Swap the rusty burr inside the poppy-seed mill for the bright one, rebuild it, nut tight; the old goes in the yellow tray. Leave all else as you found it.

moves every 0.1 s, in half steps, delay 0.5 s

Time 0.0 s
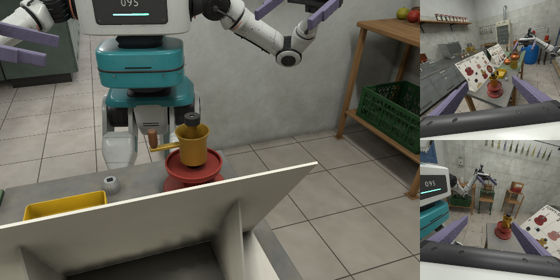C532 R420552420594529519521498402128e335574466 L541544451436528428425500566128e567589537

hold
B501500505
B502500519
L502500500 B504500536
R504500501 B506500551
B507500560
B507501563
L500500502 B506501559
B505500550
B504500536
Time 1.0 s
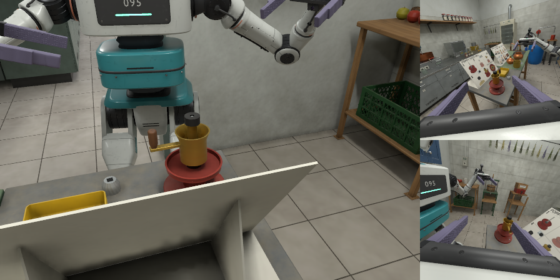C532 R429552418592529526528498404128e339574459 L547544458442528423420500560128e567589543

B502500519
R499500498 L500500498
R496500499 L499500498
hold
hold
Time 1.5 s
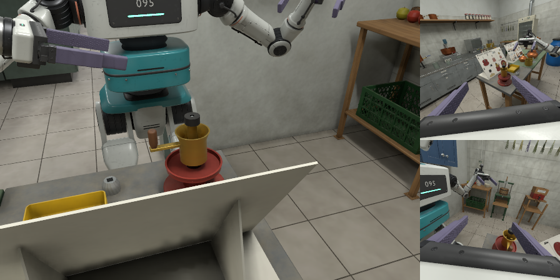C532 R455552414584530545548498412128e359574435 L562544479460527413409500542128e563589566

hold
R505502497503506505460 L490518489502502499460
R512506495506514510460 L479540476507504496460
R516508492509520515460 L468560461510506492460
R521510489510524519500 L460572453513508491464
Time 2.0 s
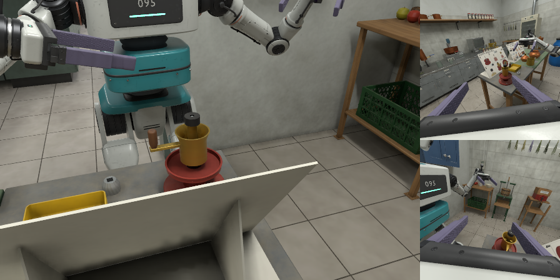C532 R457552414583529547549498413128e362574432 L563544480461528412408500540128e562589570

R524512487511526521500 L454578445515508489500
R524512487511528521460 L450580442517508490500
R522514487511530521462 L449576440517510488500
R522514487511530521500 L447572438517510488500
R522512487512528519500 L446566435517510488500
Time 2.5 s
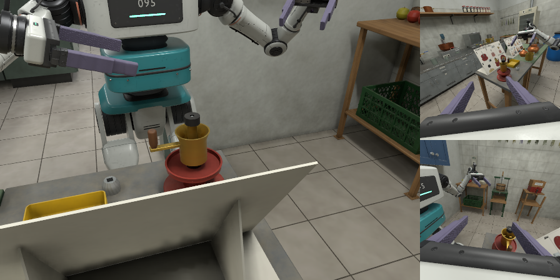C532 R460554413585535539539507408120e360573432 L557554474460534415410501543083e561590570

R521510489510526519500 L446560435517510488500e560404476
R514508493507520514500 L462540454513508491500e549410477
R507504496504512507500 L480520474508504494500e529436482
R505504497503508505500 L484510482505502497500
R505502497503506505500 L486510482505502497500
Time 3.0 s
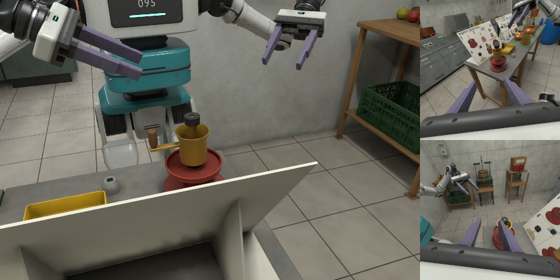C532 R466557409585549520510522403050e359568431 L543575457456552426415502552080e565585569

R505504497503506505500 L487510485505504497500e519382497
R505504497503508505500 L487510485505502497500e511328490
R505502497503508505500 L488510481505500497500
R505502497503506505500 L485512478505502497500
R510506494506510510500 L476514465508506494500
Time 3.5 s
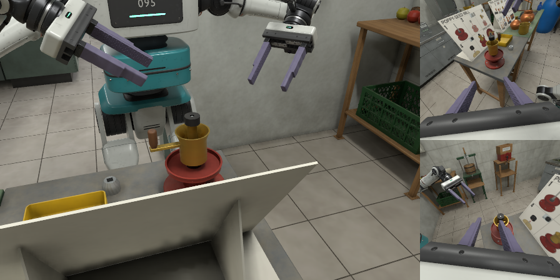C532 R470559408582557511494528404050e360564429 L534583447456562435418503557080e576564563

R514510493509518515500 L461518449513508491500
R515510491508522516500 L447520440517510490500
R516512492510526519500 L442512434517510488500
R519512490511528521500 L443504437517512488500
R517512490511528521500 L455500448515510489500
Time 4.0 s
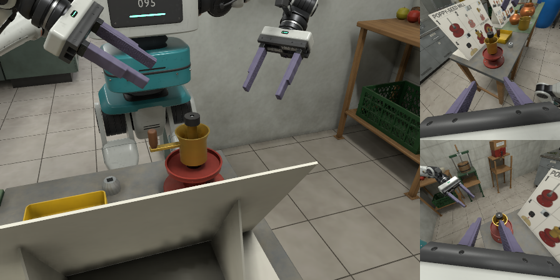C532 R471560407579561508486531406050e361562428 L531587442457567439419502559080e578529557

R517512490511528521500 L470498464510506494500
R518512492511530521500 L485496484
R518512492511530521500 L497498495
R518512492511528521500
R516512492511528521500
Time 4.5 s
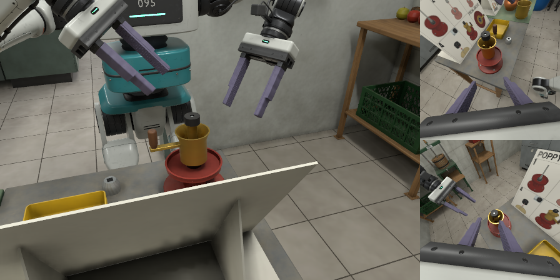C532 R476563404568574497459535416050e369556424 L517590426460580455426500567080e569507523

R516512492511528521500
R518510494511528521500
R518510494511528521500
R516512494511528521500
R516512494511528521500
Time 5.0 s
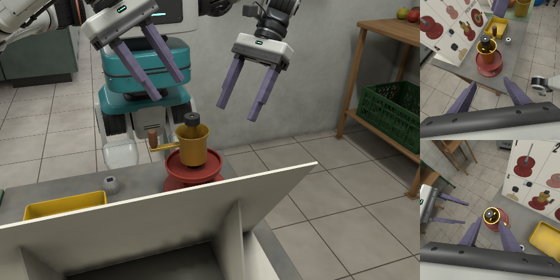C532 R481567402549586490431532435050e382547421 L514590422460582458427500569080e565505515

R518510494511528521500
R517510496511528521500
R516510496511528521500e564462524
R516508496510528519500
R516506496508524516500
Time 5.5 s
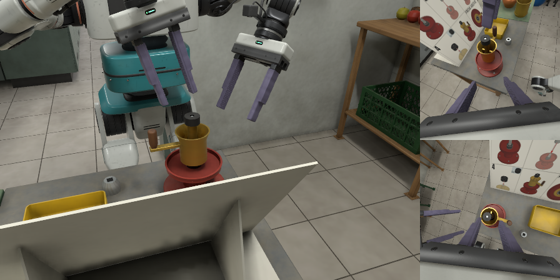C532 R485570400528596491411522460050e399539421 L514590422460582458427500569080e565505515

R513506497507518514500
R507504498503514511500
hold
R502500500
hold
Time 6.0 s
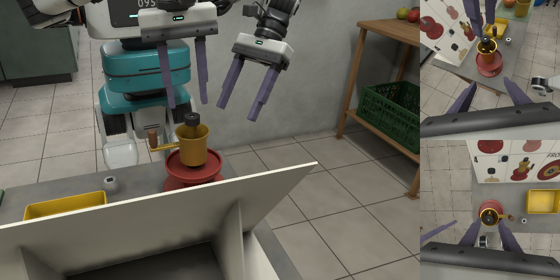C532 R490572399506600497401506487050e418530427 L514590422460582458427500569080e565505515

R500500500
R500502500500502500495
R500508500500508500500
R500516502500516500500
R497522503500526500500
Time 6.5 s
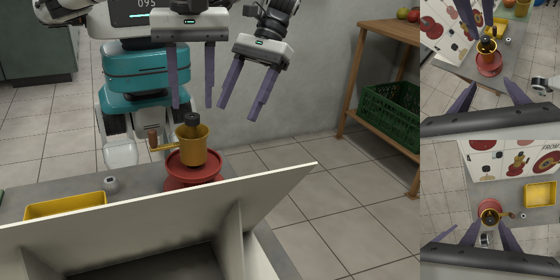C532 R491573398500600500400500495050e428528432 L514590422460582458427500569080e565505515

R497526503500532500500
R500528502500530500500
R500526500500526500460
R500520500500522500460
R502516500500502498490
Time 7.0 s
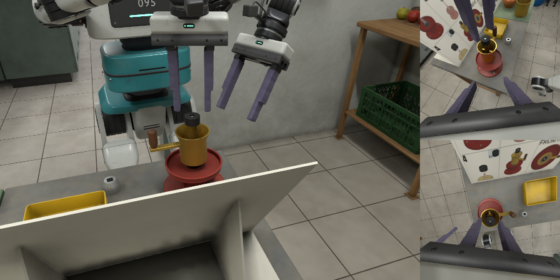C532 R491575399500600500400500504045e427530431 L514590422460582458427500569080e565505515

R500516500502452500490
R500516500502408500490
R500516500501390502500
R500516500501386502500
R500516500501386502500
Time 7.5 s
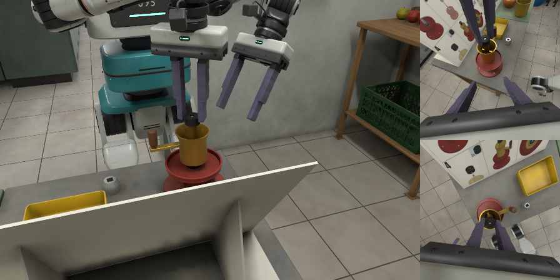C532 R491580399500600499404500527031e425533429 L514589422460582458427500569080e566505515

R500516500502388500500
R500516500502388500500
R500516498500388502500
R499516498500388502500
R499516498502388500500
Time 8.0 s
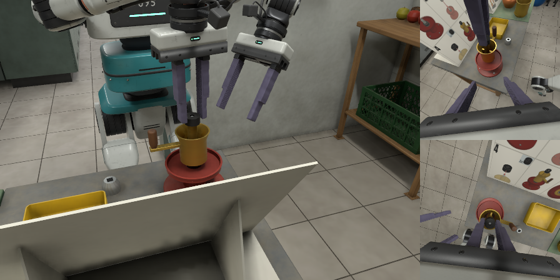C532 R491580399500600499412500453031e425533429 L514590423460582458427500569080e566505515

R499514498501388502500
R499514498500388502500
R499514498500388502500
R499514498500388500500
R499514496500388500500
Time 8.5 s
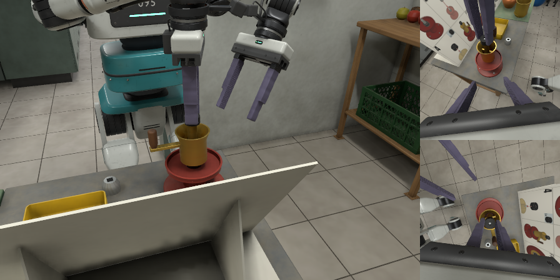C532 R491580399501600500507500400031e425532429 L514590423460582458427500569080e565505515

R499514496500386502500
R501514496500388502500
R501514496500388502500
R501514496500388500500
R501514496500396500511
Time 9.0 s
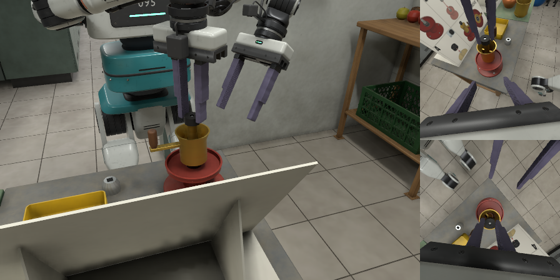C532 R491580400501600500590499456031e424532429 L514590423460582458427500569080e565505515

R501514496500424502500
R501514496500468502500
R502508499500534500500
R500498502498586500500
R500498502500606500500
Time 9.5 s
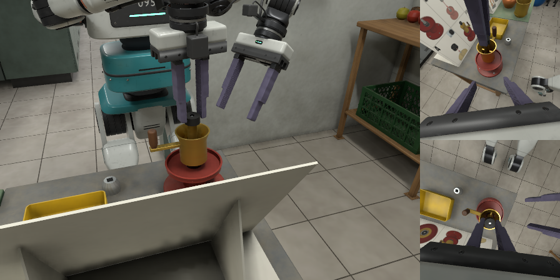C532 R491580400501600500584499555031e424532429 L514590423460582458427500569080e565505515

R500500498500610500500
R500500500500610500500
R500500500500610500500e500508500
R500500500500610500500
R500502500500610500500
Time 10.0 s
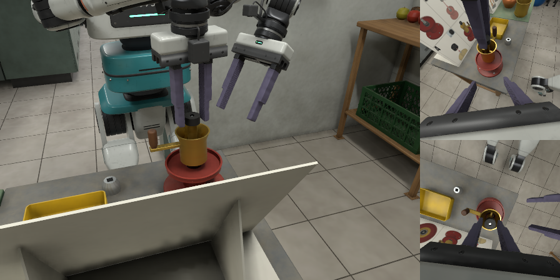C532 R491582399500600500592500538042e424533429 L514590422460582458427500569080e565505515

R500500500498610500500
R500500500498610500500
R500500500500610498500
R502500500500610498500
R500500500500610500500
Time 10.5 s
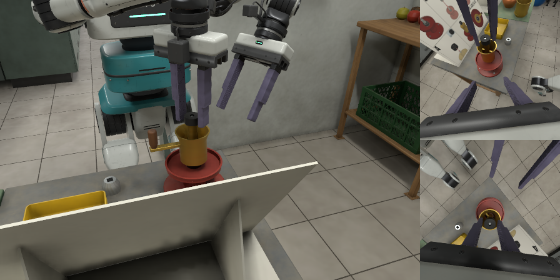C532 R491582399499600500579501439042e425533429 L514590422460582458427500569080e565505515

R500500500500610500500
R500500500500610500500
R500500500500610500500
R500500500500610500500
R500500500500610500500
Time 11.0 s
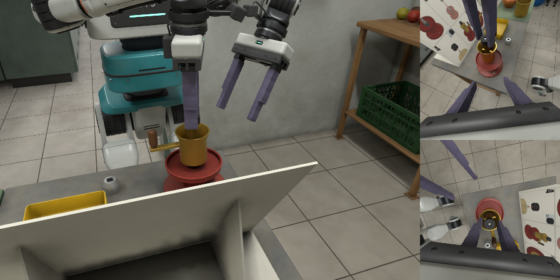C532 R491582399500600500487500401042e424533429 L514590422460582458427500569080e565505515

R500500500500610500500
R500500500500610500500
R500500500500610500500
R500500500500610500500e500508500
R500500500500610500500
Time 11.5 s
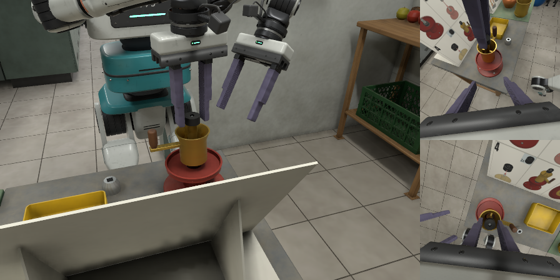C532 R491582399500600500408500462042e424533429 L514590422460582458427500569080e565505515

R500502500500610500500
R500500500500610500500
R500500500500604500460
R500500500502592500460
R500500500502570500460
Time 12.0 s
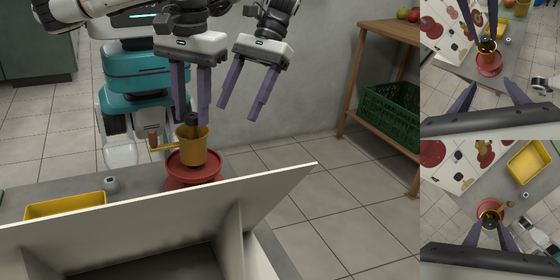C532 R491582399500600500415500553042e424534429 L514590422460582458427500569080e565505515

R500500500500536500500
R500500500500510500462
hold
hold
R499500498498500500500
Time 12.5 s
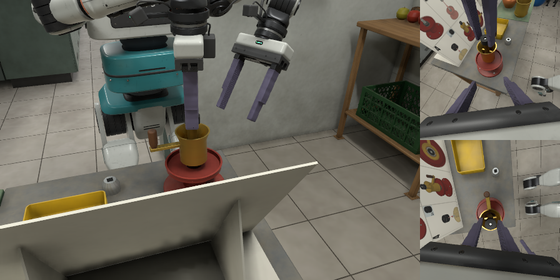C532 R491582399500600500503500600042e425534429 L514590422460582458427500569080e565505515

hold
hold
R500500498500454502500
R500500498500406502500
R499500498498390500500 L500500500
R499500498499390498500
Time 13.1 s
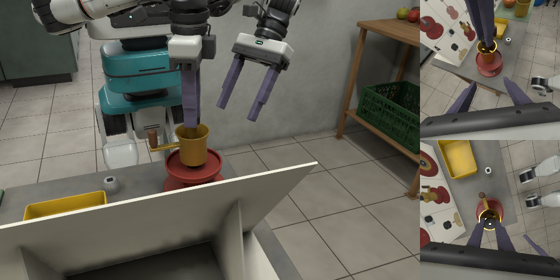C532 R491582399500600500513500599030e425534429 L514590422460582458427500569080e565505515

R499500498500390500500
R500500498500390500500
R501500496498390500500
R501500496498390500500
R501500496500390500500
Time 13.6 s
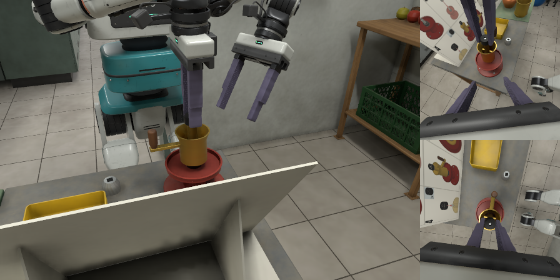C532 R491582399500600500459500591030e425534429 L514590422460582458427500569080e565505515

R501500496500390500500
R501500496499390498500
R501500496499390498500
R501500496500390500500
R501500496500390500500
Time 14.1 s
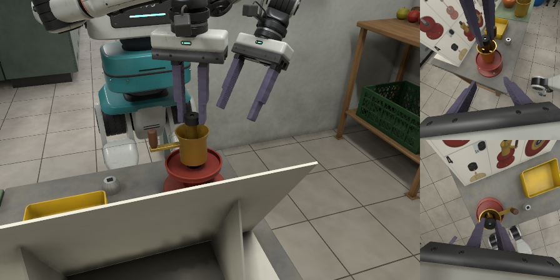C532 R491582400500600500401500510030e425533429 L514590422460582458427500569080e565505515

R501500496500390498500
R501500496500390498500
R502500499500390498500
R502500499500390498500
R502500499500390500500
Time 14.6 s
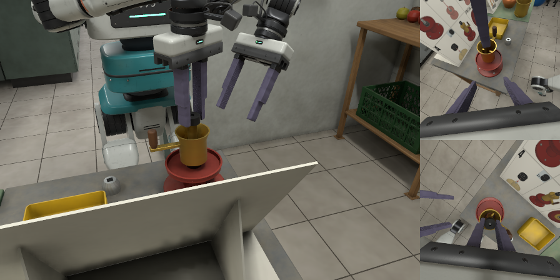C532 R491582399499600500442500419030e425533429 L514590422460582458427500569080e565505515

R502500499500390500500
R502500499500390500500
R500500498500390500500
R500500498502390500500
R500500498502390500500
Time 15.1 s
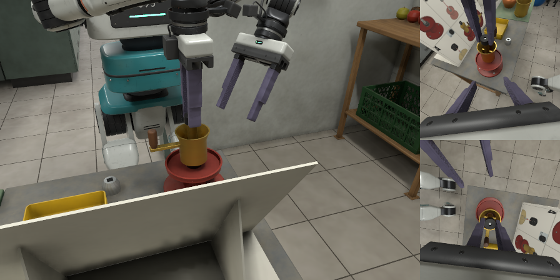C532 R491582399500600500541500409030e424533429 L514590422460582458427500569080e565505515

R500500498500390500500
R500500498500392500512
R500500498500398500500
R500500498500420500500
R500500498500494500500
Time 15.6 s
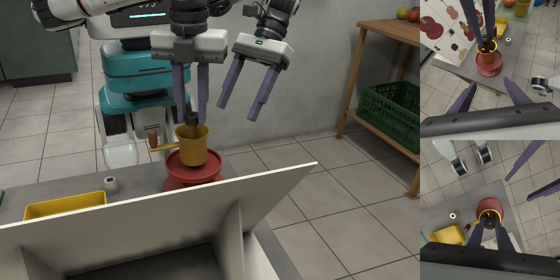C532 R491582399500600500598500479030e424533429 L514590422460582458427500569080e565505515

R500500500500570500500
R500500502500604500500
R500500500500610500500
R500500500500610500500e502506499
R500500500500610500500
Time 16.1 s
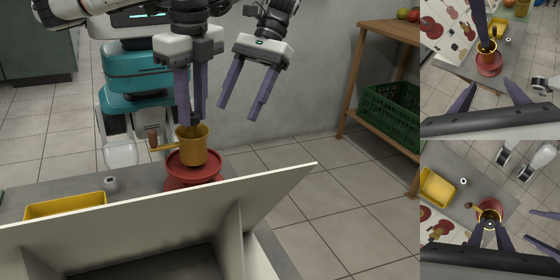C532 R491582399500600500567500574036e425532429 L514590422460582458427500569080e565505515

R500500502500610500500
R500500500500610500500
R500500500500610500500
R500500500500610500500
R500500500500610500500
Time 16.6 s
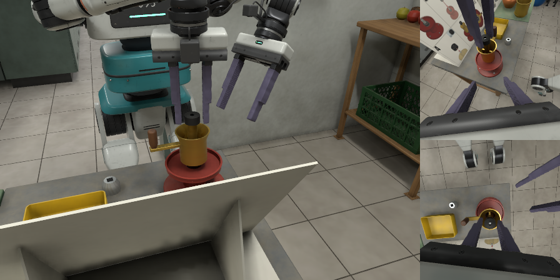C532 R491582399500600500600500497042e424533429 L514590422460582458427500569080e565505515

R500500500500610500500
R502500500500610500500
R502500500500610500500
R500500500500610500500
R500500500500610500500
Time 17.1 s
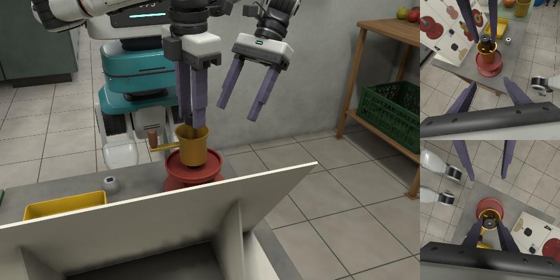C532 R491582399500600500547500412042e425533429 L514590422460582458427500569080e565505515

R500500500498610500500
R500500500498608500500
R498500500500608500500
R500500500500610500500e502508500
R500500500500610500500
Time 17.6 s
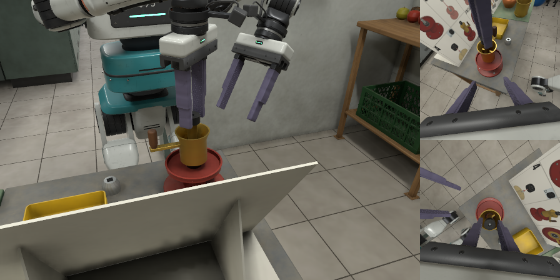C532 R491582399500600500447500415042e425533429 L514590422460582458427500569080e565505515

R500500500500610500500
R500500500500610500500
R500500500500610500500
R500500500500610500500
R500500500500608500460
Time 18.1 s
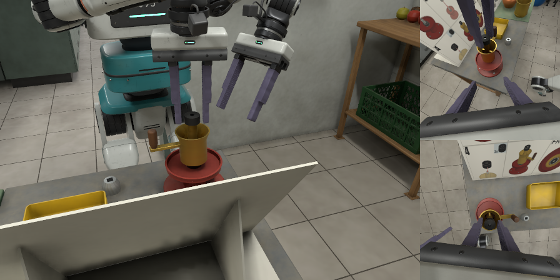C532 R491581399500600500400500503042e425533429 L514590422460582458427500569080e565505515

R500500500500594500460
R500500500500576500460
R500500500500544500500
R500500500500514500464
hold
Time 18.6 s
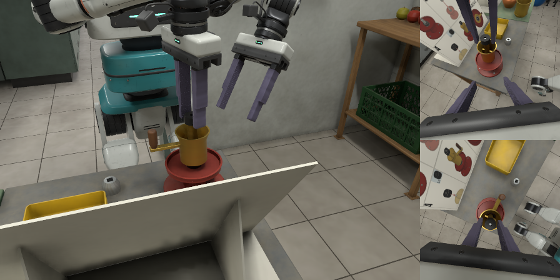C532 R491582399500600500453500588042e425534429 L514590422460582458427500569080e565505515

hold
hold
hold
R500500498500454500500
R500500498500406500500
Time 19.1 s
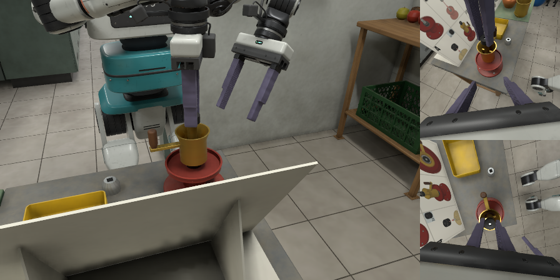C532 R491582399500600500507500600030e425534429 L514590422460582458427500569080e565505515

R500500498500390500500
R500500498500388500500
R500500498500388500500
R500500498500388500500
R500500498500390500500
R500500498500390500500
R500500498500388500500
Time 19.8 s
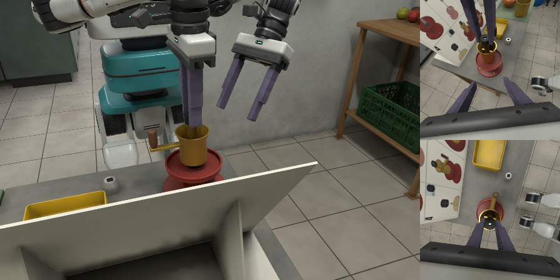C532 R491582399500600500454500589030e425534429 L514590422460582458427500569080e565505515

R500500498500388500500
R500500498500388500500
R500500498500388500500
R500500498500388500500
R500500498500390500500
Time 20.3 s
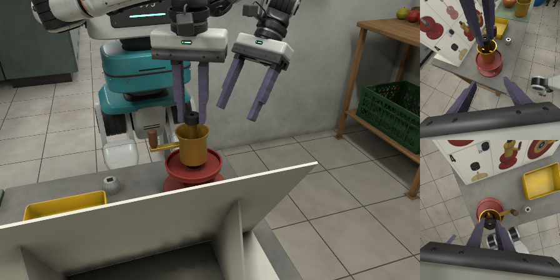C532 R491582399500600500400500505030e425533429 L514590422460582458427500569080e565505515

R500500498500390500500
R500500498500388500500
R500500498500388500500
R500500498500388500500
R500500498500388500500
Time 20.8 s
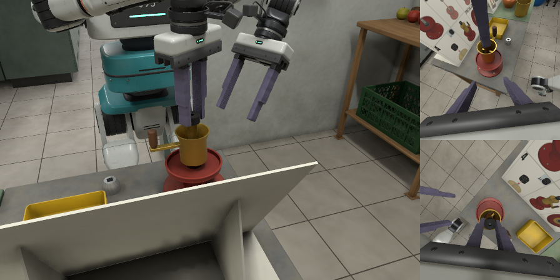C532 R491582399500600500446500416030e424533429 L514590422460582458427500569080e565505515

R500500498500390500500
R500500498500390500500
R500500498500388500500
R500500498500388500500
R500500498500388500500
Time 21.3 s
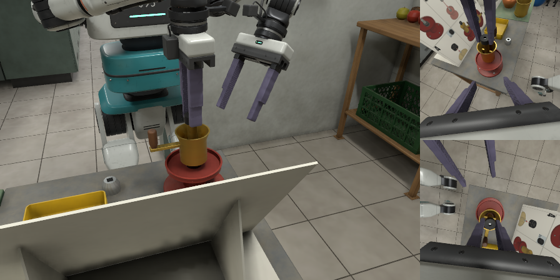C532 R491581399500600500546500411030e424533429 L514590422460582458427500569080e565505515

R500500498500388500500
R500500498500392500511
R500500498500404500500
R500500498500430500500
R500500498500502500500
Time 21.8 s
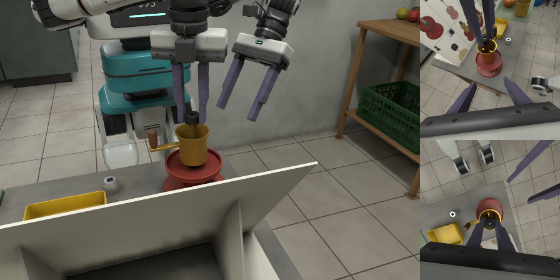C532 R491581399500600500600500495030e425532429 L514590422460582458427500569080e565505515

R500500498500572500500
R500500500500604500500
R500500500500610500500
R500500500500610500500e498508500
R500498500500610500500
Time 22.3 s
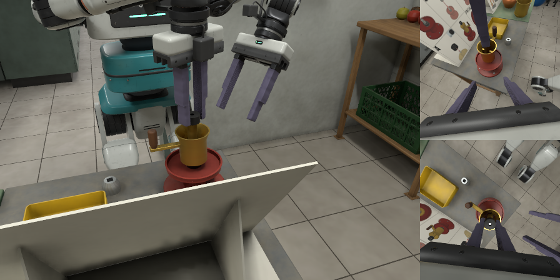C532 R491581399500600500566500575039e425532429 L514590422460582458427500569080e565505515

R500500502500610500500
R500500500500610500500
R500502500500610500500
R500500500500610500500
R500500500500610500500
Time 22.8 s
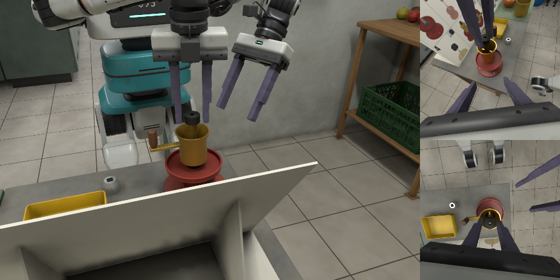C532 R491581399500600500600500497041e425533429 L514590422460582458427500569080e565505515

R500500500500610500500
R500500500500610500500
R500500500498610500500
R500500500498610500500
R500500500500610500500
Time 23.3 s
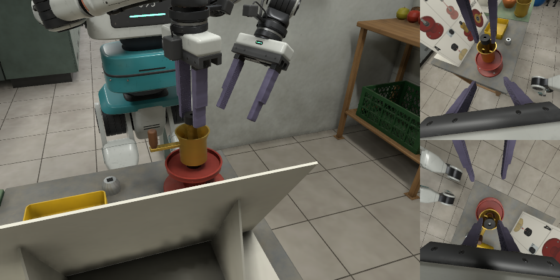C532 R491581399500600500547500412041e425533429 L514590422460582458427500569080e565505515

R500500500500610500500
R500500500500610500500
R500500500500608500500
R500500500500610500500
R500500500500610500500e498508500
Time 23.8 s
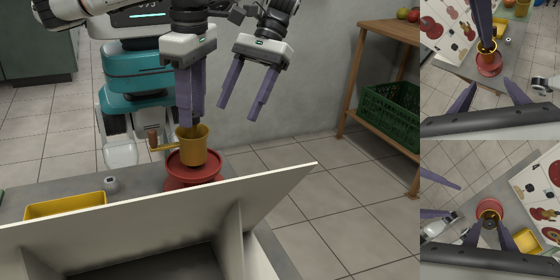C532 R491581399500600500447500415041e425533429 L514590422460582458427500569080e565505515

R500500500500610500500
R500500500500610500500
R500500500500610500500
R500500500500610500500
R500500500500606500460
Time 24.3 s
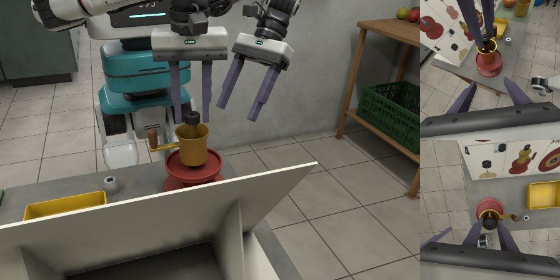C532 R491581399500600500400500503041e425533429 L514590422460582458427500569080e565505515

R500500500500594500460
R500500500500576500460
R500500500500544500500
R500500500500514500464
R500500498500502500500
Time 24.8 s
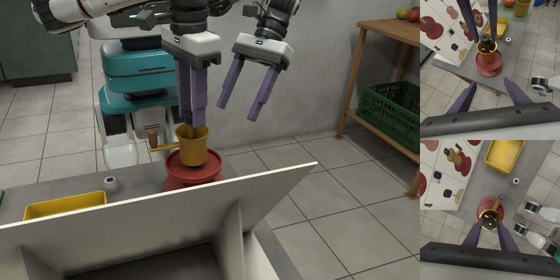C532 R491581399500600500453500588041e425534429 L514590422460582458427500569080e565505515

hold
hold
hold
R500500498500452500500
R500500498500406500500
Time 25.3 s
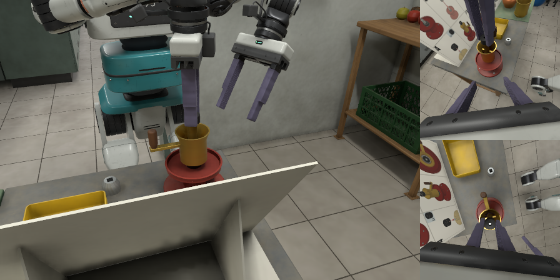C532 R491581399500600500507500600031e425534429 L514590422460582458427500569080e565505515

R500500498500390500500
R500500498500388500500
R500500498500388500500
R500500498500388500500
R500500498500388500500
R500500498500388500500
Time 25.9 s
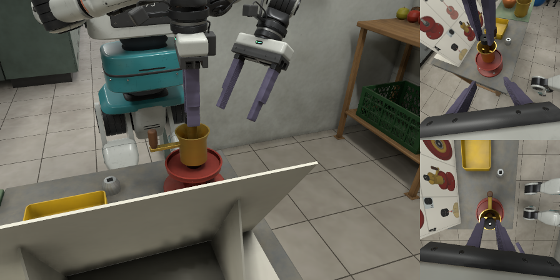C532 R491581399500600500474500597030e425533429 L514590422460582458427500569080e565505515

R500500498500388500500
R500500498500388500500
R500500498500388500500
R500500498500388500500
R500500498500386500500
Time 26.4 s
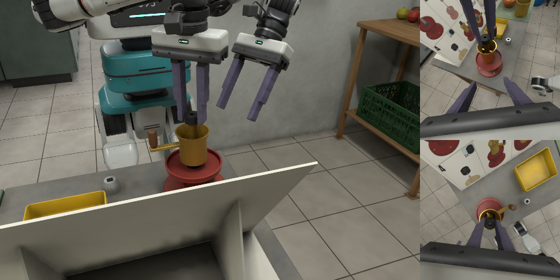C532 R491581399500600500403500526030e425533429 L514590422460582458427500569080e565505515

R500500498500386500500
R500500498500388500500
R500500498500388500500
R500500498500388500500
R500500498500388500500
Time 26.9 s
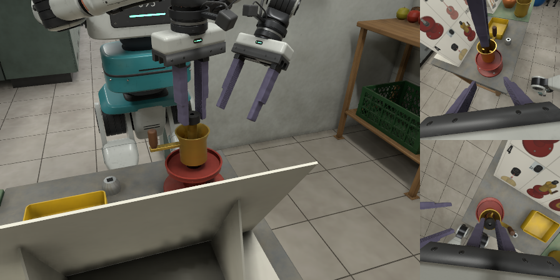C532 R491581399500600500429500430030e425533429 L514590422460582458427500569080e565505515

R500500498500388500500
R500500498500388500500
R500500498500388500500
R500500498500386500500
R500500498500386500500
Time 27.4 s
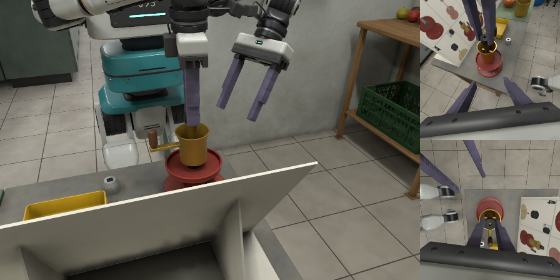C532 R491581399500600500526500403030e425532429 L514590422460582458427500569080e565505515

R500498498500388500500
R500498498500388500500
R500498498500390500511
R500498498500402500500
R500498498500428500500
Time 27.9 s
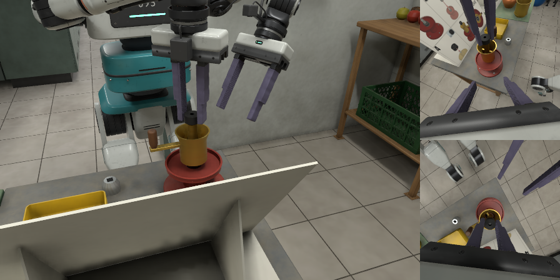C532 R491581399500600500597500474030e424532429 L514590422460582458427500569080e565505515

R500498498500500500500
R500500500500572500500
R500500500500604500500
R500500500500610500500e500508500
R500500500500610500500
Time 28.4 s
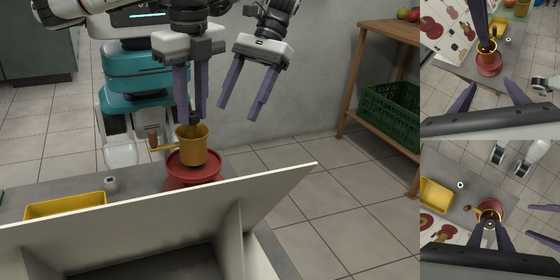C532 R491581399500600500574500567030e424532429 L514590422460582458427500569080e565505515

R500502500500610500500
R500500500500610500500
R500500500500610500500
R500500500500610500500
R500500500500610498500
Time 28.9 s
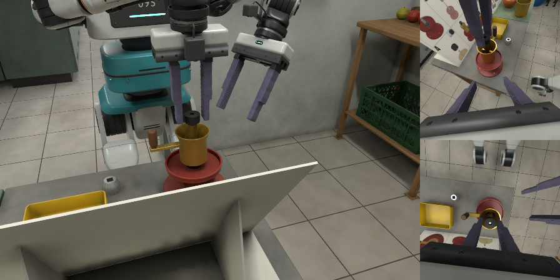C532 R491581399500600500598500518041e425532429 L514590422460582458427500569080e565505515

R500500500500610498500
R500500500500610500500
R500500500500610500500
R500500500500610500500
R500500500500610500500
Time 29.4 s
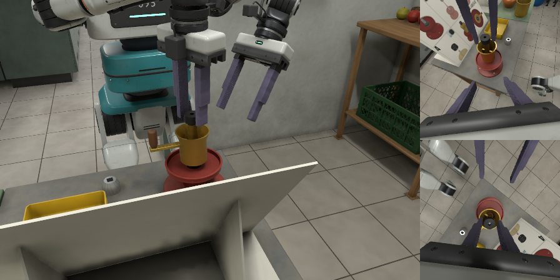C532 R491581399500600500565500424041e425532429 L514590422460582458427500569080e565505515

R500500500500610500500
R500500500500610500500
R500500500500610500500
R500500500500610500500
R500500500500610500500
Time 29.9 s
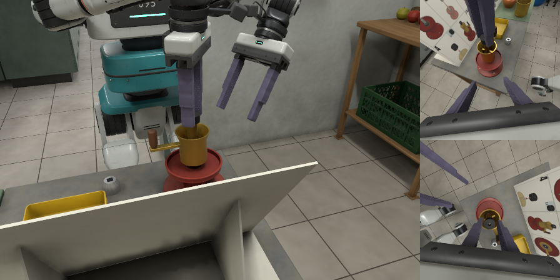C532 R491581399500600500466500406041e425532429 L514590422460582458427500569080e565505515

R500500500500610500500e502508499
R500500500500608500500
R500502502500608500500
R500500500500610500500
R500500500500610500500
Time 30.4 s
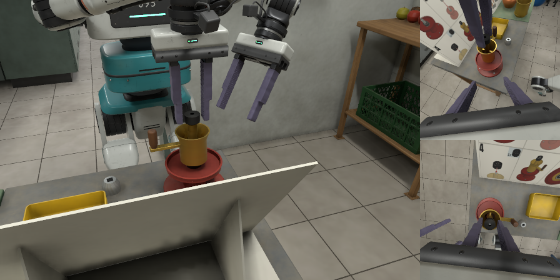C532 R491581399500600500402500482041e425532429 L514590422460582458427500569080e565505515

R500500500500608500460
R500500500500596500460
R500500500502576500460
R500500500502542500500
R500500500500514500460
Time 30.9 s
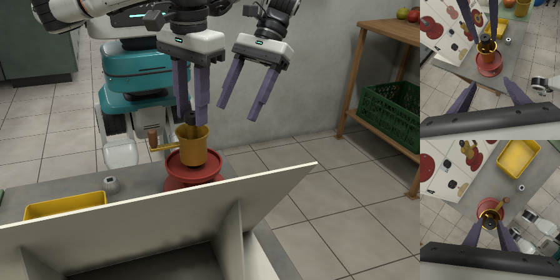C532 R491581399500600500435500576041e425534429 L514590422460582458427500569080e565505515

hold
hold
hold
hold
R500500498498452500500
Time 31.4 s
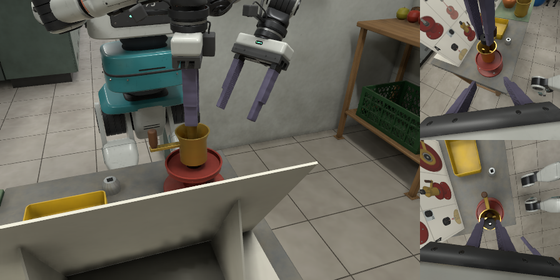C532 R491581399500600501506499600030e425534429 L514590422460582458427500569080e565505515

R500500498498406500500
R500500498500392500500
R500500498500390500500
R500500498498390500500
R500500498498390500500
R500498498500390500500
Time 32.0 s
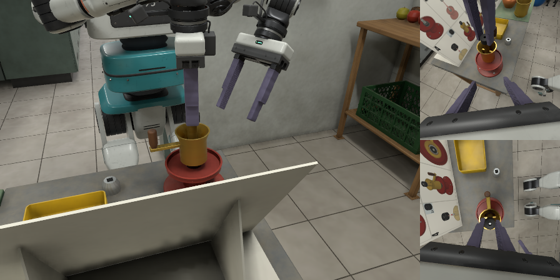C532 R491581399500600500483500598030e425534429 L514590422460582458427500569080e565505515

R500498498500390500500
R500498498500390498500
R500498498500390498500
R500498498500390500500
R500498498500390498500
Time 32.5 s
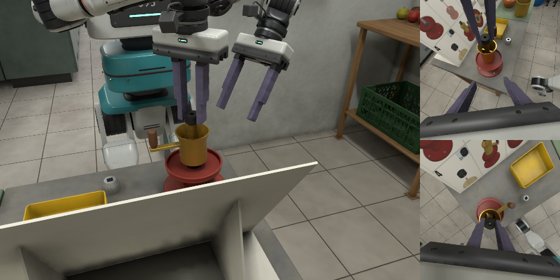C532 R491581399500600500406500535030e425533429 L514590422460582458427500569080e565505515

R500498498500390498500
R500498498500390500500
R500498498500390500500
R500498498500390498500
R500498498500390500500
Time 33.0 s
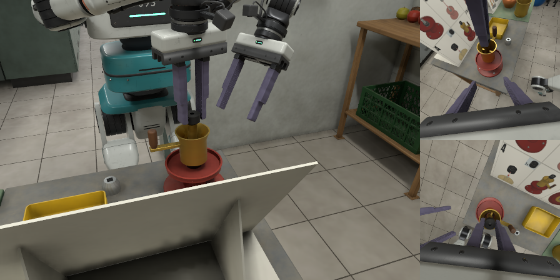C532 R491581399499600500423500436030e425532429 L514590422460582458427500569080e565505515

R500498498500390500500
R500498498500390500500
R500498498500390500500
R500498498500390500500
R500498498500390500500
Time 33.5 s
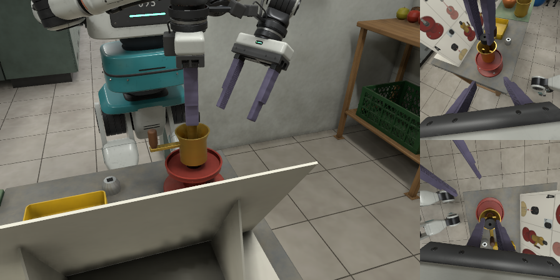C532 R491581399500600500517500401030e424532429 L514590422460582458427500569080e565505515

R500498498500390500500
R500500498500390500500
R500500498500390500500
R500500498500394500500
R500500498498412500500
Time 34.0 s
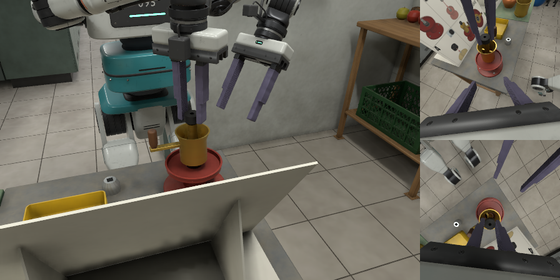C532 R491581399500600500594500465030e424532429 L514590422460582458427500569080e565505515

R500500498498436500500
R500496498500466500500
R500492498
R500494498498498500500
hold
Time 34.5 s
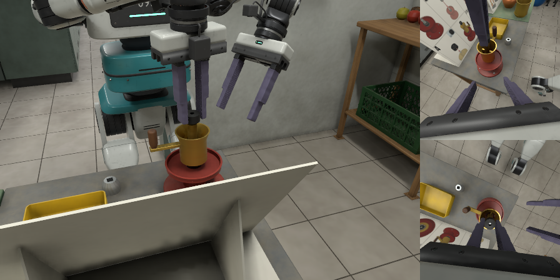C532 R491581399500600501579499561030e425532429 L514590422460582458427500569080e565505515

hold
hold
L506498499500500498500
L518494500499498498500
L534488502497494495500
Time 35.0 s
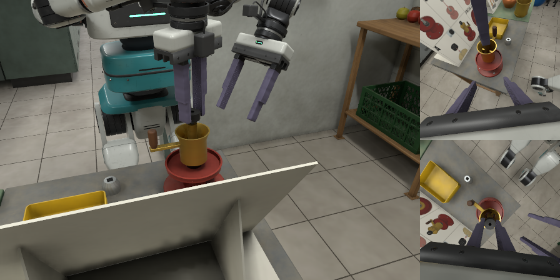C532 R491580399500600500563500577030e425531429 L514590422460582458427500569080e565505515

L552482507497492495500
L569476511498492493500
L585472515498488491500
L594470521496486491500
L602468529496484493500
L608468539498482493500
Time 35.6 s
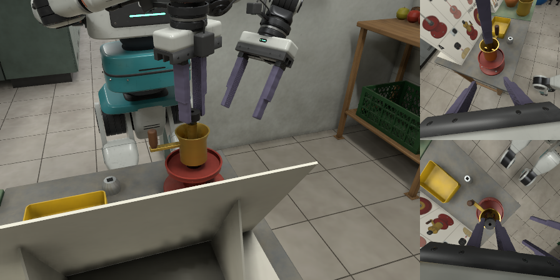C532 R491580399500600500563500577030e425531429 L518588423463582456426502567080e566504518

L606472547497482495500e518530579
L603478552497484497500e519542581
L595488556498484500500e516548576
L582498559500484500500e514556569
L566510557501488504500
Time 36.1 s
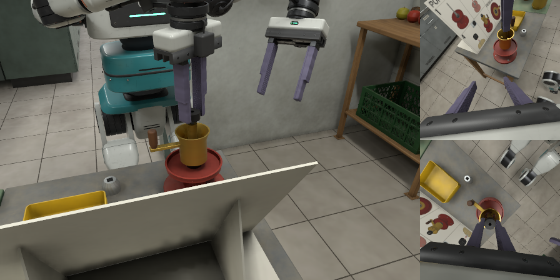C532 R491580399500600500563500577030e425531429 L541580428474582450419510558080e570505533

L552520550502492507500
L535528542502494507500e511574531
L517534531502498509500e511584521
L499538520504504509500e511586505
L485538509504508509500e508582492
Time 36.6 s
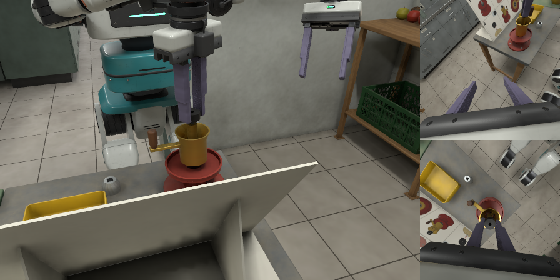C532 R491580399500600500563500577030e425531429 L568575442483581444411512544080e575518555

L474536498502512509500e509576482
L466532489502514507500e506572467
L458524479503516503500e505568454
L454522476504518501500e504554451
L453516474502518500500e502542449
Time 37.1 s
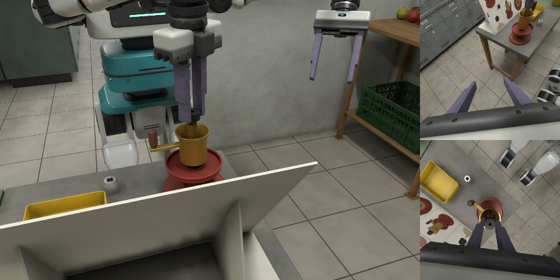C532 R491580399500600500564500577030e425531429 L575583452478580444409504542080e578540563

L455510474502518499500e500536449
L459504475502516499500e500526451
L464502477501514496500
L471500483501512496500
L477500486500510498500
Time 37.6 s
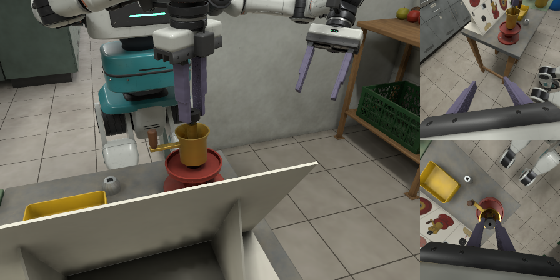C532 R491580399500600500564500577030e425531429 L565591449466580450416499554080e580559554

L484500490500506498500
L491500494500504498500
hold
L500500500
hold
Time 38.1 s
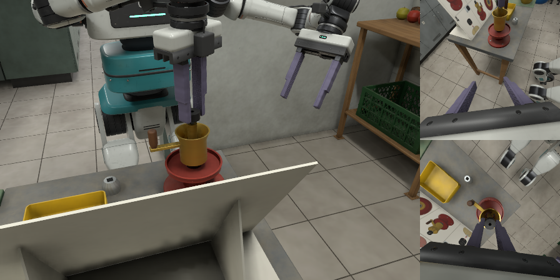C532 R491580399500600500564500577030e425531429 L555592442461581457425499566080e580566541

hold
R500482500500508500500
R496466499500516500500
R484462500500524500500
R465470500500530500500
R441482498500534500500e436482476
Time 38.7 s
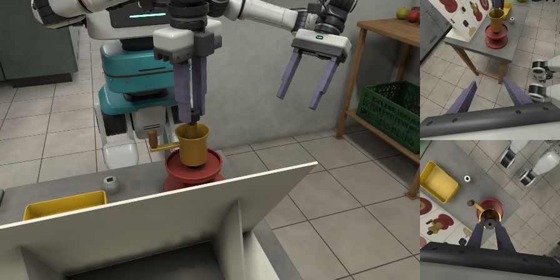C532 R491580399500600500564500577030e425531429 L552592441461582458427500569080e579567538

R424496498502536500500e414480475
R418504498502536500500e406478481
R418510500502536500500e409486486
R422516499502536500500e417502488
R424526498502536500500e424512490 L497498497
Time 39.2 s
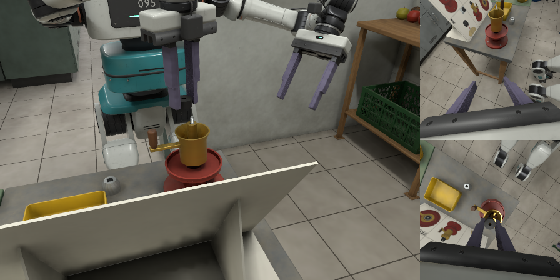C532 R486572399501600499578500563030e421528429 L553592441461582458427500569080e579567538

R428534499502536500500 L479500487
R433540498502536500500 L457500475
R437548497502538500500 L433498461
R439552497501538502500 L417498451
R441556498500536502500 L409500445
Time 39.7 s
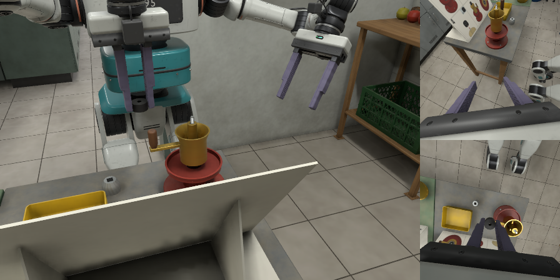C532 R464575398501600499595500532030e397524424 L552592441461582458427500569080e579567538

R443558498500536500500 L407498444
R443562498500536500500 L407496444
R443562498500536500500 L405498444
R443560498500536500500 L405500444
R447562499502536500500 L407502442498500501500
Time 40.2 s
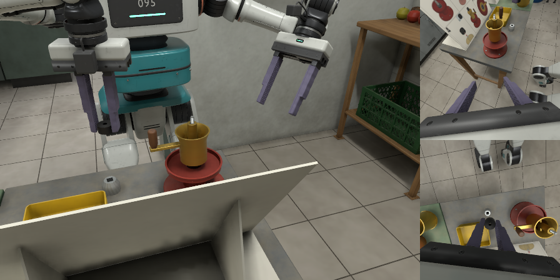C532 R446587398500600500600500497030e378530423 L536592431461582459427500569080e577571527

R457566500500536500500 L416516440
R469568499500536500500 L426530441
R484562500500532500500 L443534449
R494554501500524500500 L459534459
R500540500500514500500 L472532471
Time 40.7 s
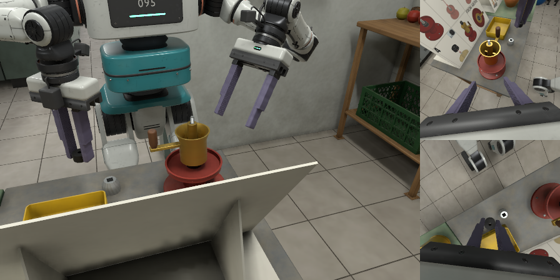C532 R430604397500600500593500463030e362538426 L510591416461582459427500569080e567573504

R500528500500508500500 L479528476
R500514500 L489516487
hold
hold
R500500500500500500516 L500500500500500500460
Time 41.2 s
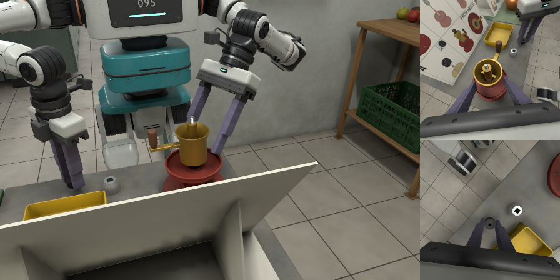C532 R424621397500600500578500438030e356545429 L493599402460582458427500569080e555576489

L498500500500500500460
L498500500500500500460
L500500500500500500460
L500500500500500500490
L500500500500500500490
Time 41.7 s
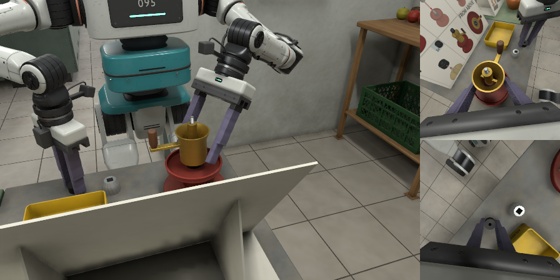C532 R424624397500600500577500436030e357547429 L491602400460582458427500569080e553577488

L500500500500500500490
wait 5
R502486500499506496500 L500480500
R502472499499516494500 L500460500
R502456500500526490500 L499436498
R504448501501532488500 L500424500
R508446500501534488500 L500410500
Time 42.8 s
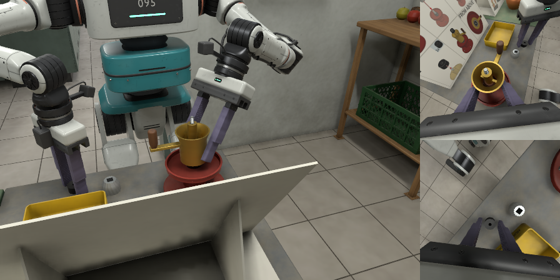C532 R424624397500600500577500436046e357547429 L491602400460582458427500569057e553577487

R514448503501534488514 L502402500
R522454503501536486500 L504404499
R530460505501536486500 L511420497
R539468508501534488500 L532450487
R547474510501534488500 L555478476
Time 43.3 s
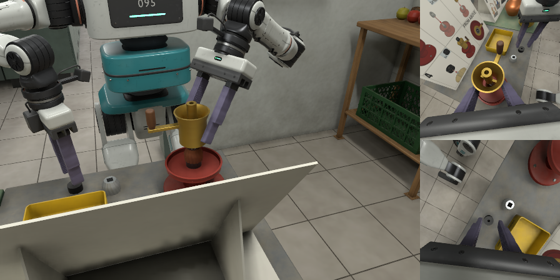C532 R425613397508600499562494421046e353545431 L491589400461582459427500569057e552571484

R555478509501536486500 L578498468e509496506
R557482510501536486500e519490490 L590506462
R559484510499534485500e523486489 L590508460
R559484510499534485500e523490489 L585506463
R559482510501536486500 L566504473
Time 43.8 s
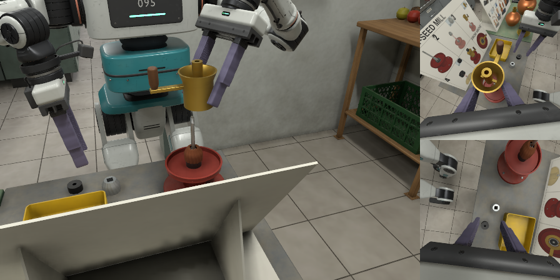C532 R433602399519598495531489406060e351542432 L496570398461582459428500569057e552558479

R559482510501536486500 L546500480
R559482510499536485500 L523498489
R557482510499536485500
R559482510501536486500
R557484510501536486500
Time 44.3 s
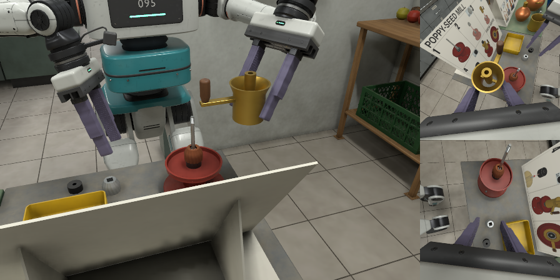C532 R449597401529595488496488401060e356540429 L519572388460582459428499569057e553555480

R557484510499536487500
R557482510499534487500
R555482509501534486500
R550484508501532486500
R540488506500526490500
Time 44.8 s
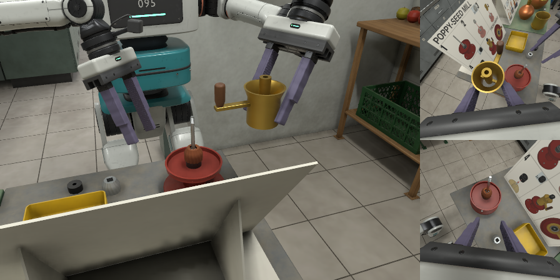C532 R466593404535591477461492408060e366538425 L524573386461582458427500569057e553553480

R530492505499518494500
R516496504499508496500
hold
L500494502498500501500
R498500501500500500500
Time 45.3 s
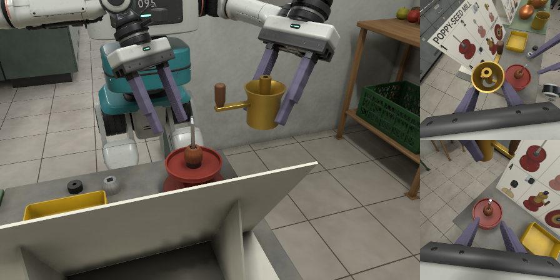C532 R480588406536587466434499425060e380535422 L524573386461582459427500569057e553553480

L500496500
R500502498500500500496
R508512492
R518526486
R524538479e521512497
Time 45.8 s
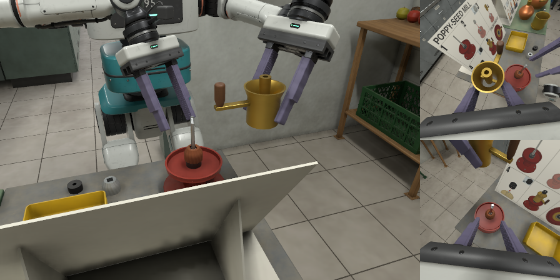C532 R483588407536586464430500429060e384535422 L524572386461582458427500569057e553553480

R525542475
R522538479
R517534481
R514530485
R511526490
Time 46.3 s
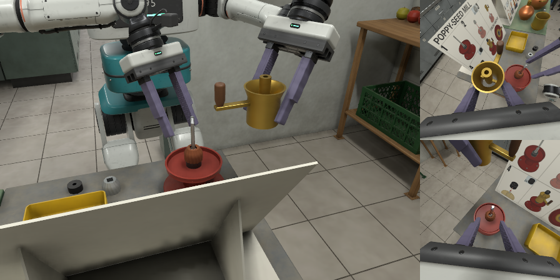C532 R486592404536586464430500429056e386536421 L523572386461582458427500569057e553553480

R506514493
R502504499
hold
R500498502500500500460
R500500502500500500460
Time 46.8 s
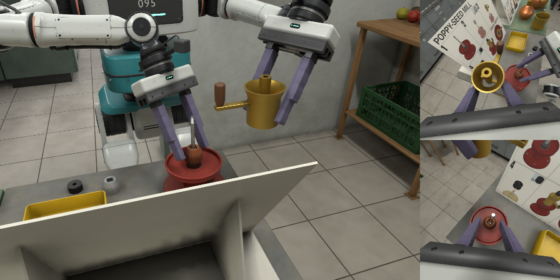C532 R491602399536586464430500429056e391541421 L523572386461582458427500569057e553553480

R500500500500500500460
hold
R500500500500500500460
R500500500500500500490
R500500500500500500490
R500500500500500500490
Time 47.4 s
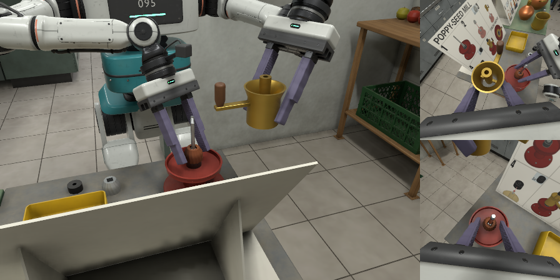C532 R491603398536586464430500429054e392542420 L523572386461582458427500569057e553553480

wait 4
R500478500
R500456500
R500436500
R500426500
R500408500
R500394502
R500390502
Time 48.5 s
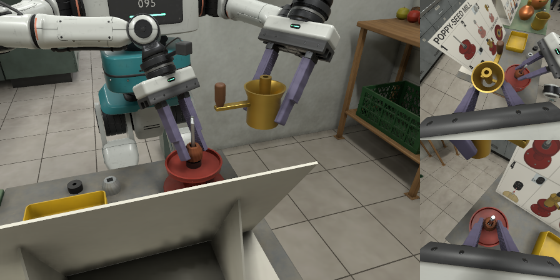C532 R492600398536586464430500429039e392542420 L524573385461582458427500569057e553553480

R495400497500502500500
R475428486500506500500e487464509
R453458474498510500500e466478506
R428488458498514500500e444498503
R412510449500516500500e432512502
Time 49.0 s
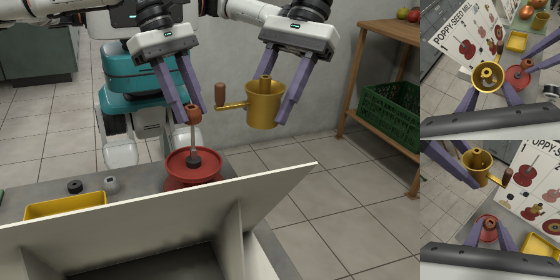C532 R491577398536586464430500429039e392531422 L523572386461582458427500569057e553553480

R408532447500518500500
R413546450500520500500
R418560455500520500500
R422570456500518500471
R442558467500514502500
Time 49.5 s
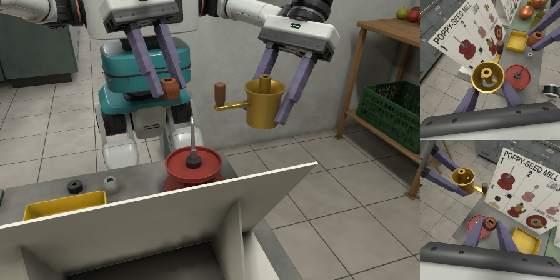C532 R479564391533586461424500435039e386524424 L524572386460582458427500569057e553553480

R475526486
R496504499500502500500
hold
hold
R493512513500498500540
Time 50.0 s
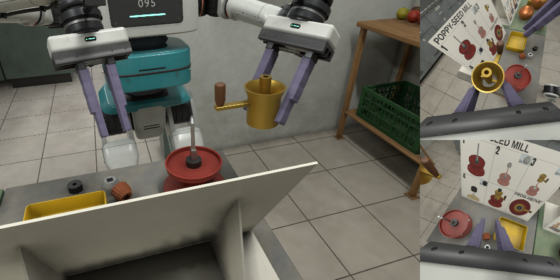C532 R458577379527586456414500448029e368533425 L524572386461582458427500569057e553553480

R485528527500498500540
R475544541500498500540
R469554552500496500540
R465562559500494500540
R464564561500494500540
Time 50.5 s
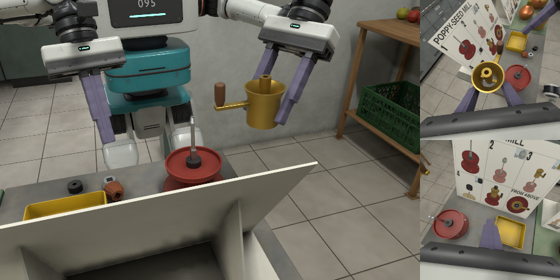C532 R455581377525586455413500451000e366534426 L523572386461582458427500569057e553553480

R467560560502494500524
R470554554
R477544542502496500500
R483532529
R492516517
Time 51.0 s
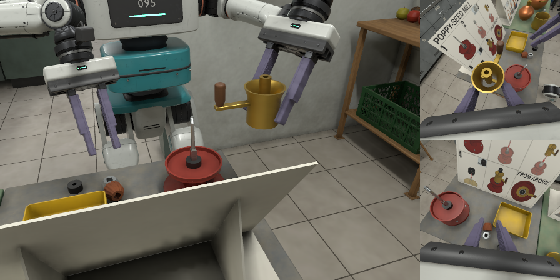C532 R447595391527586456415500447047e356540429 L523572386460582458427500569057e553553480

hold
hold
hold
R501514494500500500497e505498497
R507530489
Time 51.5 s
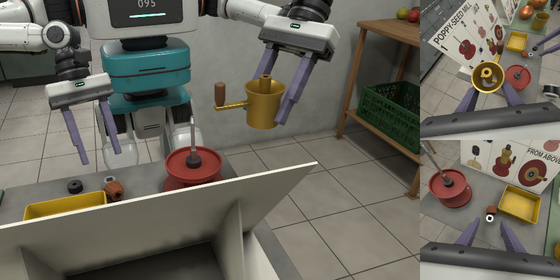C532 R441606402529586457417500445060e347546434 L523572386460582458427500569057e553553480

R510538486
R510540486
R510538486
R510534486
R508530485
R509524488
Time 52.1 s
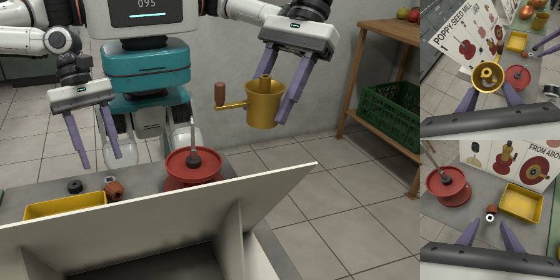C532 R442610401528586458417500445057e347547434 L523572386461582458427500569057e553553480

R504514493
hold
hold
R500498502500500500460
R500500500500500500460
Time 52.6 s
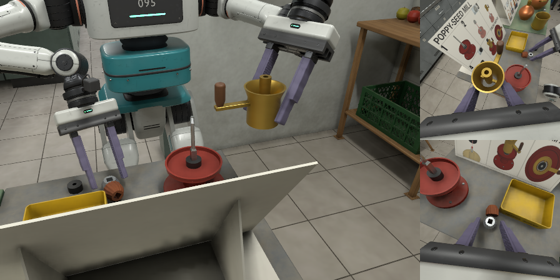C532 R444620397528586458417500445057e351552432 L524572386461582458427500569057e553553480

R500500500498500500460
hold
R500500500500500500460
R500500500500500500490
R500500500500500500490
R500500500500500500490
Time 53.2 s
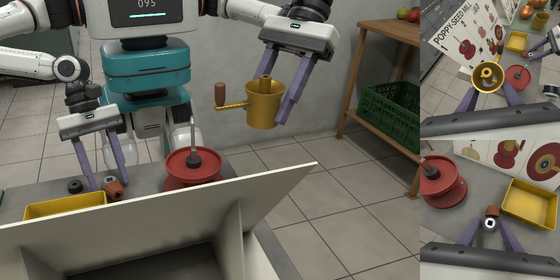C532 R445622396528586458417500445057e352552432 L524572386461582458427500569057e553553480

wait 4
R497478503
R496454507500502500500
R496426509500504500500e494462501
R498410510500504500500
R512402509500504500500
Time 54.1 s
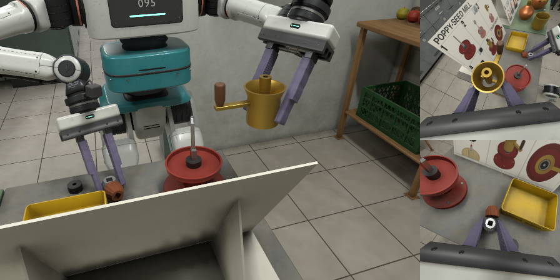C532 R445622396529586457417500445038e352553432 L523572386461582458427500569057e553553480

R530404505500506500500
R549410500
R565418497500504500500
R571422497498506500500e578452474
R571424497498506500500
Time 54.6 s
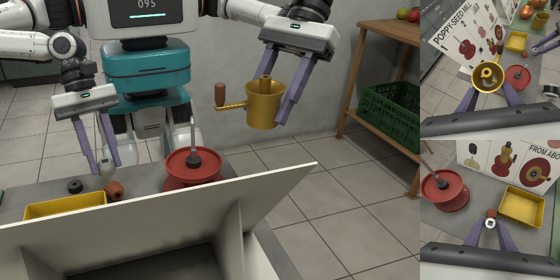C532 R444608398528586457416500446038e350546432 L524573386461582458427500569057e553553480

R575428498
R581438499500504500500
R588456501498506500500
R594474503
R584490502499504498500
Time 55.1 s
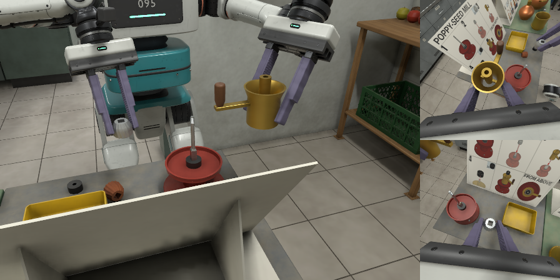C532 R458585398525586456413500451038e366535425 L523572385461582458427500569057e553553480

R567504502
R541520502
R518528502
R506518501
hold
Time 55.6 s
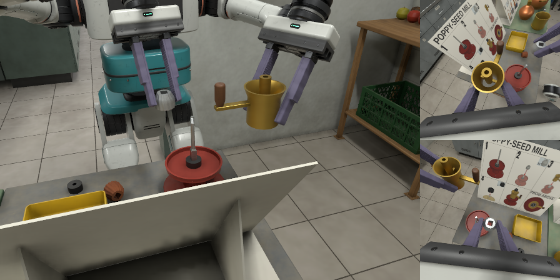C532 R481571398522586455411500455038e392526423 L524572386461582458427500569057e553553480

hold
hold
R498510501
R498522501
R498532501
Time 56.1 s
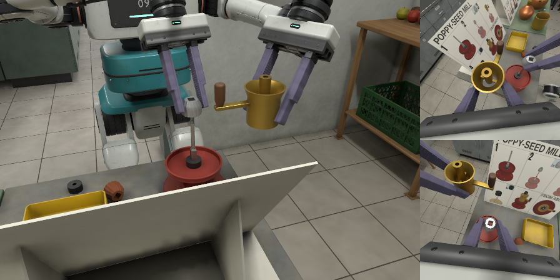C532 R491575398523586455410500456038e402527423 L523572386461582458427500569057e553553480

R500538502
R500552502
R500562500
R498562500e499524496
R500548502
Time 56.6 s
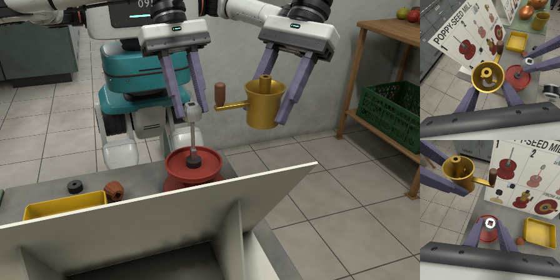C532 R491579398523586454410500456038e401529423 L523572386461582458427500569057e553553480

R500524502
hold
hold
hold
hold
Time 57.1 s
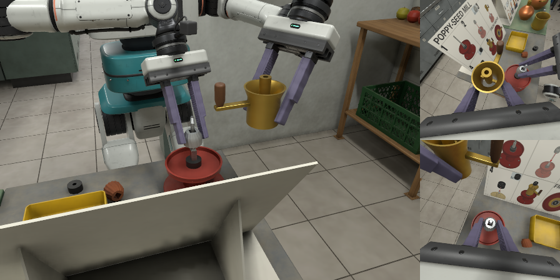C532 R491594398523586454410500456038e401535422 L523572386461582458427500569057e553553480

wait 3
R500500502
R501504502
R501508502
R500510500
R500510500
R500508502
R500508502
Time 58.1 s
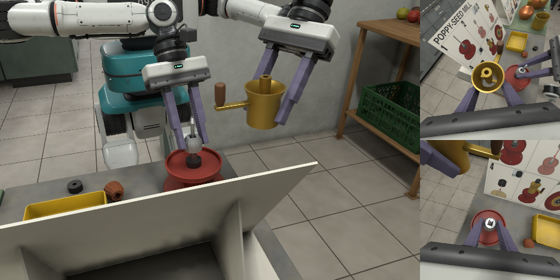C532 R491596398523586455410500456038e401537421 L524572386461582458427500569057e553553480

R500510500
R500510500
R500510502
R498510501
R498508501
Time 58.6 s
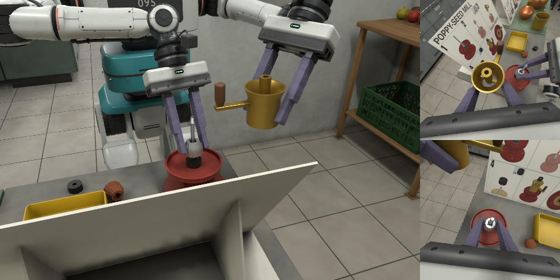C532 R491599398523586455410500456038e401538421 L523572386461582458427500569057e553553480

R500506500
hold
hold
hold
R500498500
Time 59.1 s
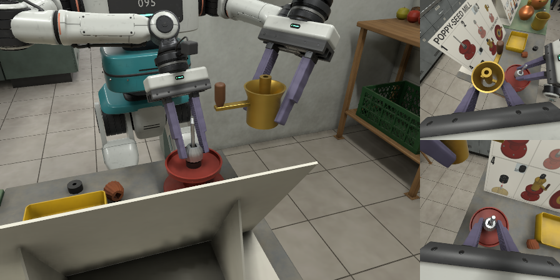C532 R491602398523586455410500456038e401540421 L524572386461582458427500569057e553553480

hold
hold
hold
R500500500500500500517
hold
hold
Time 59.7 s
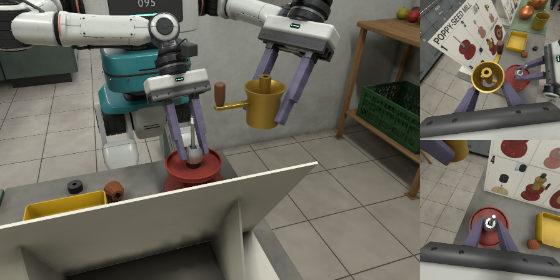C532 R491603398523586454410500456038e401540421 L523572386461582458427500569057e553553480

hold
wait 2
R497494505
R491478518
R485460529500498500500
R474444539500494502500
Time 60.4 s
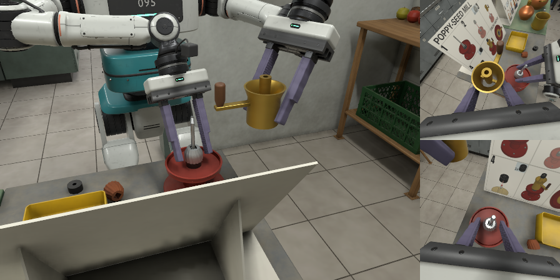C532 R491603398523586455410500456055e401540421 L524572386461582458427500569057e553553480

R467444535500488502494
R465462518501476504500
R465484502502468507500
R466500489502464507500
R467506484502464507500
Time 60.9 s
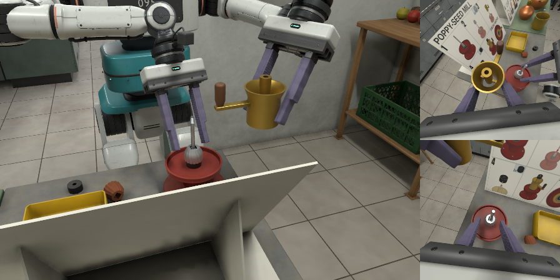C532 R489597403523586455411500454055e400538421 L524572386460582458427500569057e553553480

R467510484502464507500
R469510482502464507500
R469510482501464506500
R467510482501464506500
R467510482501464506500
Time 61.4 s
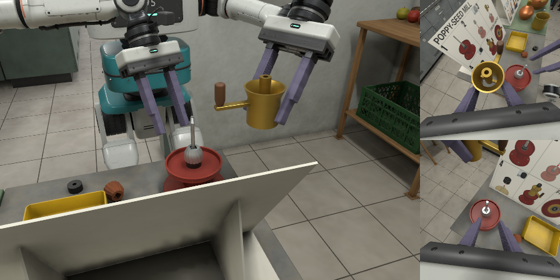C532 R479590405530588462426497433049e386535421 L523572386460582458427500569057e553553480

R467510482502464507500
R467510482502464507500
R467510482501464506500
R465510481501464506500
R465510483501464506500
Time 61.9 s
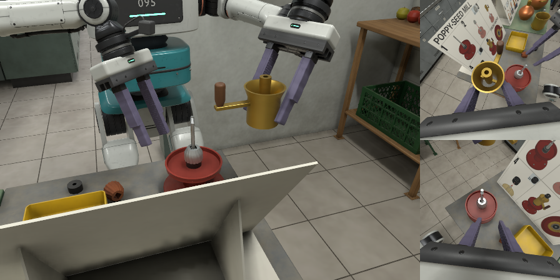C532 R471593400536590475453494412049e373539423 L523572386460582458427500569057e553553480

R465510483501464506500
R467510482501464506500
R465510481502466507500
R465510483502464507500e507498498
R467510484501464506500
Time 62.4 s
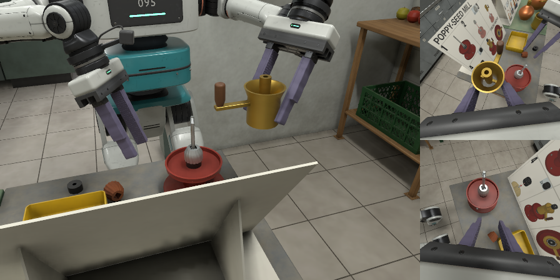C532 R462596394536592489487494401049e366542425 L524572386461582458427500569057e553553480

R469512484501464506500
R472516487500464508500
R480520491500464508500
R484524496501466506500
R492524500501470504500
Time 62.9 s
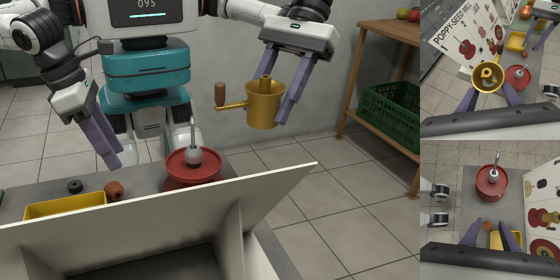C532 R452599390532595503521496402049e365543425 L524573386461582458427500569057e553553480

R498520501499478504500
R501514502499486504500
R500508502500494502500
R498502501500498500500
hold
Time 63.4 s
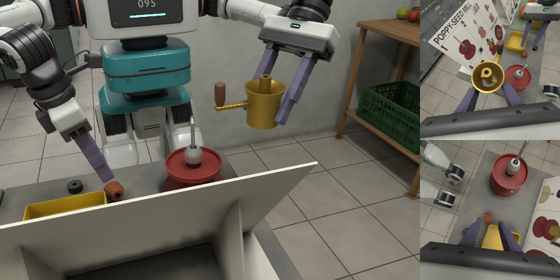C532 R446604387524596514552499415049e370545423 L523572386461582458427500569057e553553480

R500498500
R502506500
R505526503
R508544508
R510548509
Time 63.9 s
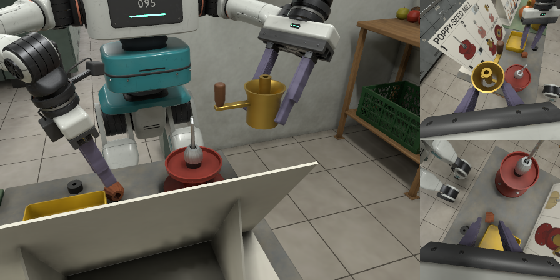C532 R446607387521596516560500420049e372546423 L523572386461582458427500569057e553553480

R508546508500498500500
R509542506
R507532506
R503514503
hold
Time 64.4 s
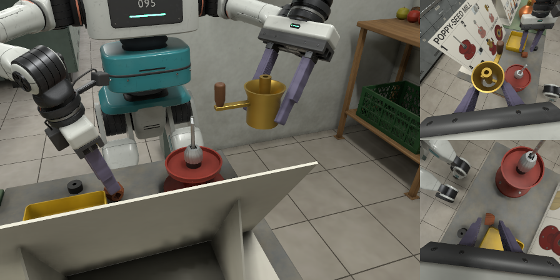C532 R447614388521596516560500420049e373548423 L523572386461582458427500569057e553553480

hold
R500500500500500500460
R500500500500500500460
R500500502500500500460
R500500502500500500460
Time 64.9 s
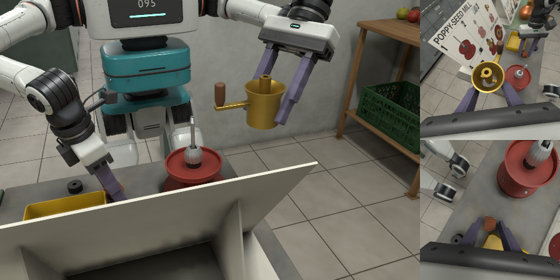C532 R449622390521596516561500420049e374553423 L523572386461582458427500569057e553553480

R498500500500500500490
R498500500500500500490
R500500500500500500490
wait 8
R500480500
R500458502
R501436502
R500428500500502500500 L500496502
R491440485500504498500
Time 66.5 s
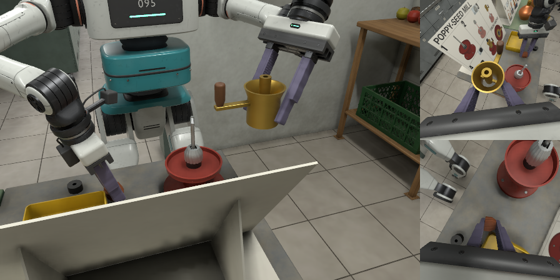C532 R449622390521596516561500421030e374553423 L523572386461582458427500569057e553553480

R477460468503508497500
R462484445506514493500
R454500429504518491500
R448508426504518491500
R449508430504518493500
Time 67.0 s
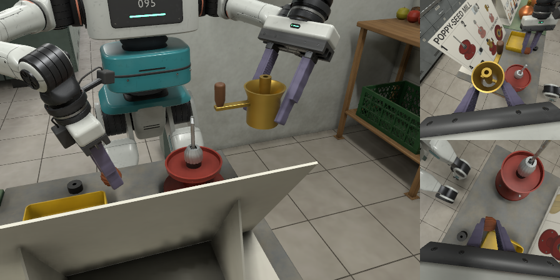C532 R449610390521597516560500420030e374548422 L523572386461582458427500569057e553553480

R460508445501514494500
R473504460501510496500
R487500478500506498500
hold
R500498500
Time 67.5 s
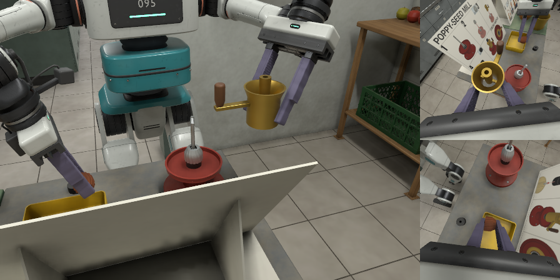C532 R439606374530594517549500413030e373548423 L523573386461582458427500569057e553554480

hold
hold
hold
R500518502
R500538502
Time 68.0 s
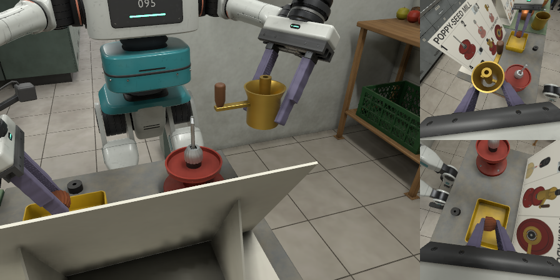C532 R433607365534593516542500409030e376548422 L524573386461582458427500569057e553554480

R501550502
R501550502
R502538500
R500526500500500500515
hold
R500502502
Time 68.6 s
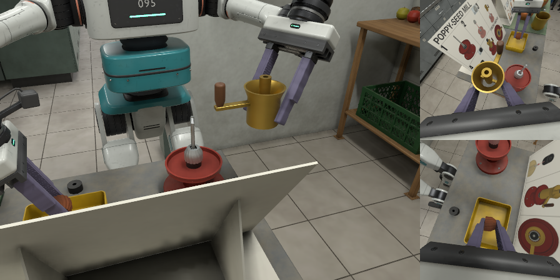C532 R432612365534593516542500409030e376550422 L523573386461582458427500569057e553554480

hold
R498502500
hold
hold
hold
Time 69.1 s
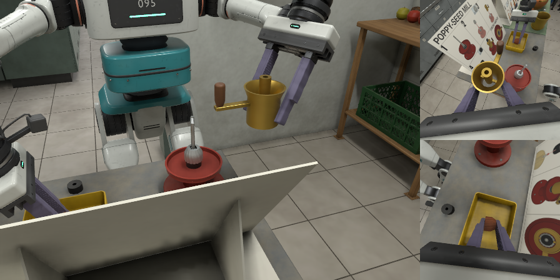C532 R433621366534593516542500409036e377555422 L523573386461582458427500569057e553553480

R500478502e496482499
R500454502 L498496501
R500432502 L483494510
R499424506498500501503 L463494518
R494434523495494505500 L440492526
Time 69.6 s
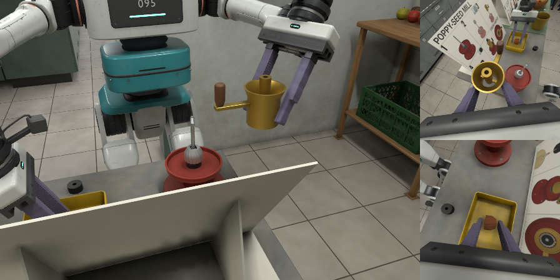C532 R433621365534593516542500409045e377555422 L523573386461582458427500569057e553554480

R489458547493488511500 L424490533
R481484567490484516500 L415490537
R478502583487478518500 L412490538
R476510591487476519500 L419494536
R479512587488476522500 L433502531
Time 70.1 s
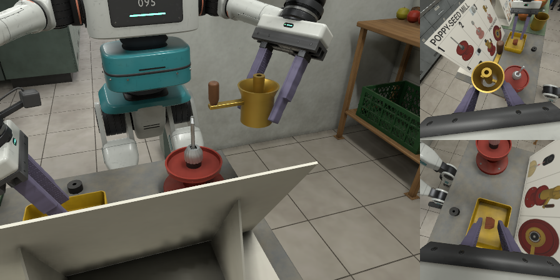C532 R433608366534593515542500409045e375548422 L520572387461582458427500569057e554555481

R482522574488478522500 L458524519
R484532556489480518500 L479542509
R490536533492484515500 L491546504
R495534513495488511500 L498536501
R499520504 L502520500
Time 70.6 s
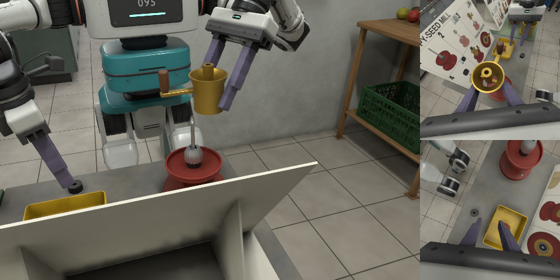C532 R428604385517598509557497418048e359544427 L497571397461582457427501568057e552559480

R498506500500498502500
R498500500
hold
hold
hold
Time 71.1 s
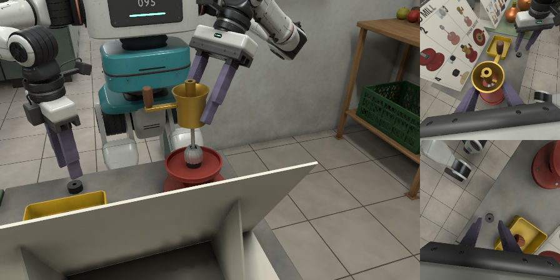C532 R424612397501600500570500428048e356545429 L491581400461582458427500569057e552565482

L498496500
hold
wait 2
L501504502
L501516502e497518503
L500522502e499520506
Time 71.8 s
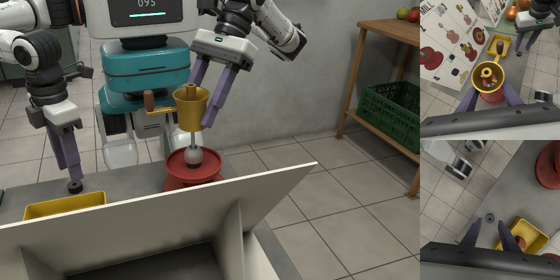C532 R424613397500600500571500429048e356545429 L491582400461582458427500569057e552566482

R500502500 L500526500
R500514500 L502538500
R500530500 L500550502
R500536502 L500552500
R500536500e500506500 L500548500
R500532500 L500536500
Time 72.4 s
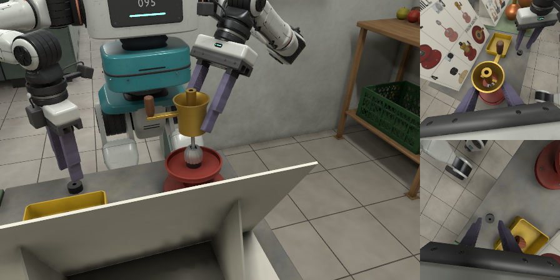C532 R424613397500600500571500429048e356545429 L491585400460582458427500569057e552568483

R500528500 L500522500
R500518502 L500508502
L500500502
hold
R500498500500500500460 L500498500500500500523
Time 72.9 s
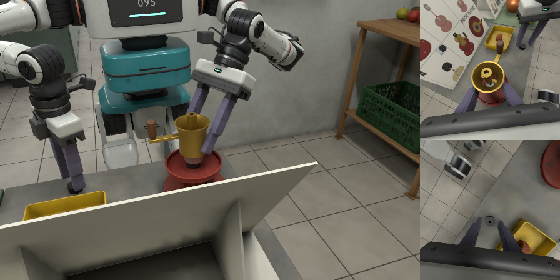C532 R424620397500600500570500429048e356547429 L491599400460582458427500569057e553575487

R500498500500500500460
R500500500500500500460 L500498500
hold
R500500500500500500460
R500500500500500500470
hold
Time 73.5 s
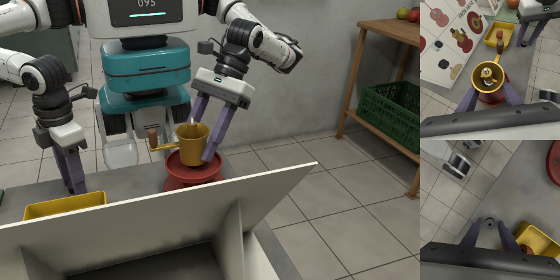C532 R424624397500600500571500429048e356549429 L491602400461582458427500569057e553577487

hold
hold
hold
hold
hold
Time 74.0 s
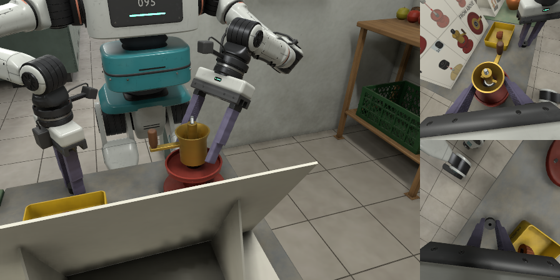C532 R424624397500600500570500429030e356549429 L491602399461582458427500569080e553577487

hold
L500502500
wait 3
R500478500500496500500 L510488511
R500452500500494500500 L521474524
R510428500500492500500 L534458537
R520414501500488500500 L544450546
R541412502500486500500 L551448552
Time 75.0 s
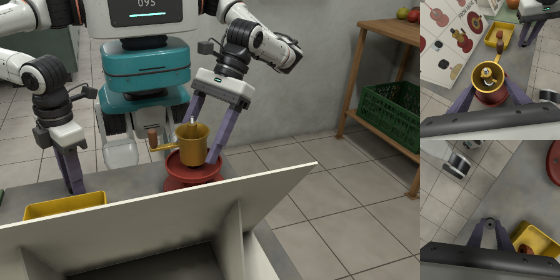C532 R424624397500600500570500429030e356549429 L491602400461582458427500569080e553577488

R559416502500486500500 L554452557
R569424503500486500500 L554460557
R574428502500486500500 L551468554
R578430503500488500500 L541476543
R580432503500488500500e580458491 L530484530
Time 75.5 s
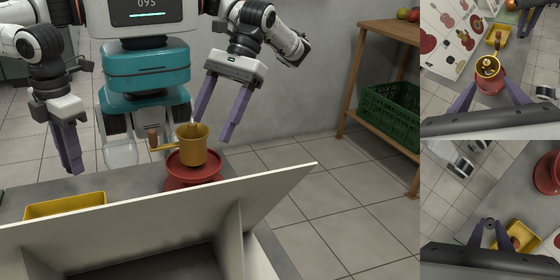C532 R427607397500600500576499435030e357544428 L499593408461581457427501569080e559574493

R582436502500486500500 L515492516
R586442503498486500500
R592452502498486500500
R596462503498486500500
R600478504498486500500
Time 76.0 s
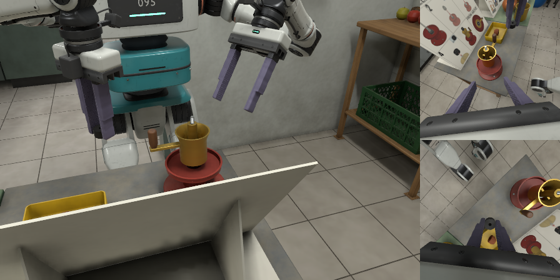C532 R447586398500600501584500445030e375535423 L513583422461582457427501568080e569570505

R600492502499486498500
R588502501499488498500
R570510501498492500500
R542522498498496500500
R519530498
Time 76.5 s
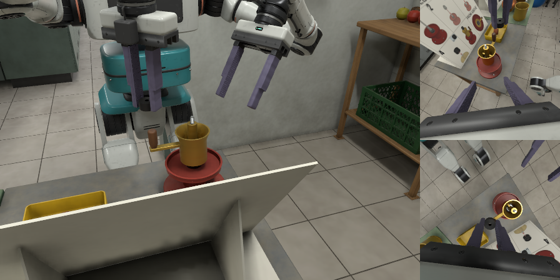C532 R472573399499600501590501457030e402525424 L514583423461582458427500569080e570569506

R504520499499498498500
hold
hold
R500502500
hold
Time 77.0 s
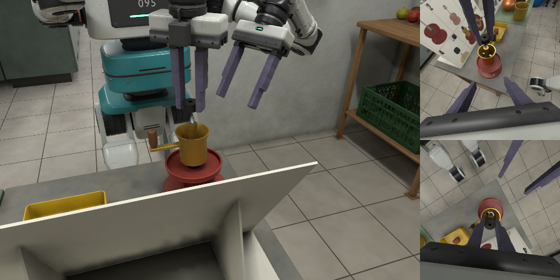C532 R491576399499600500593501464030e425525431 L514583423461582458427500569080e570569506

hold
hold
R499500498
hold
hold
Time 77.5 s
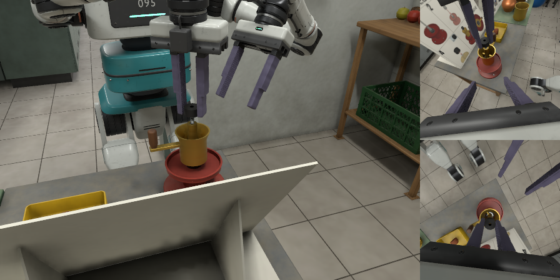C532 R491577399500600500594500465030e424527430 L514583423461582458427500569080e570569506

hold
R502502500
R502506500
R502508500
R500508500
R500508500
R500510500
R500510500
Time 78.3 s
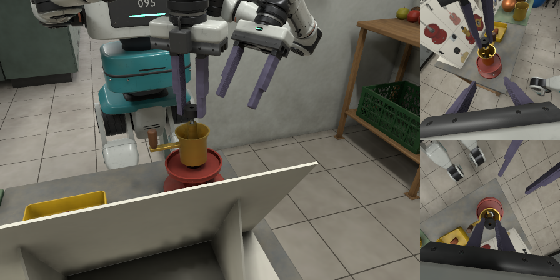C532 R491578399500600500594500465030e424527430 L514583423461582458427500569080e570569506

R500508500
R500506500
hold
hold
R502504500500546500500
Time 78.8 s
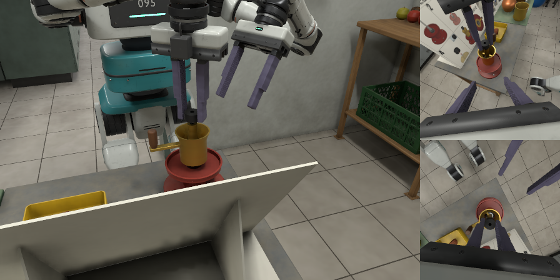C532 R491580399500600500594500465030e424528430 L514583423461582458427500569080e570569506

R502504500500594500500
R502504500500610500500
R502504499500610500500
R502504499500610500500
R502504499500612500500
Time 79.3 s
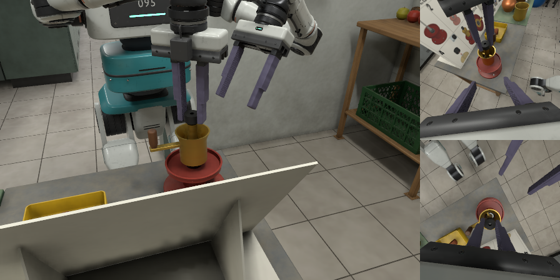C532 R491581399500600500592500461030e424529430 L513582423461582458427500569080e570569506

R502504499500612500500
R502504499500612500500
R502504499500612500500
R502504499500612500500
R502504499500610500500
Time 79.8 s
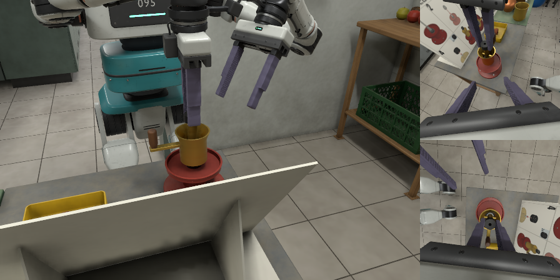C532 R491581399500600500515500401030e424528430 L513582423461582458427500569080e570569506

R502504499500610500500
R502504499500612500500
R500504498500612500500
R500504498500612500500
R500504498500612500500
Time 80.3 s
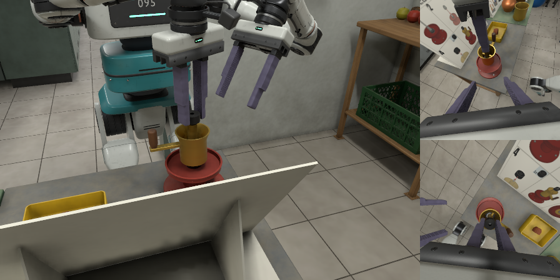C532 R491581399500600500421500438030e424527430 L513582423461582458427500569080e570569506

R500504498500612500500e500490502
R500504498500612500500
R500504498500610500500
R500504498500608500512
R500504498500592500500
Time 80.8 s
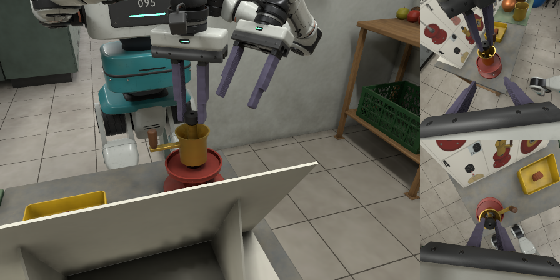C532 R491581399500600500407500537030e423526430 L513582423461582458427500569080e570569506

R500504498500562500500
R500504498500494500500
R500504498500426500500
R500504498500396500500
R500504498500390500500
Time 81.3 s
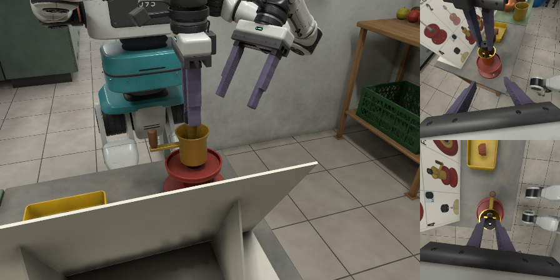C532 R491581399500600500483500599030e423524431 L513582423461582458427500569080e570569506

R500500500500388500500
R500498502500388500500
R500500500500390500500
R500500500500390500500
R500498500498390500500
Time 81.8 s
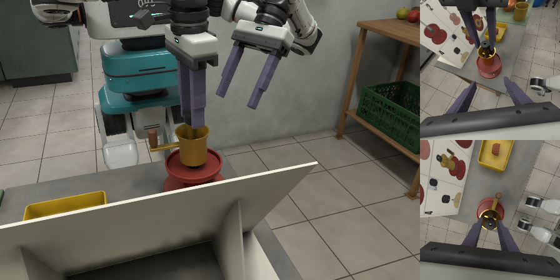C532 R491582399500600500446500584042e423525431 L514583423461582458427500569080e570569506

R500500500500390500500
R500500500500390500500
R500500500500390500500
R500500500500390500500
R500500500500390500500
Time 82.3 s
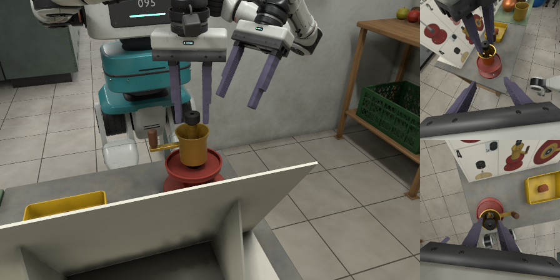C532 R491582399500600500400500494042e424526430 L514583423461582458427500569080e570569506

R500500500500390500500
R500498500500390500500
R500500500500390500500
R500500500500390500500
R500500500500392500500
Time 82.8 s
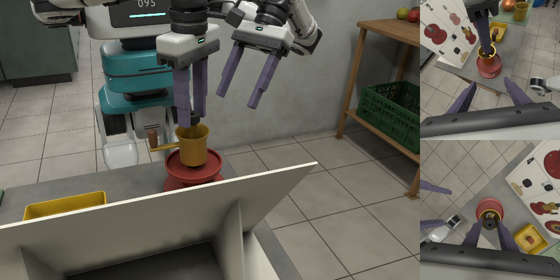C532 R491582399500600500455500411042e424527430 L513583423461582458427500569080e570569506

R500500500500392500500
R500500500500390500500
R500500500500390500500
R500500500500390500500
R500500500500390502500
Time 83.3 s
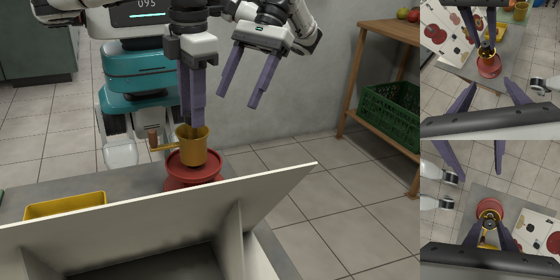C532 R491581399500600500555500416042e423528430 L514583423461582458427500569080e570569506

R500498500500390502500
R500498500500392500460
R500500500500406500460
R500500500500424500460
R500500500500456500468
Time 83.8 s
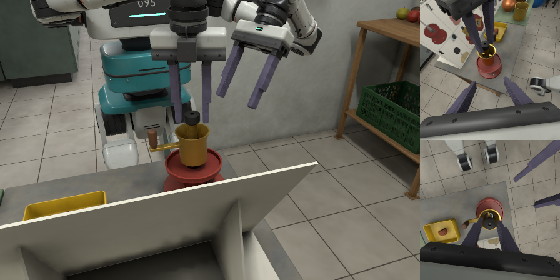C532 R491581399501600500600499505042e423529429 L514583423461582458427500569080e570569506

hold
R500500500500498500500
hold
hold
hold
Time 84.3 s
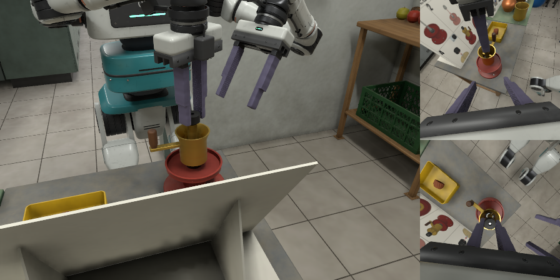C532 R491581399500600500561500579030e424530429 L514583423461582458427500569080e570569506

R500500500500546500500
R500500500500594500500
R500500500500610500500
R500500500500610500500
R500500500500610500500
R500500500500610500500
R500500500500610500500
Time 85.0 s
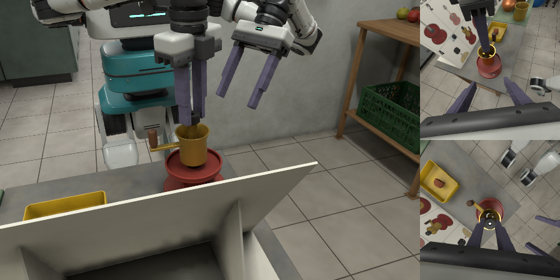C532 R491581399500600500570500572030e424529429 L514583423461582458427500569080e570569506

R502500500500610500500
R502500500500610500500
R502500500500610500500
R502500500500610500500
R502500499500610500500
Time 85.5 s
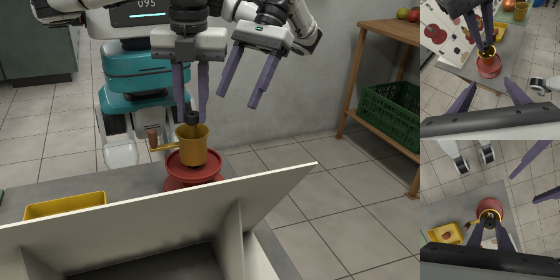C532 R491581399500600500597500475030e424529430 L513583423461582458427500569080e570569506

R502500499500610500500
R502500499500610498500
R502500499500610498500
R502500499500610500500
R502500499500610500500
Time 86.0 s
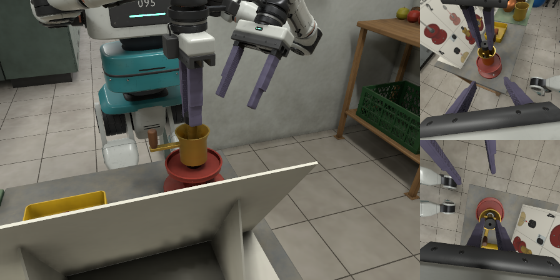C532 R491581399500600500527500404030e424528430 L513582423461582458427500569080e570569506

R502500499500610500500e497490503
R502500499500610500500
R500500498500610500500
R500500498498610500500
R500500498498610500500
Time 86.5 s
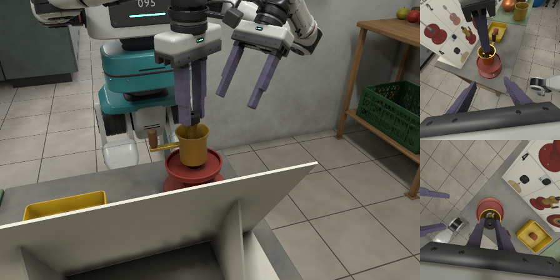C532 R491581399500600500430500428030e424528430 L513582423461582458427500569080e570569506

R500500498500610500500
R500500498500610500500
R500500498500610500500
R500500498500608500511
R500500498500596500500
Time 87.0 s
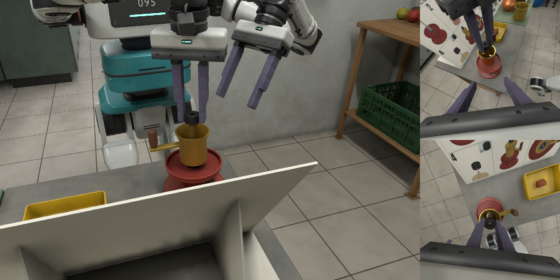C532 R491581399500600500403500524030e423526430 L513583423461582458427500569080e570569506

R500500498500570500500
R500500498500498500500
R500500498500426500500
R500500498500394500500
R500500498500388500500
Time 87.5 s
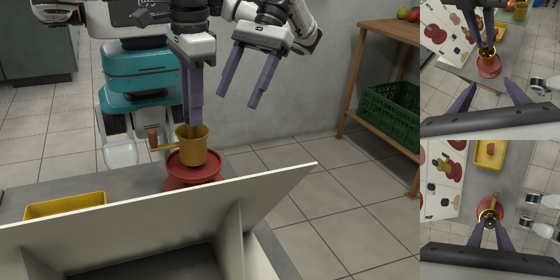C532 R491581399500600500472500596030e423524431 L514583423461582458427500569080e570569506

R500502500500388500500
R500502502500388500500
R500500500500390500500
R500500500500390500500
R500500500500390500500
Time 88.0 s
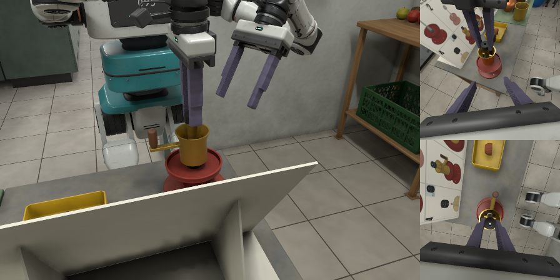C532 R491581399500600500455500590038e424525431 L513582423461582458427500569080e570569506

R500500500500390500500
R500500500500390500500
R500500500500390500500
R500500500500390498500
R500500500500390498500
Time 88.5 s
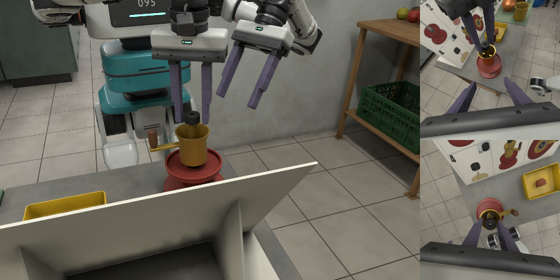C532 R491581399500600500400500505041e424526430 L514583423461582458427500569080e570569506

R500500500500390500500
R500500500500390500500
R500500500500390500500
R500500500500390500500
R500500500500390500500
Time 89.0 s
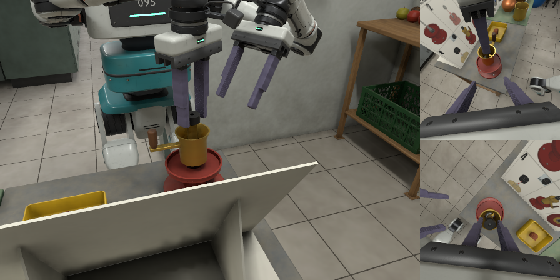C532 R491581399500600500446500416041e424527430 L514583423461582458427500569080e570569506

R500500500500390500500
R500500500500390500500
R500500500500392500500
R500500500500392500500
R500500500500390500500
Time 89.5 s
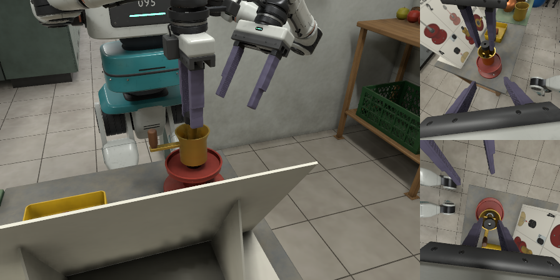C532 R491581399500600500546500411041e424528430 L513583423461582458427500569080e570569506

R500500500500390500500
R500500500500392500460
R500500500498404500460
R500500500498424500460
R500500500500456500500
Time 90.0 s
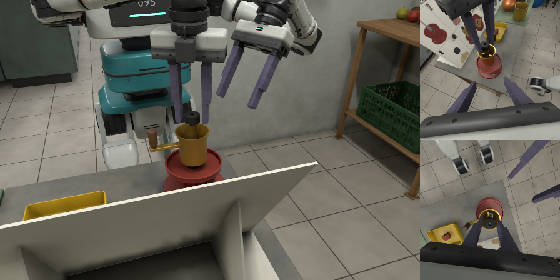C532 R491581399500600500600500494041e424529430 L514583423461582458427500569080e570569506

R500500500500486500469
hold
hold
hold
hold
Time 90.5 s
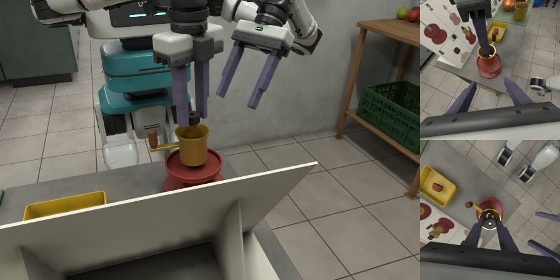C532 R491581399500600500565500576031e424530429 L513583423461582458427500569080e570569506

R500500500500546500500
R500500500500594500500
R500500500502610500500
R500500500502610500500
R500500500500608500500
R500500500500608500500
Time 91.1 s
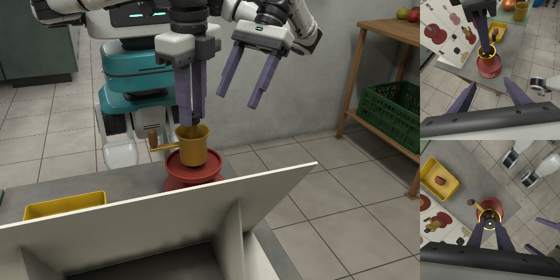C532 R491581399500600500560500580030e424530429 L514583423461582458427500569080e570569506

R502500500500610500500
R502500500500612500500
R502500500500610500500
R502500500500610500500
R502500500500610500500
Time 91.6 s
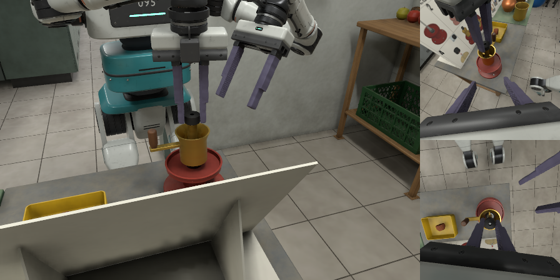C532 R491581399500600500600500496030e424529429 L513583423461582458427500569080e570569506

R502500499500610500500
R502500499500610500500
R502500499500610500500
R502500499500610500500
R502500499500610500500
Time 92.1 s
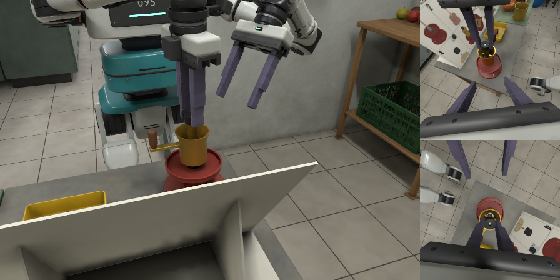C532 R491582399500600500546500411030e424529430 L513582423461582458427500569080e570569506

R502500499500610500500
R502500499498610500500
R503500497498610500500e497488503
R503502497500610500500
R501502496500610500500
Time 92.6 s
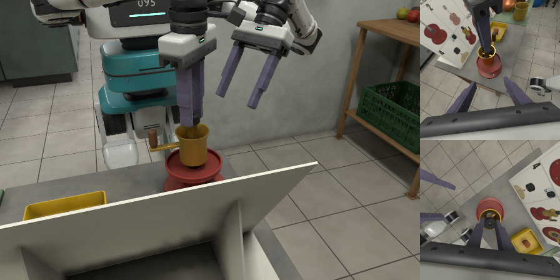C532 R491582399500600500447500415030e424528430 L513582423461582458427500569080e570569506

R501502496498610500500
R500502498500612500500
R500502498500612500500
R500502498500610500500
R500502498500606500511
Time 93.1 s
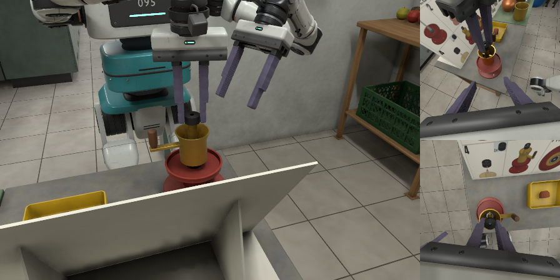C532 R491582400500600500400500504030e424526430 L513582423461582458427500569080e570569506

R500502498500594502500
R500502498500568500500
R500502498500496500500
R498500500500426500500
R500500502500394500500
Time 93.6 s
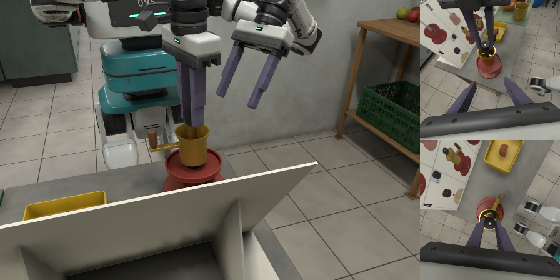C532 R491582399501600500453500588030e423525430 L513582423461582458427500569080e570569506

R500500500500390500500
R500500500500390500500
R500500500500390500500
R500500500498390500500
R500500500498390500500
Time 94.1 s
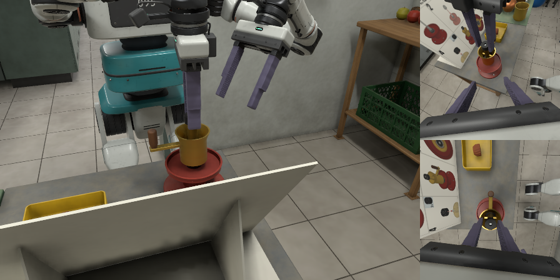C532 R491582399500600500473500596041e423525430 L514583423461582458427500569080e570569506

R500500500500390500500
R500500500500390500500
R500500500500390500500
R500500500500390500500
R500500500500390500500
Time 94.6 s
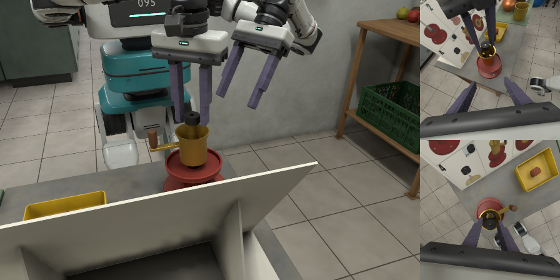C532 R491582399500600500403500525041e423526430 L514583423461582458427500569080e570569506

R500500500500390500500
R500500500500390500500
R500500500500390500500
R500500500500390500500
R500500500500390500500
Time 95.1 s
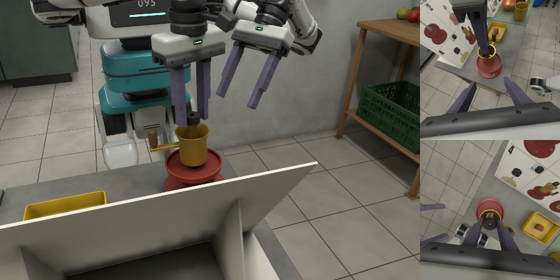C532 R491582399500600500430500429041e423527430 L513583423461582458427500569080e570569506

R500500500500390500500
R500500500500390500500
R500500500500390500500
R500500500500390500500
R500500500500392500500
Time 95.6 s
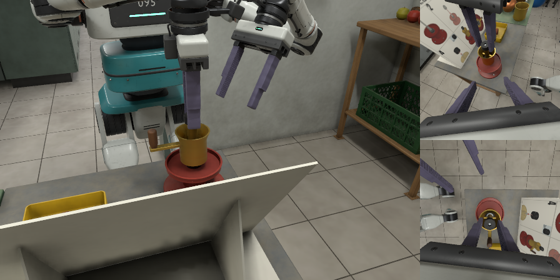C532 R491582399500600500527500404041e424528430 L514583423461582458427500569080e570569506

R500500500500392500500
R500500500500390500500
R500500500500392500460
R500500500500406500460
R500500500500424500460
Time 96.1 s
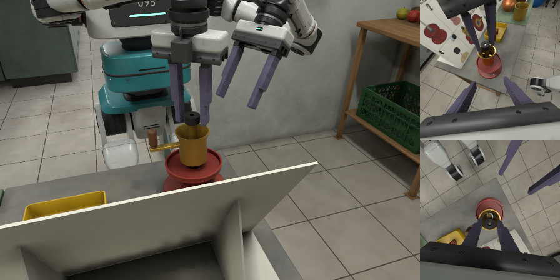C532 R491582399500600500597500475041e424529429 L514583423461582458427500569080e570569506

R500500500498456500500
R500500500498486500468
R500500500500498500500
hold
hold
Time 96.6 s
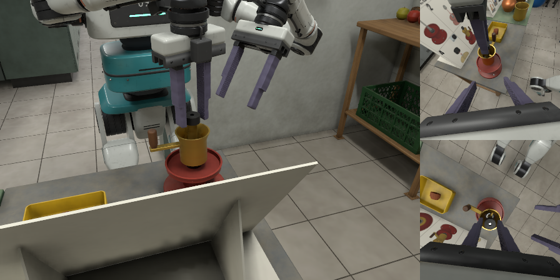C532 R491582399500600500574499568041e424530429 L514583423461582458427500569080e570569506

hold
R500500500500546500500
R500500500500594500500
R500500500500610500500
R500500500500610500500
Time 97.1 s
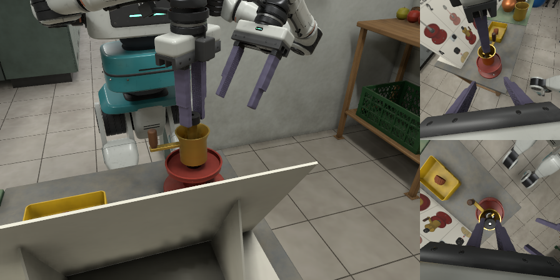C532 R491582399501600500559500581030e423530429 L514583423461582458427500569080e570569506

R500500500500610500500
R500500500502610500500
R502500500502610500500
R502500500500610500500
R502500500500610500500
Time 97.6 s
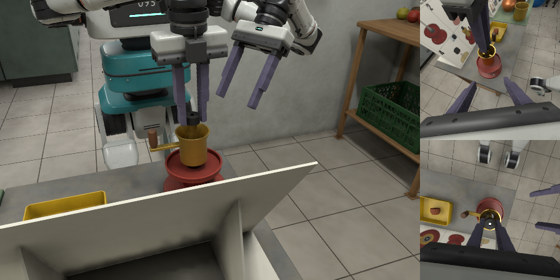C532 R491582399500600500596500528030e423530429 L513583423461582458427500569080e570569506

R502500500500610500500
R502500500500610500500
R502500499500610500500
R502500499500608500500
R502500499500610500500
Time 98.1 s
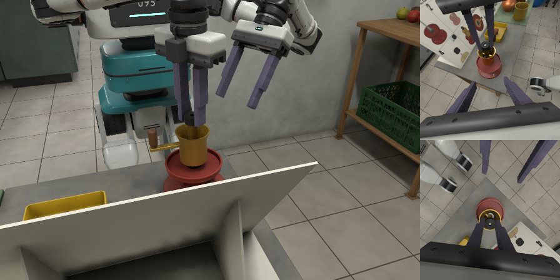C532 R491582399500600500572500431030e423529429 L513583423461582458427500569080e570569506

R502500499500610500500
R502500499500610500500
R502500499500610500500
R502500499500610500500
R502500499498610500500
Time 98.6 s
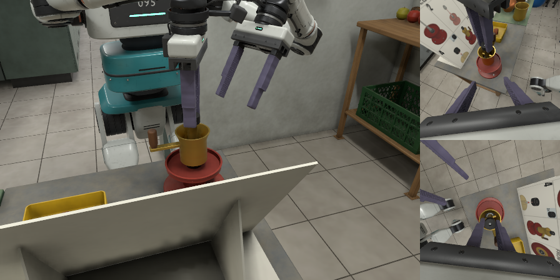C532 R491582399500600500477500403030e423528429 L513582423461582458427500569080e570569506

R502500499498610500500e495488503
R500500498500610500500
R500500498500610500500
R500500498500610500500
R500500498500610500500
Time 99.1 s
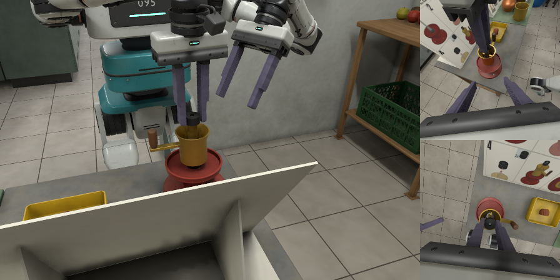C532 R491582400500600500404500472030e424528430 L513582423461582458427500569080e570569506

R500500498500610500500
R500500498500608500511
R500500498500596500500
R500502498500570500500
R500500498500498500500
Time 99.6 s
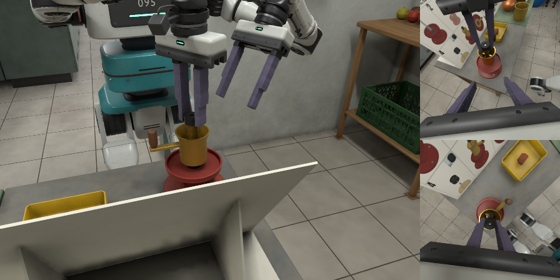C532 R491582399500600500427500569030e423526430 L514583423461582458427500569080e570569506

R500500500500426500500
R500502502500394500500
R500502502500390500500
R500500500500390500500
R500498500498390500500
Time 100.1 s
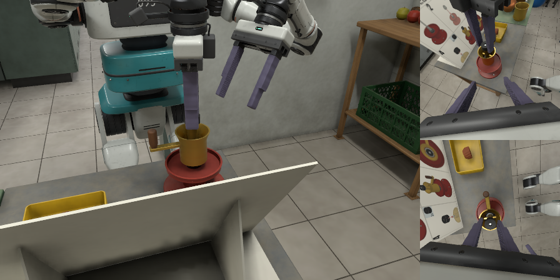C532 R491582399500600500498500600041e423524430 L513583423461582458427500569080e570569506

R500500500498390500500
R500500498500390500500
R500500500500390500500
R500500500500390500500
R498500500500390500500
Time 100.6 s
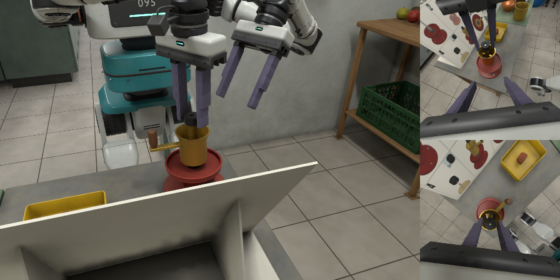C532 R491582399500600500416500554041e423526430 L514583423461582458427500569080e570569506

R500500500500390500500
R500500500500390500500
R500500500500390500500
R500500500500390500500
R500500500500390500500
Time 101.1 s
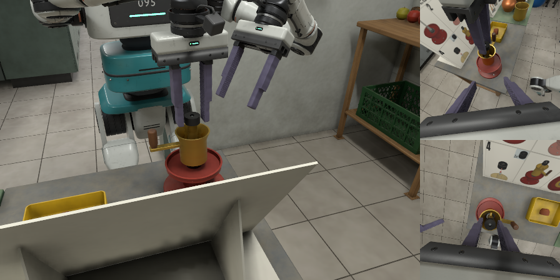C532 R491582399500600500411500454041e423527430 L513583423461582458427500569080e570569506

R502500500500390500500
R500500500500390500500
R500500500500392500500
R500502500500392500500
R500502500500390500500
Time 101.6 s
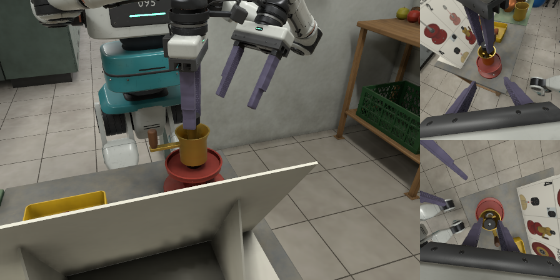C532 R491582399500600500496500400041e424528430 L514583423461582458427500569080e570569506

R500500500500390500500
R500498500500390500500
R500500500500390500500
R500500500500390500500
R500500500500392500460
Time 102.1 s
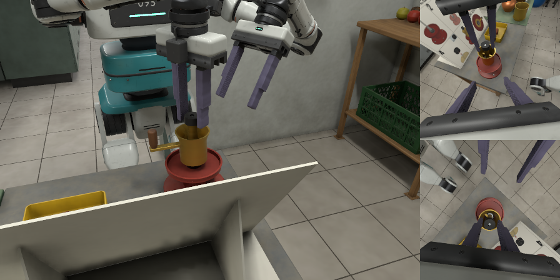C532 R491582399500600500584500446041e424529429 L514583423461582458427500569080e570569506

R500500500500406500460
R500500500500424500460
R500500500500456500500
hold
R500500500500498502490
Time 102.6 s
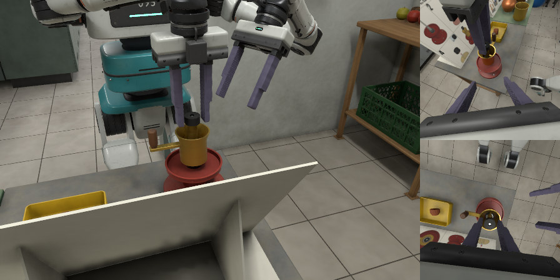C532 R491582399500600500589500546041e423530429 L514583423461582458427500569080e570569506

R500500500500500500490
R500500500500500500490
hold
hold
hold
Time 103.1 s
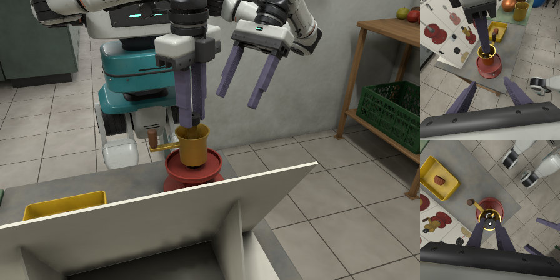C532 R491582399500600500559500581030e424530429 L514583423461582458427500569080e570569506

hold
R500500500500548500500
R500500500500594500500
R500500500500608500500
R500500500500608500500
R500500500500610500500
R500500500500610500500
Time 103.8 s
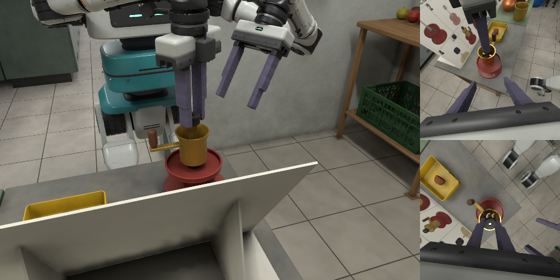C532 R491582399500600500559500581030e424530429 L514583423461582458427500569080e570569506

R502500500500610500500
R502500500500610500500
R502500500500610500500
R502500500500610500500
R502500500500610500500
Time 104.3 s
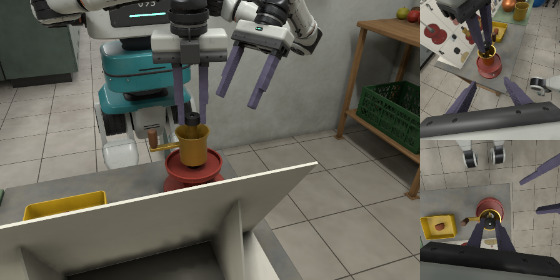C532 R491582399500600500600500497030e423530429 L513583423461582458427500569080e570569506

R502500500500610500500
R502500499500610500500
R502500499500610500500
R502500499500610500500
R502500499500610500500
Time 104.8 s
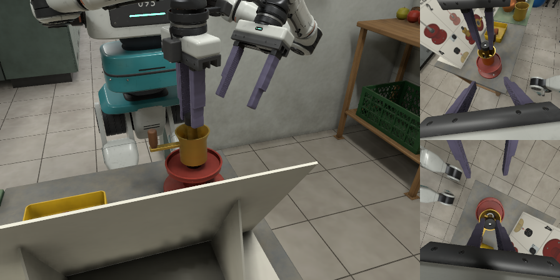C532 R491582399500600500547500412030e423529429 L513583423461582458427500569080e570569506

R502500499500612500500
R502500499500612500500
R503500497500610500500
R503500497500608500500
R501500496500598500500
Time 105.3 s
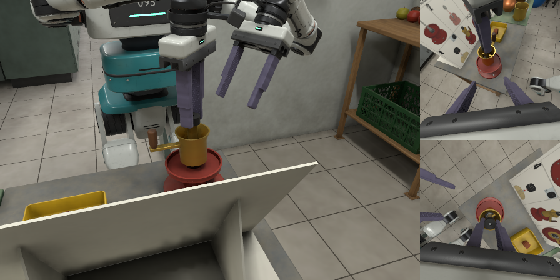C532 R491582399500600500448500415030e423528429 L513582423461582458427500569080e570569506

R501500496500584500500e497490503
R501500496498572500500
R501500496500564500500
R500500498500560500500
R500500498498560500500
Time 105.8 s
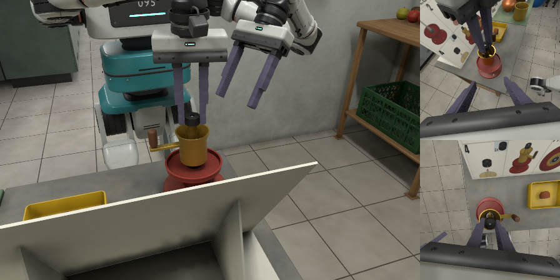C532 R491582400500600500400500502030e424528430 L513582423461582458427500569080e570569506

R500500498500560500500
R500500498500558500500
R500500498500536500500
hold
hold
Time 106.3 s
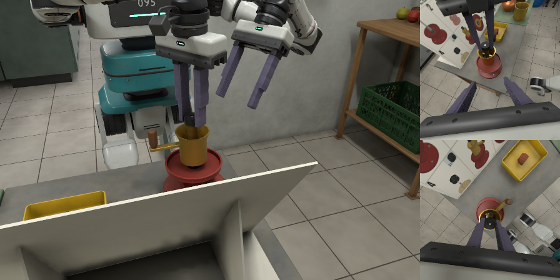C532 R491582400500600500424500565030e423526430 L513582423461582458427500569080e570569506

R500500498500504500525
hold
hold
hold
hold
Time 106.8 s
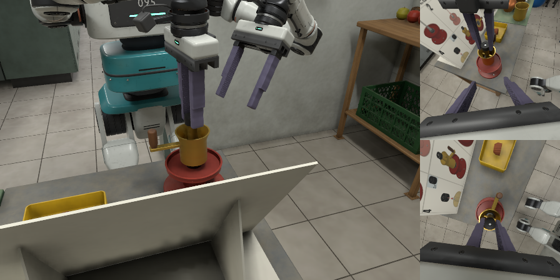C532 R491582399500600500452500588031e423525430 L513583423461582458427500569080e570569506

hold
R500498500
R500480500496496499500
R500458500494490499500
R493448504491482496500
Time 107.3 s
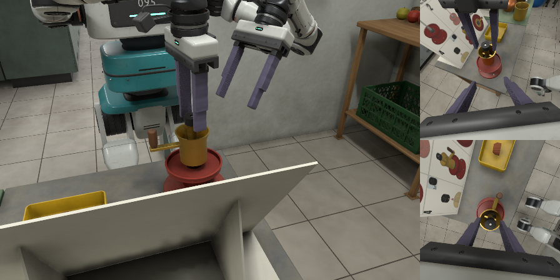C532 R491582399500600500454500589056e423525430 L514583423461582458427500569080e570569506

R487452511487474495500
R482466516485470494500
R479480519485470492500
R476490521485470492500
R476492523485470494500
R477492525485470494500
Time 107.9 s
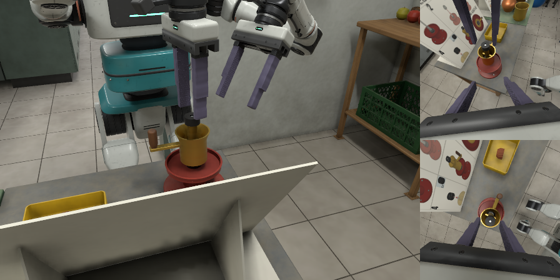C532 R491575400502600496447504585056e421521431 L514583423461582458427500569080e570569506

R477490525485470494500
R475490525485470492500
R476492523485470492500
R478492523485470494500
R480492522487472495500
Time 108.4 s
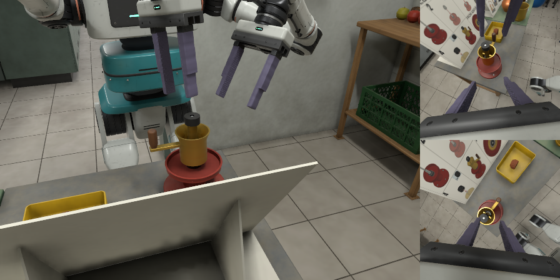C532 R485569405511598482426520565056e404516427 L513583423460582458427500569080e570569506

R486492517489480495500
R489496512492486498500
R494498507
R498500501500498500500
R500500500
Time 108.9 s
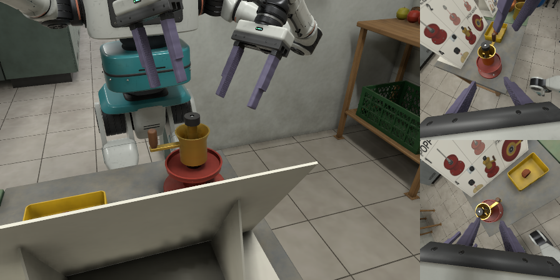C532 R478567412525593472413534537056e388516426 L513583423460582458427500569080e570569506

hold
hold
hold
hold
hold
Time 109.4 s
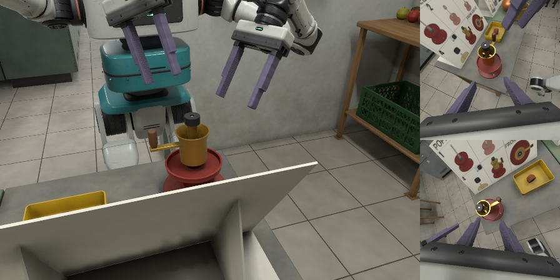C532 R476565414530590470411538524056e382517427 L514583423461582458427500569080e570569506

hold
hold
hold
hold
hold
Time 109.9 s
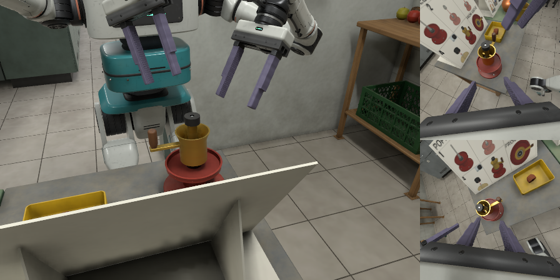C532 R476565414530590470411538524056e382517427 L514583423461582458427500569080e570569506

hold
hold
hold
hold
hold
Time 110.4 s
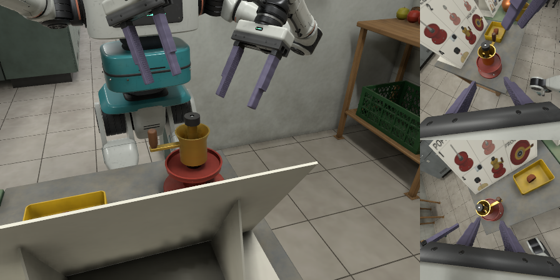C532 R476565414530590470411538524056e382517427 L514583423461582458427500569080e570569506

done
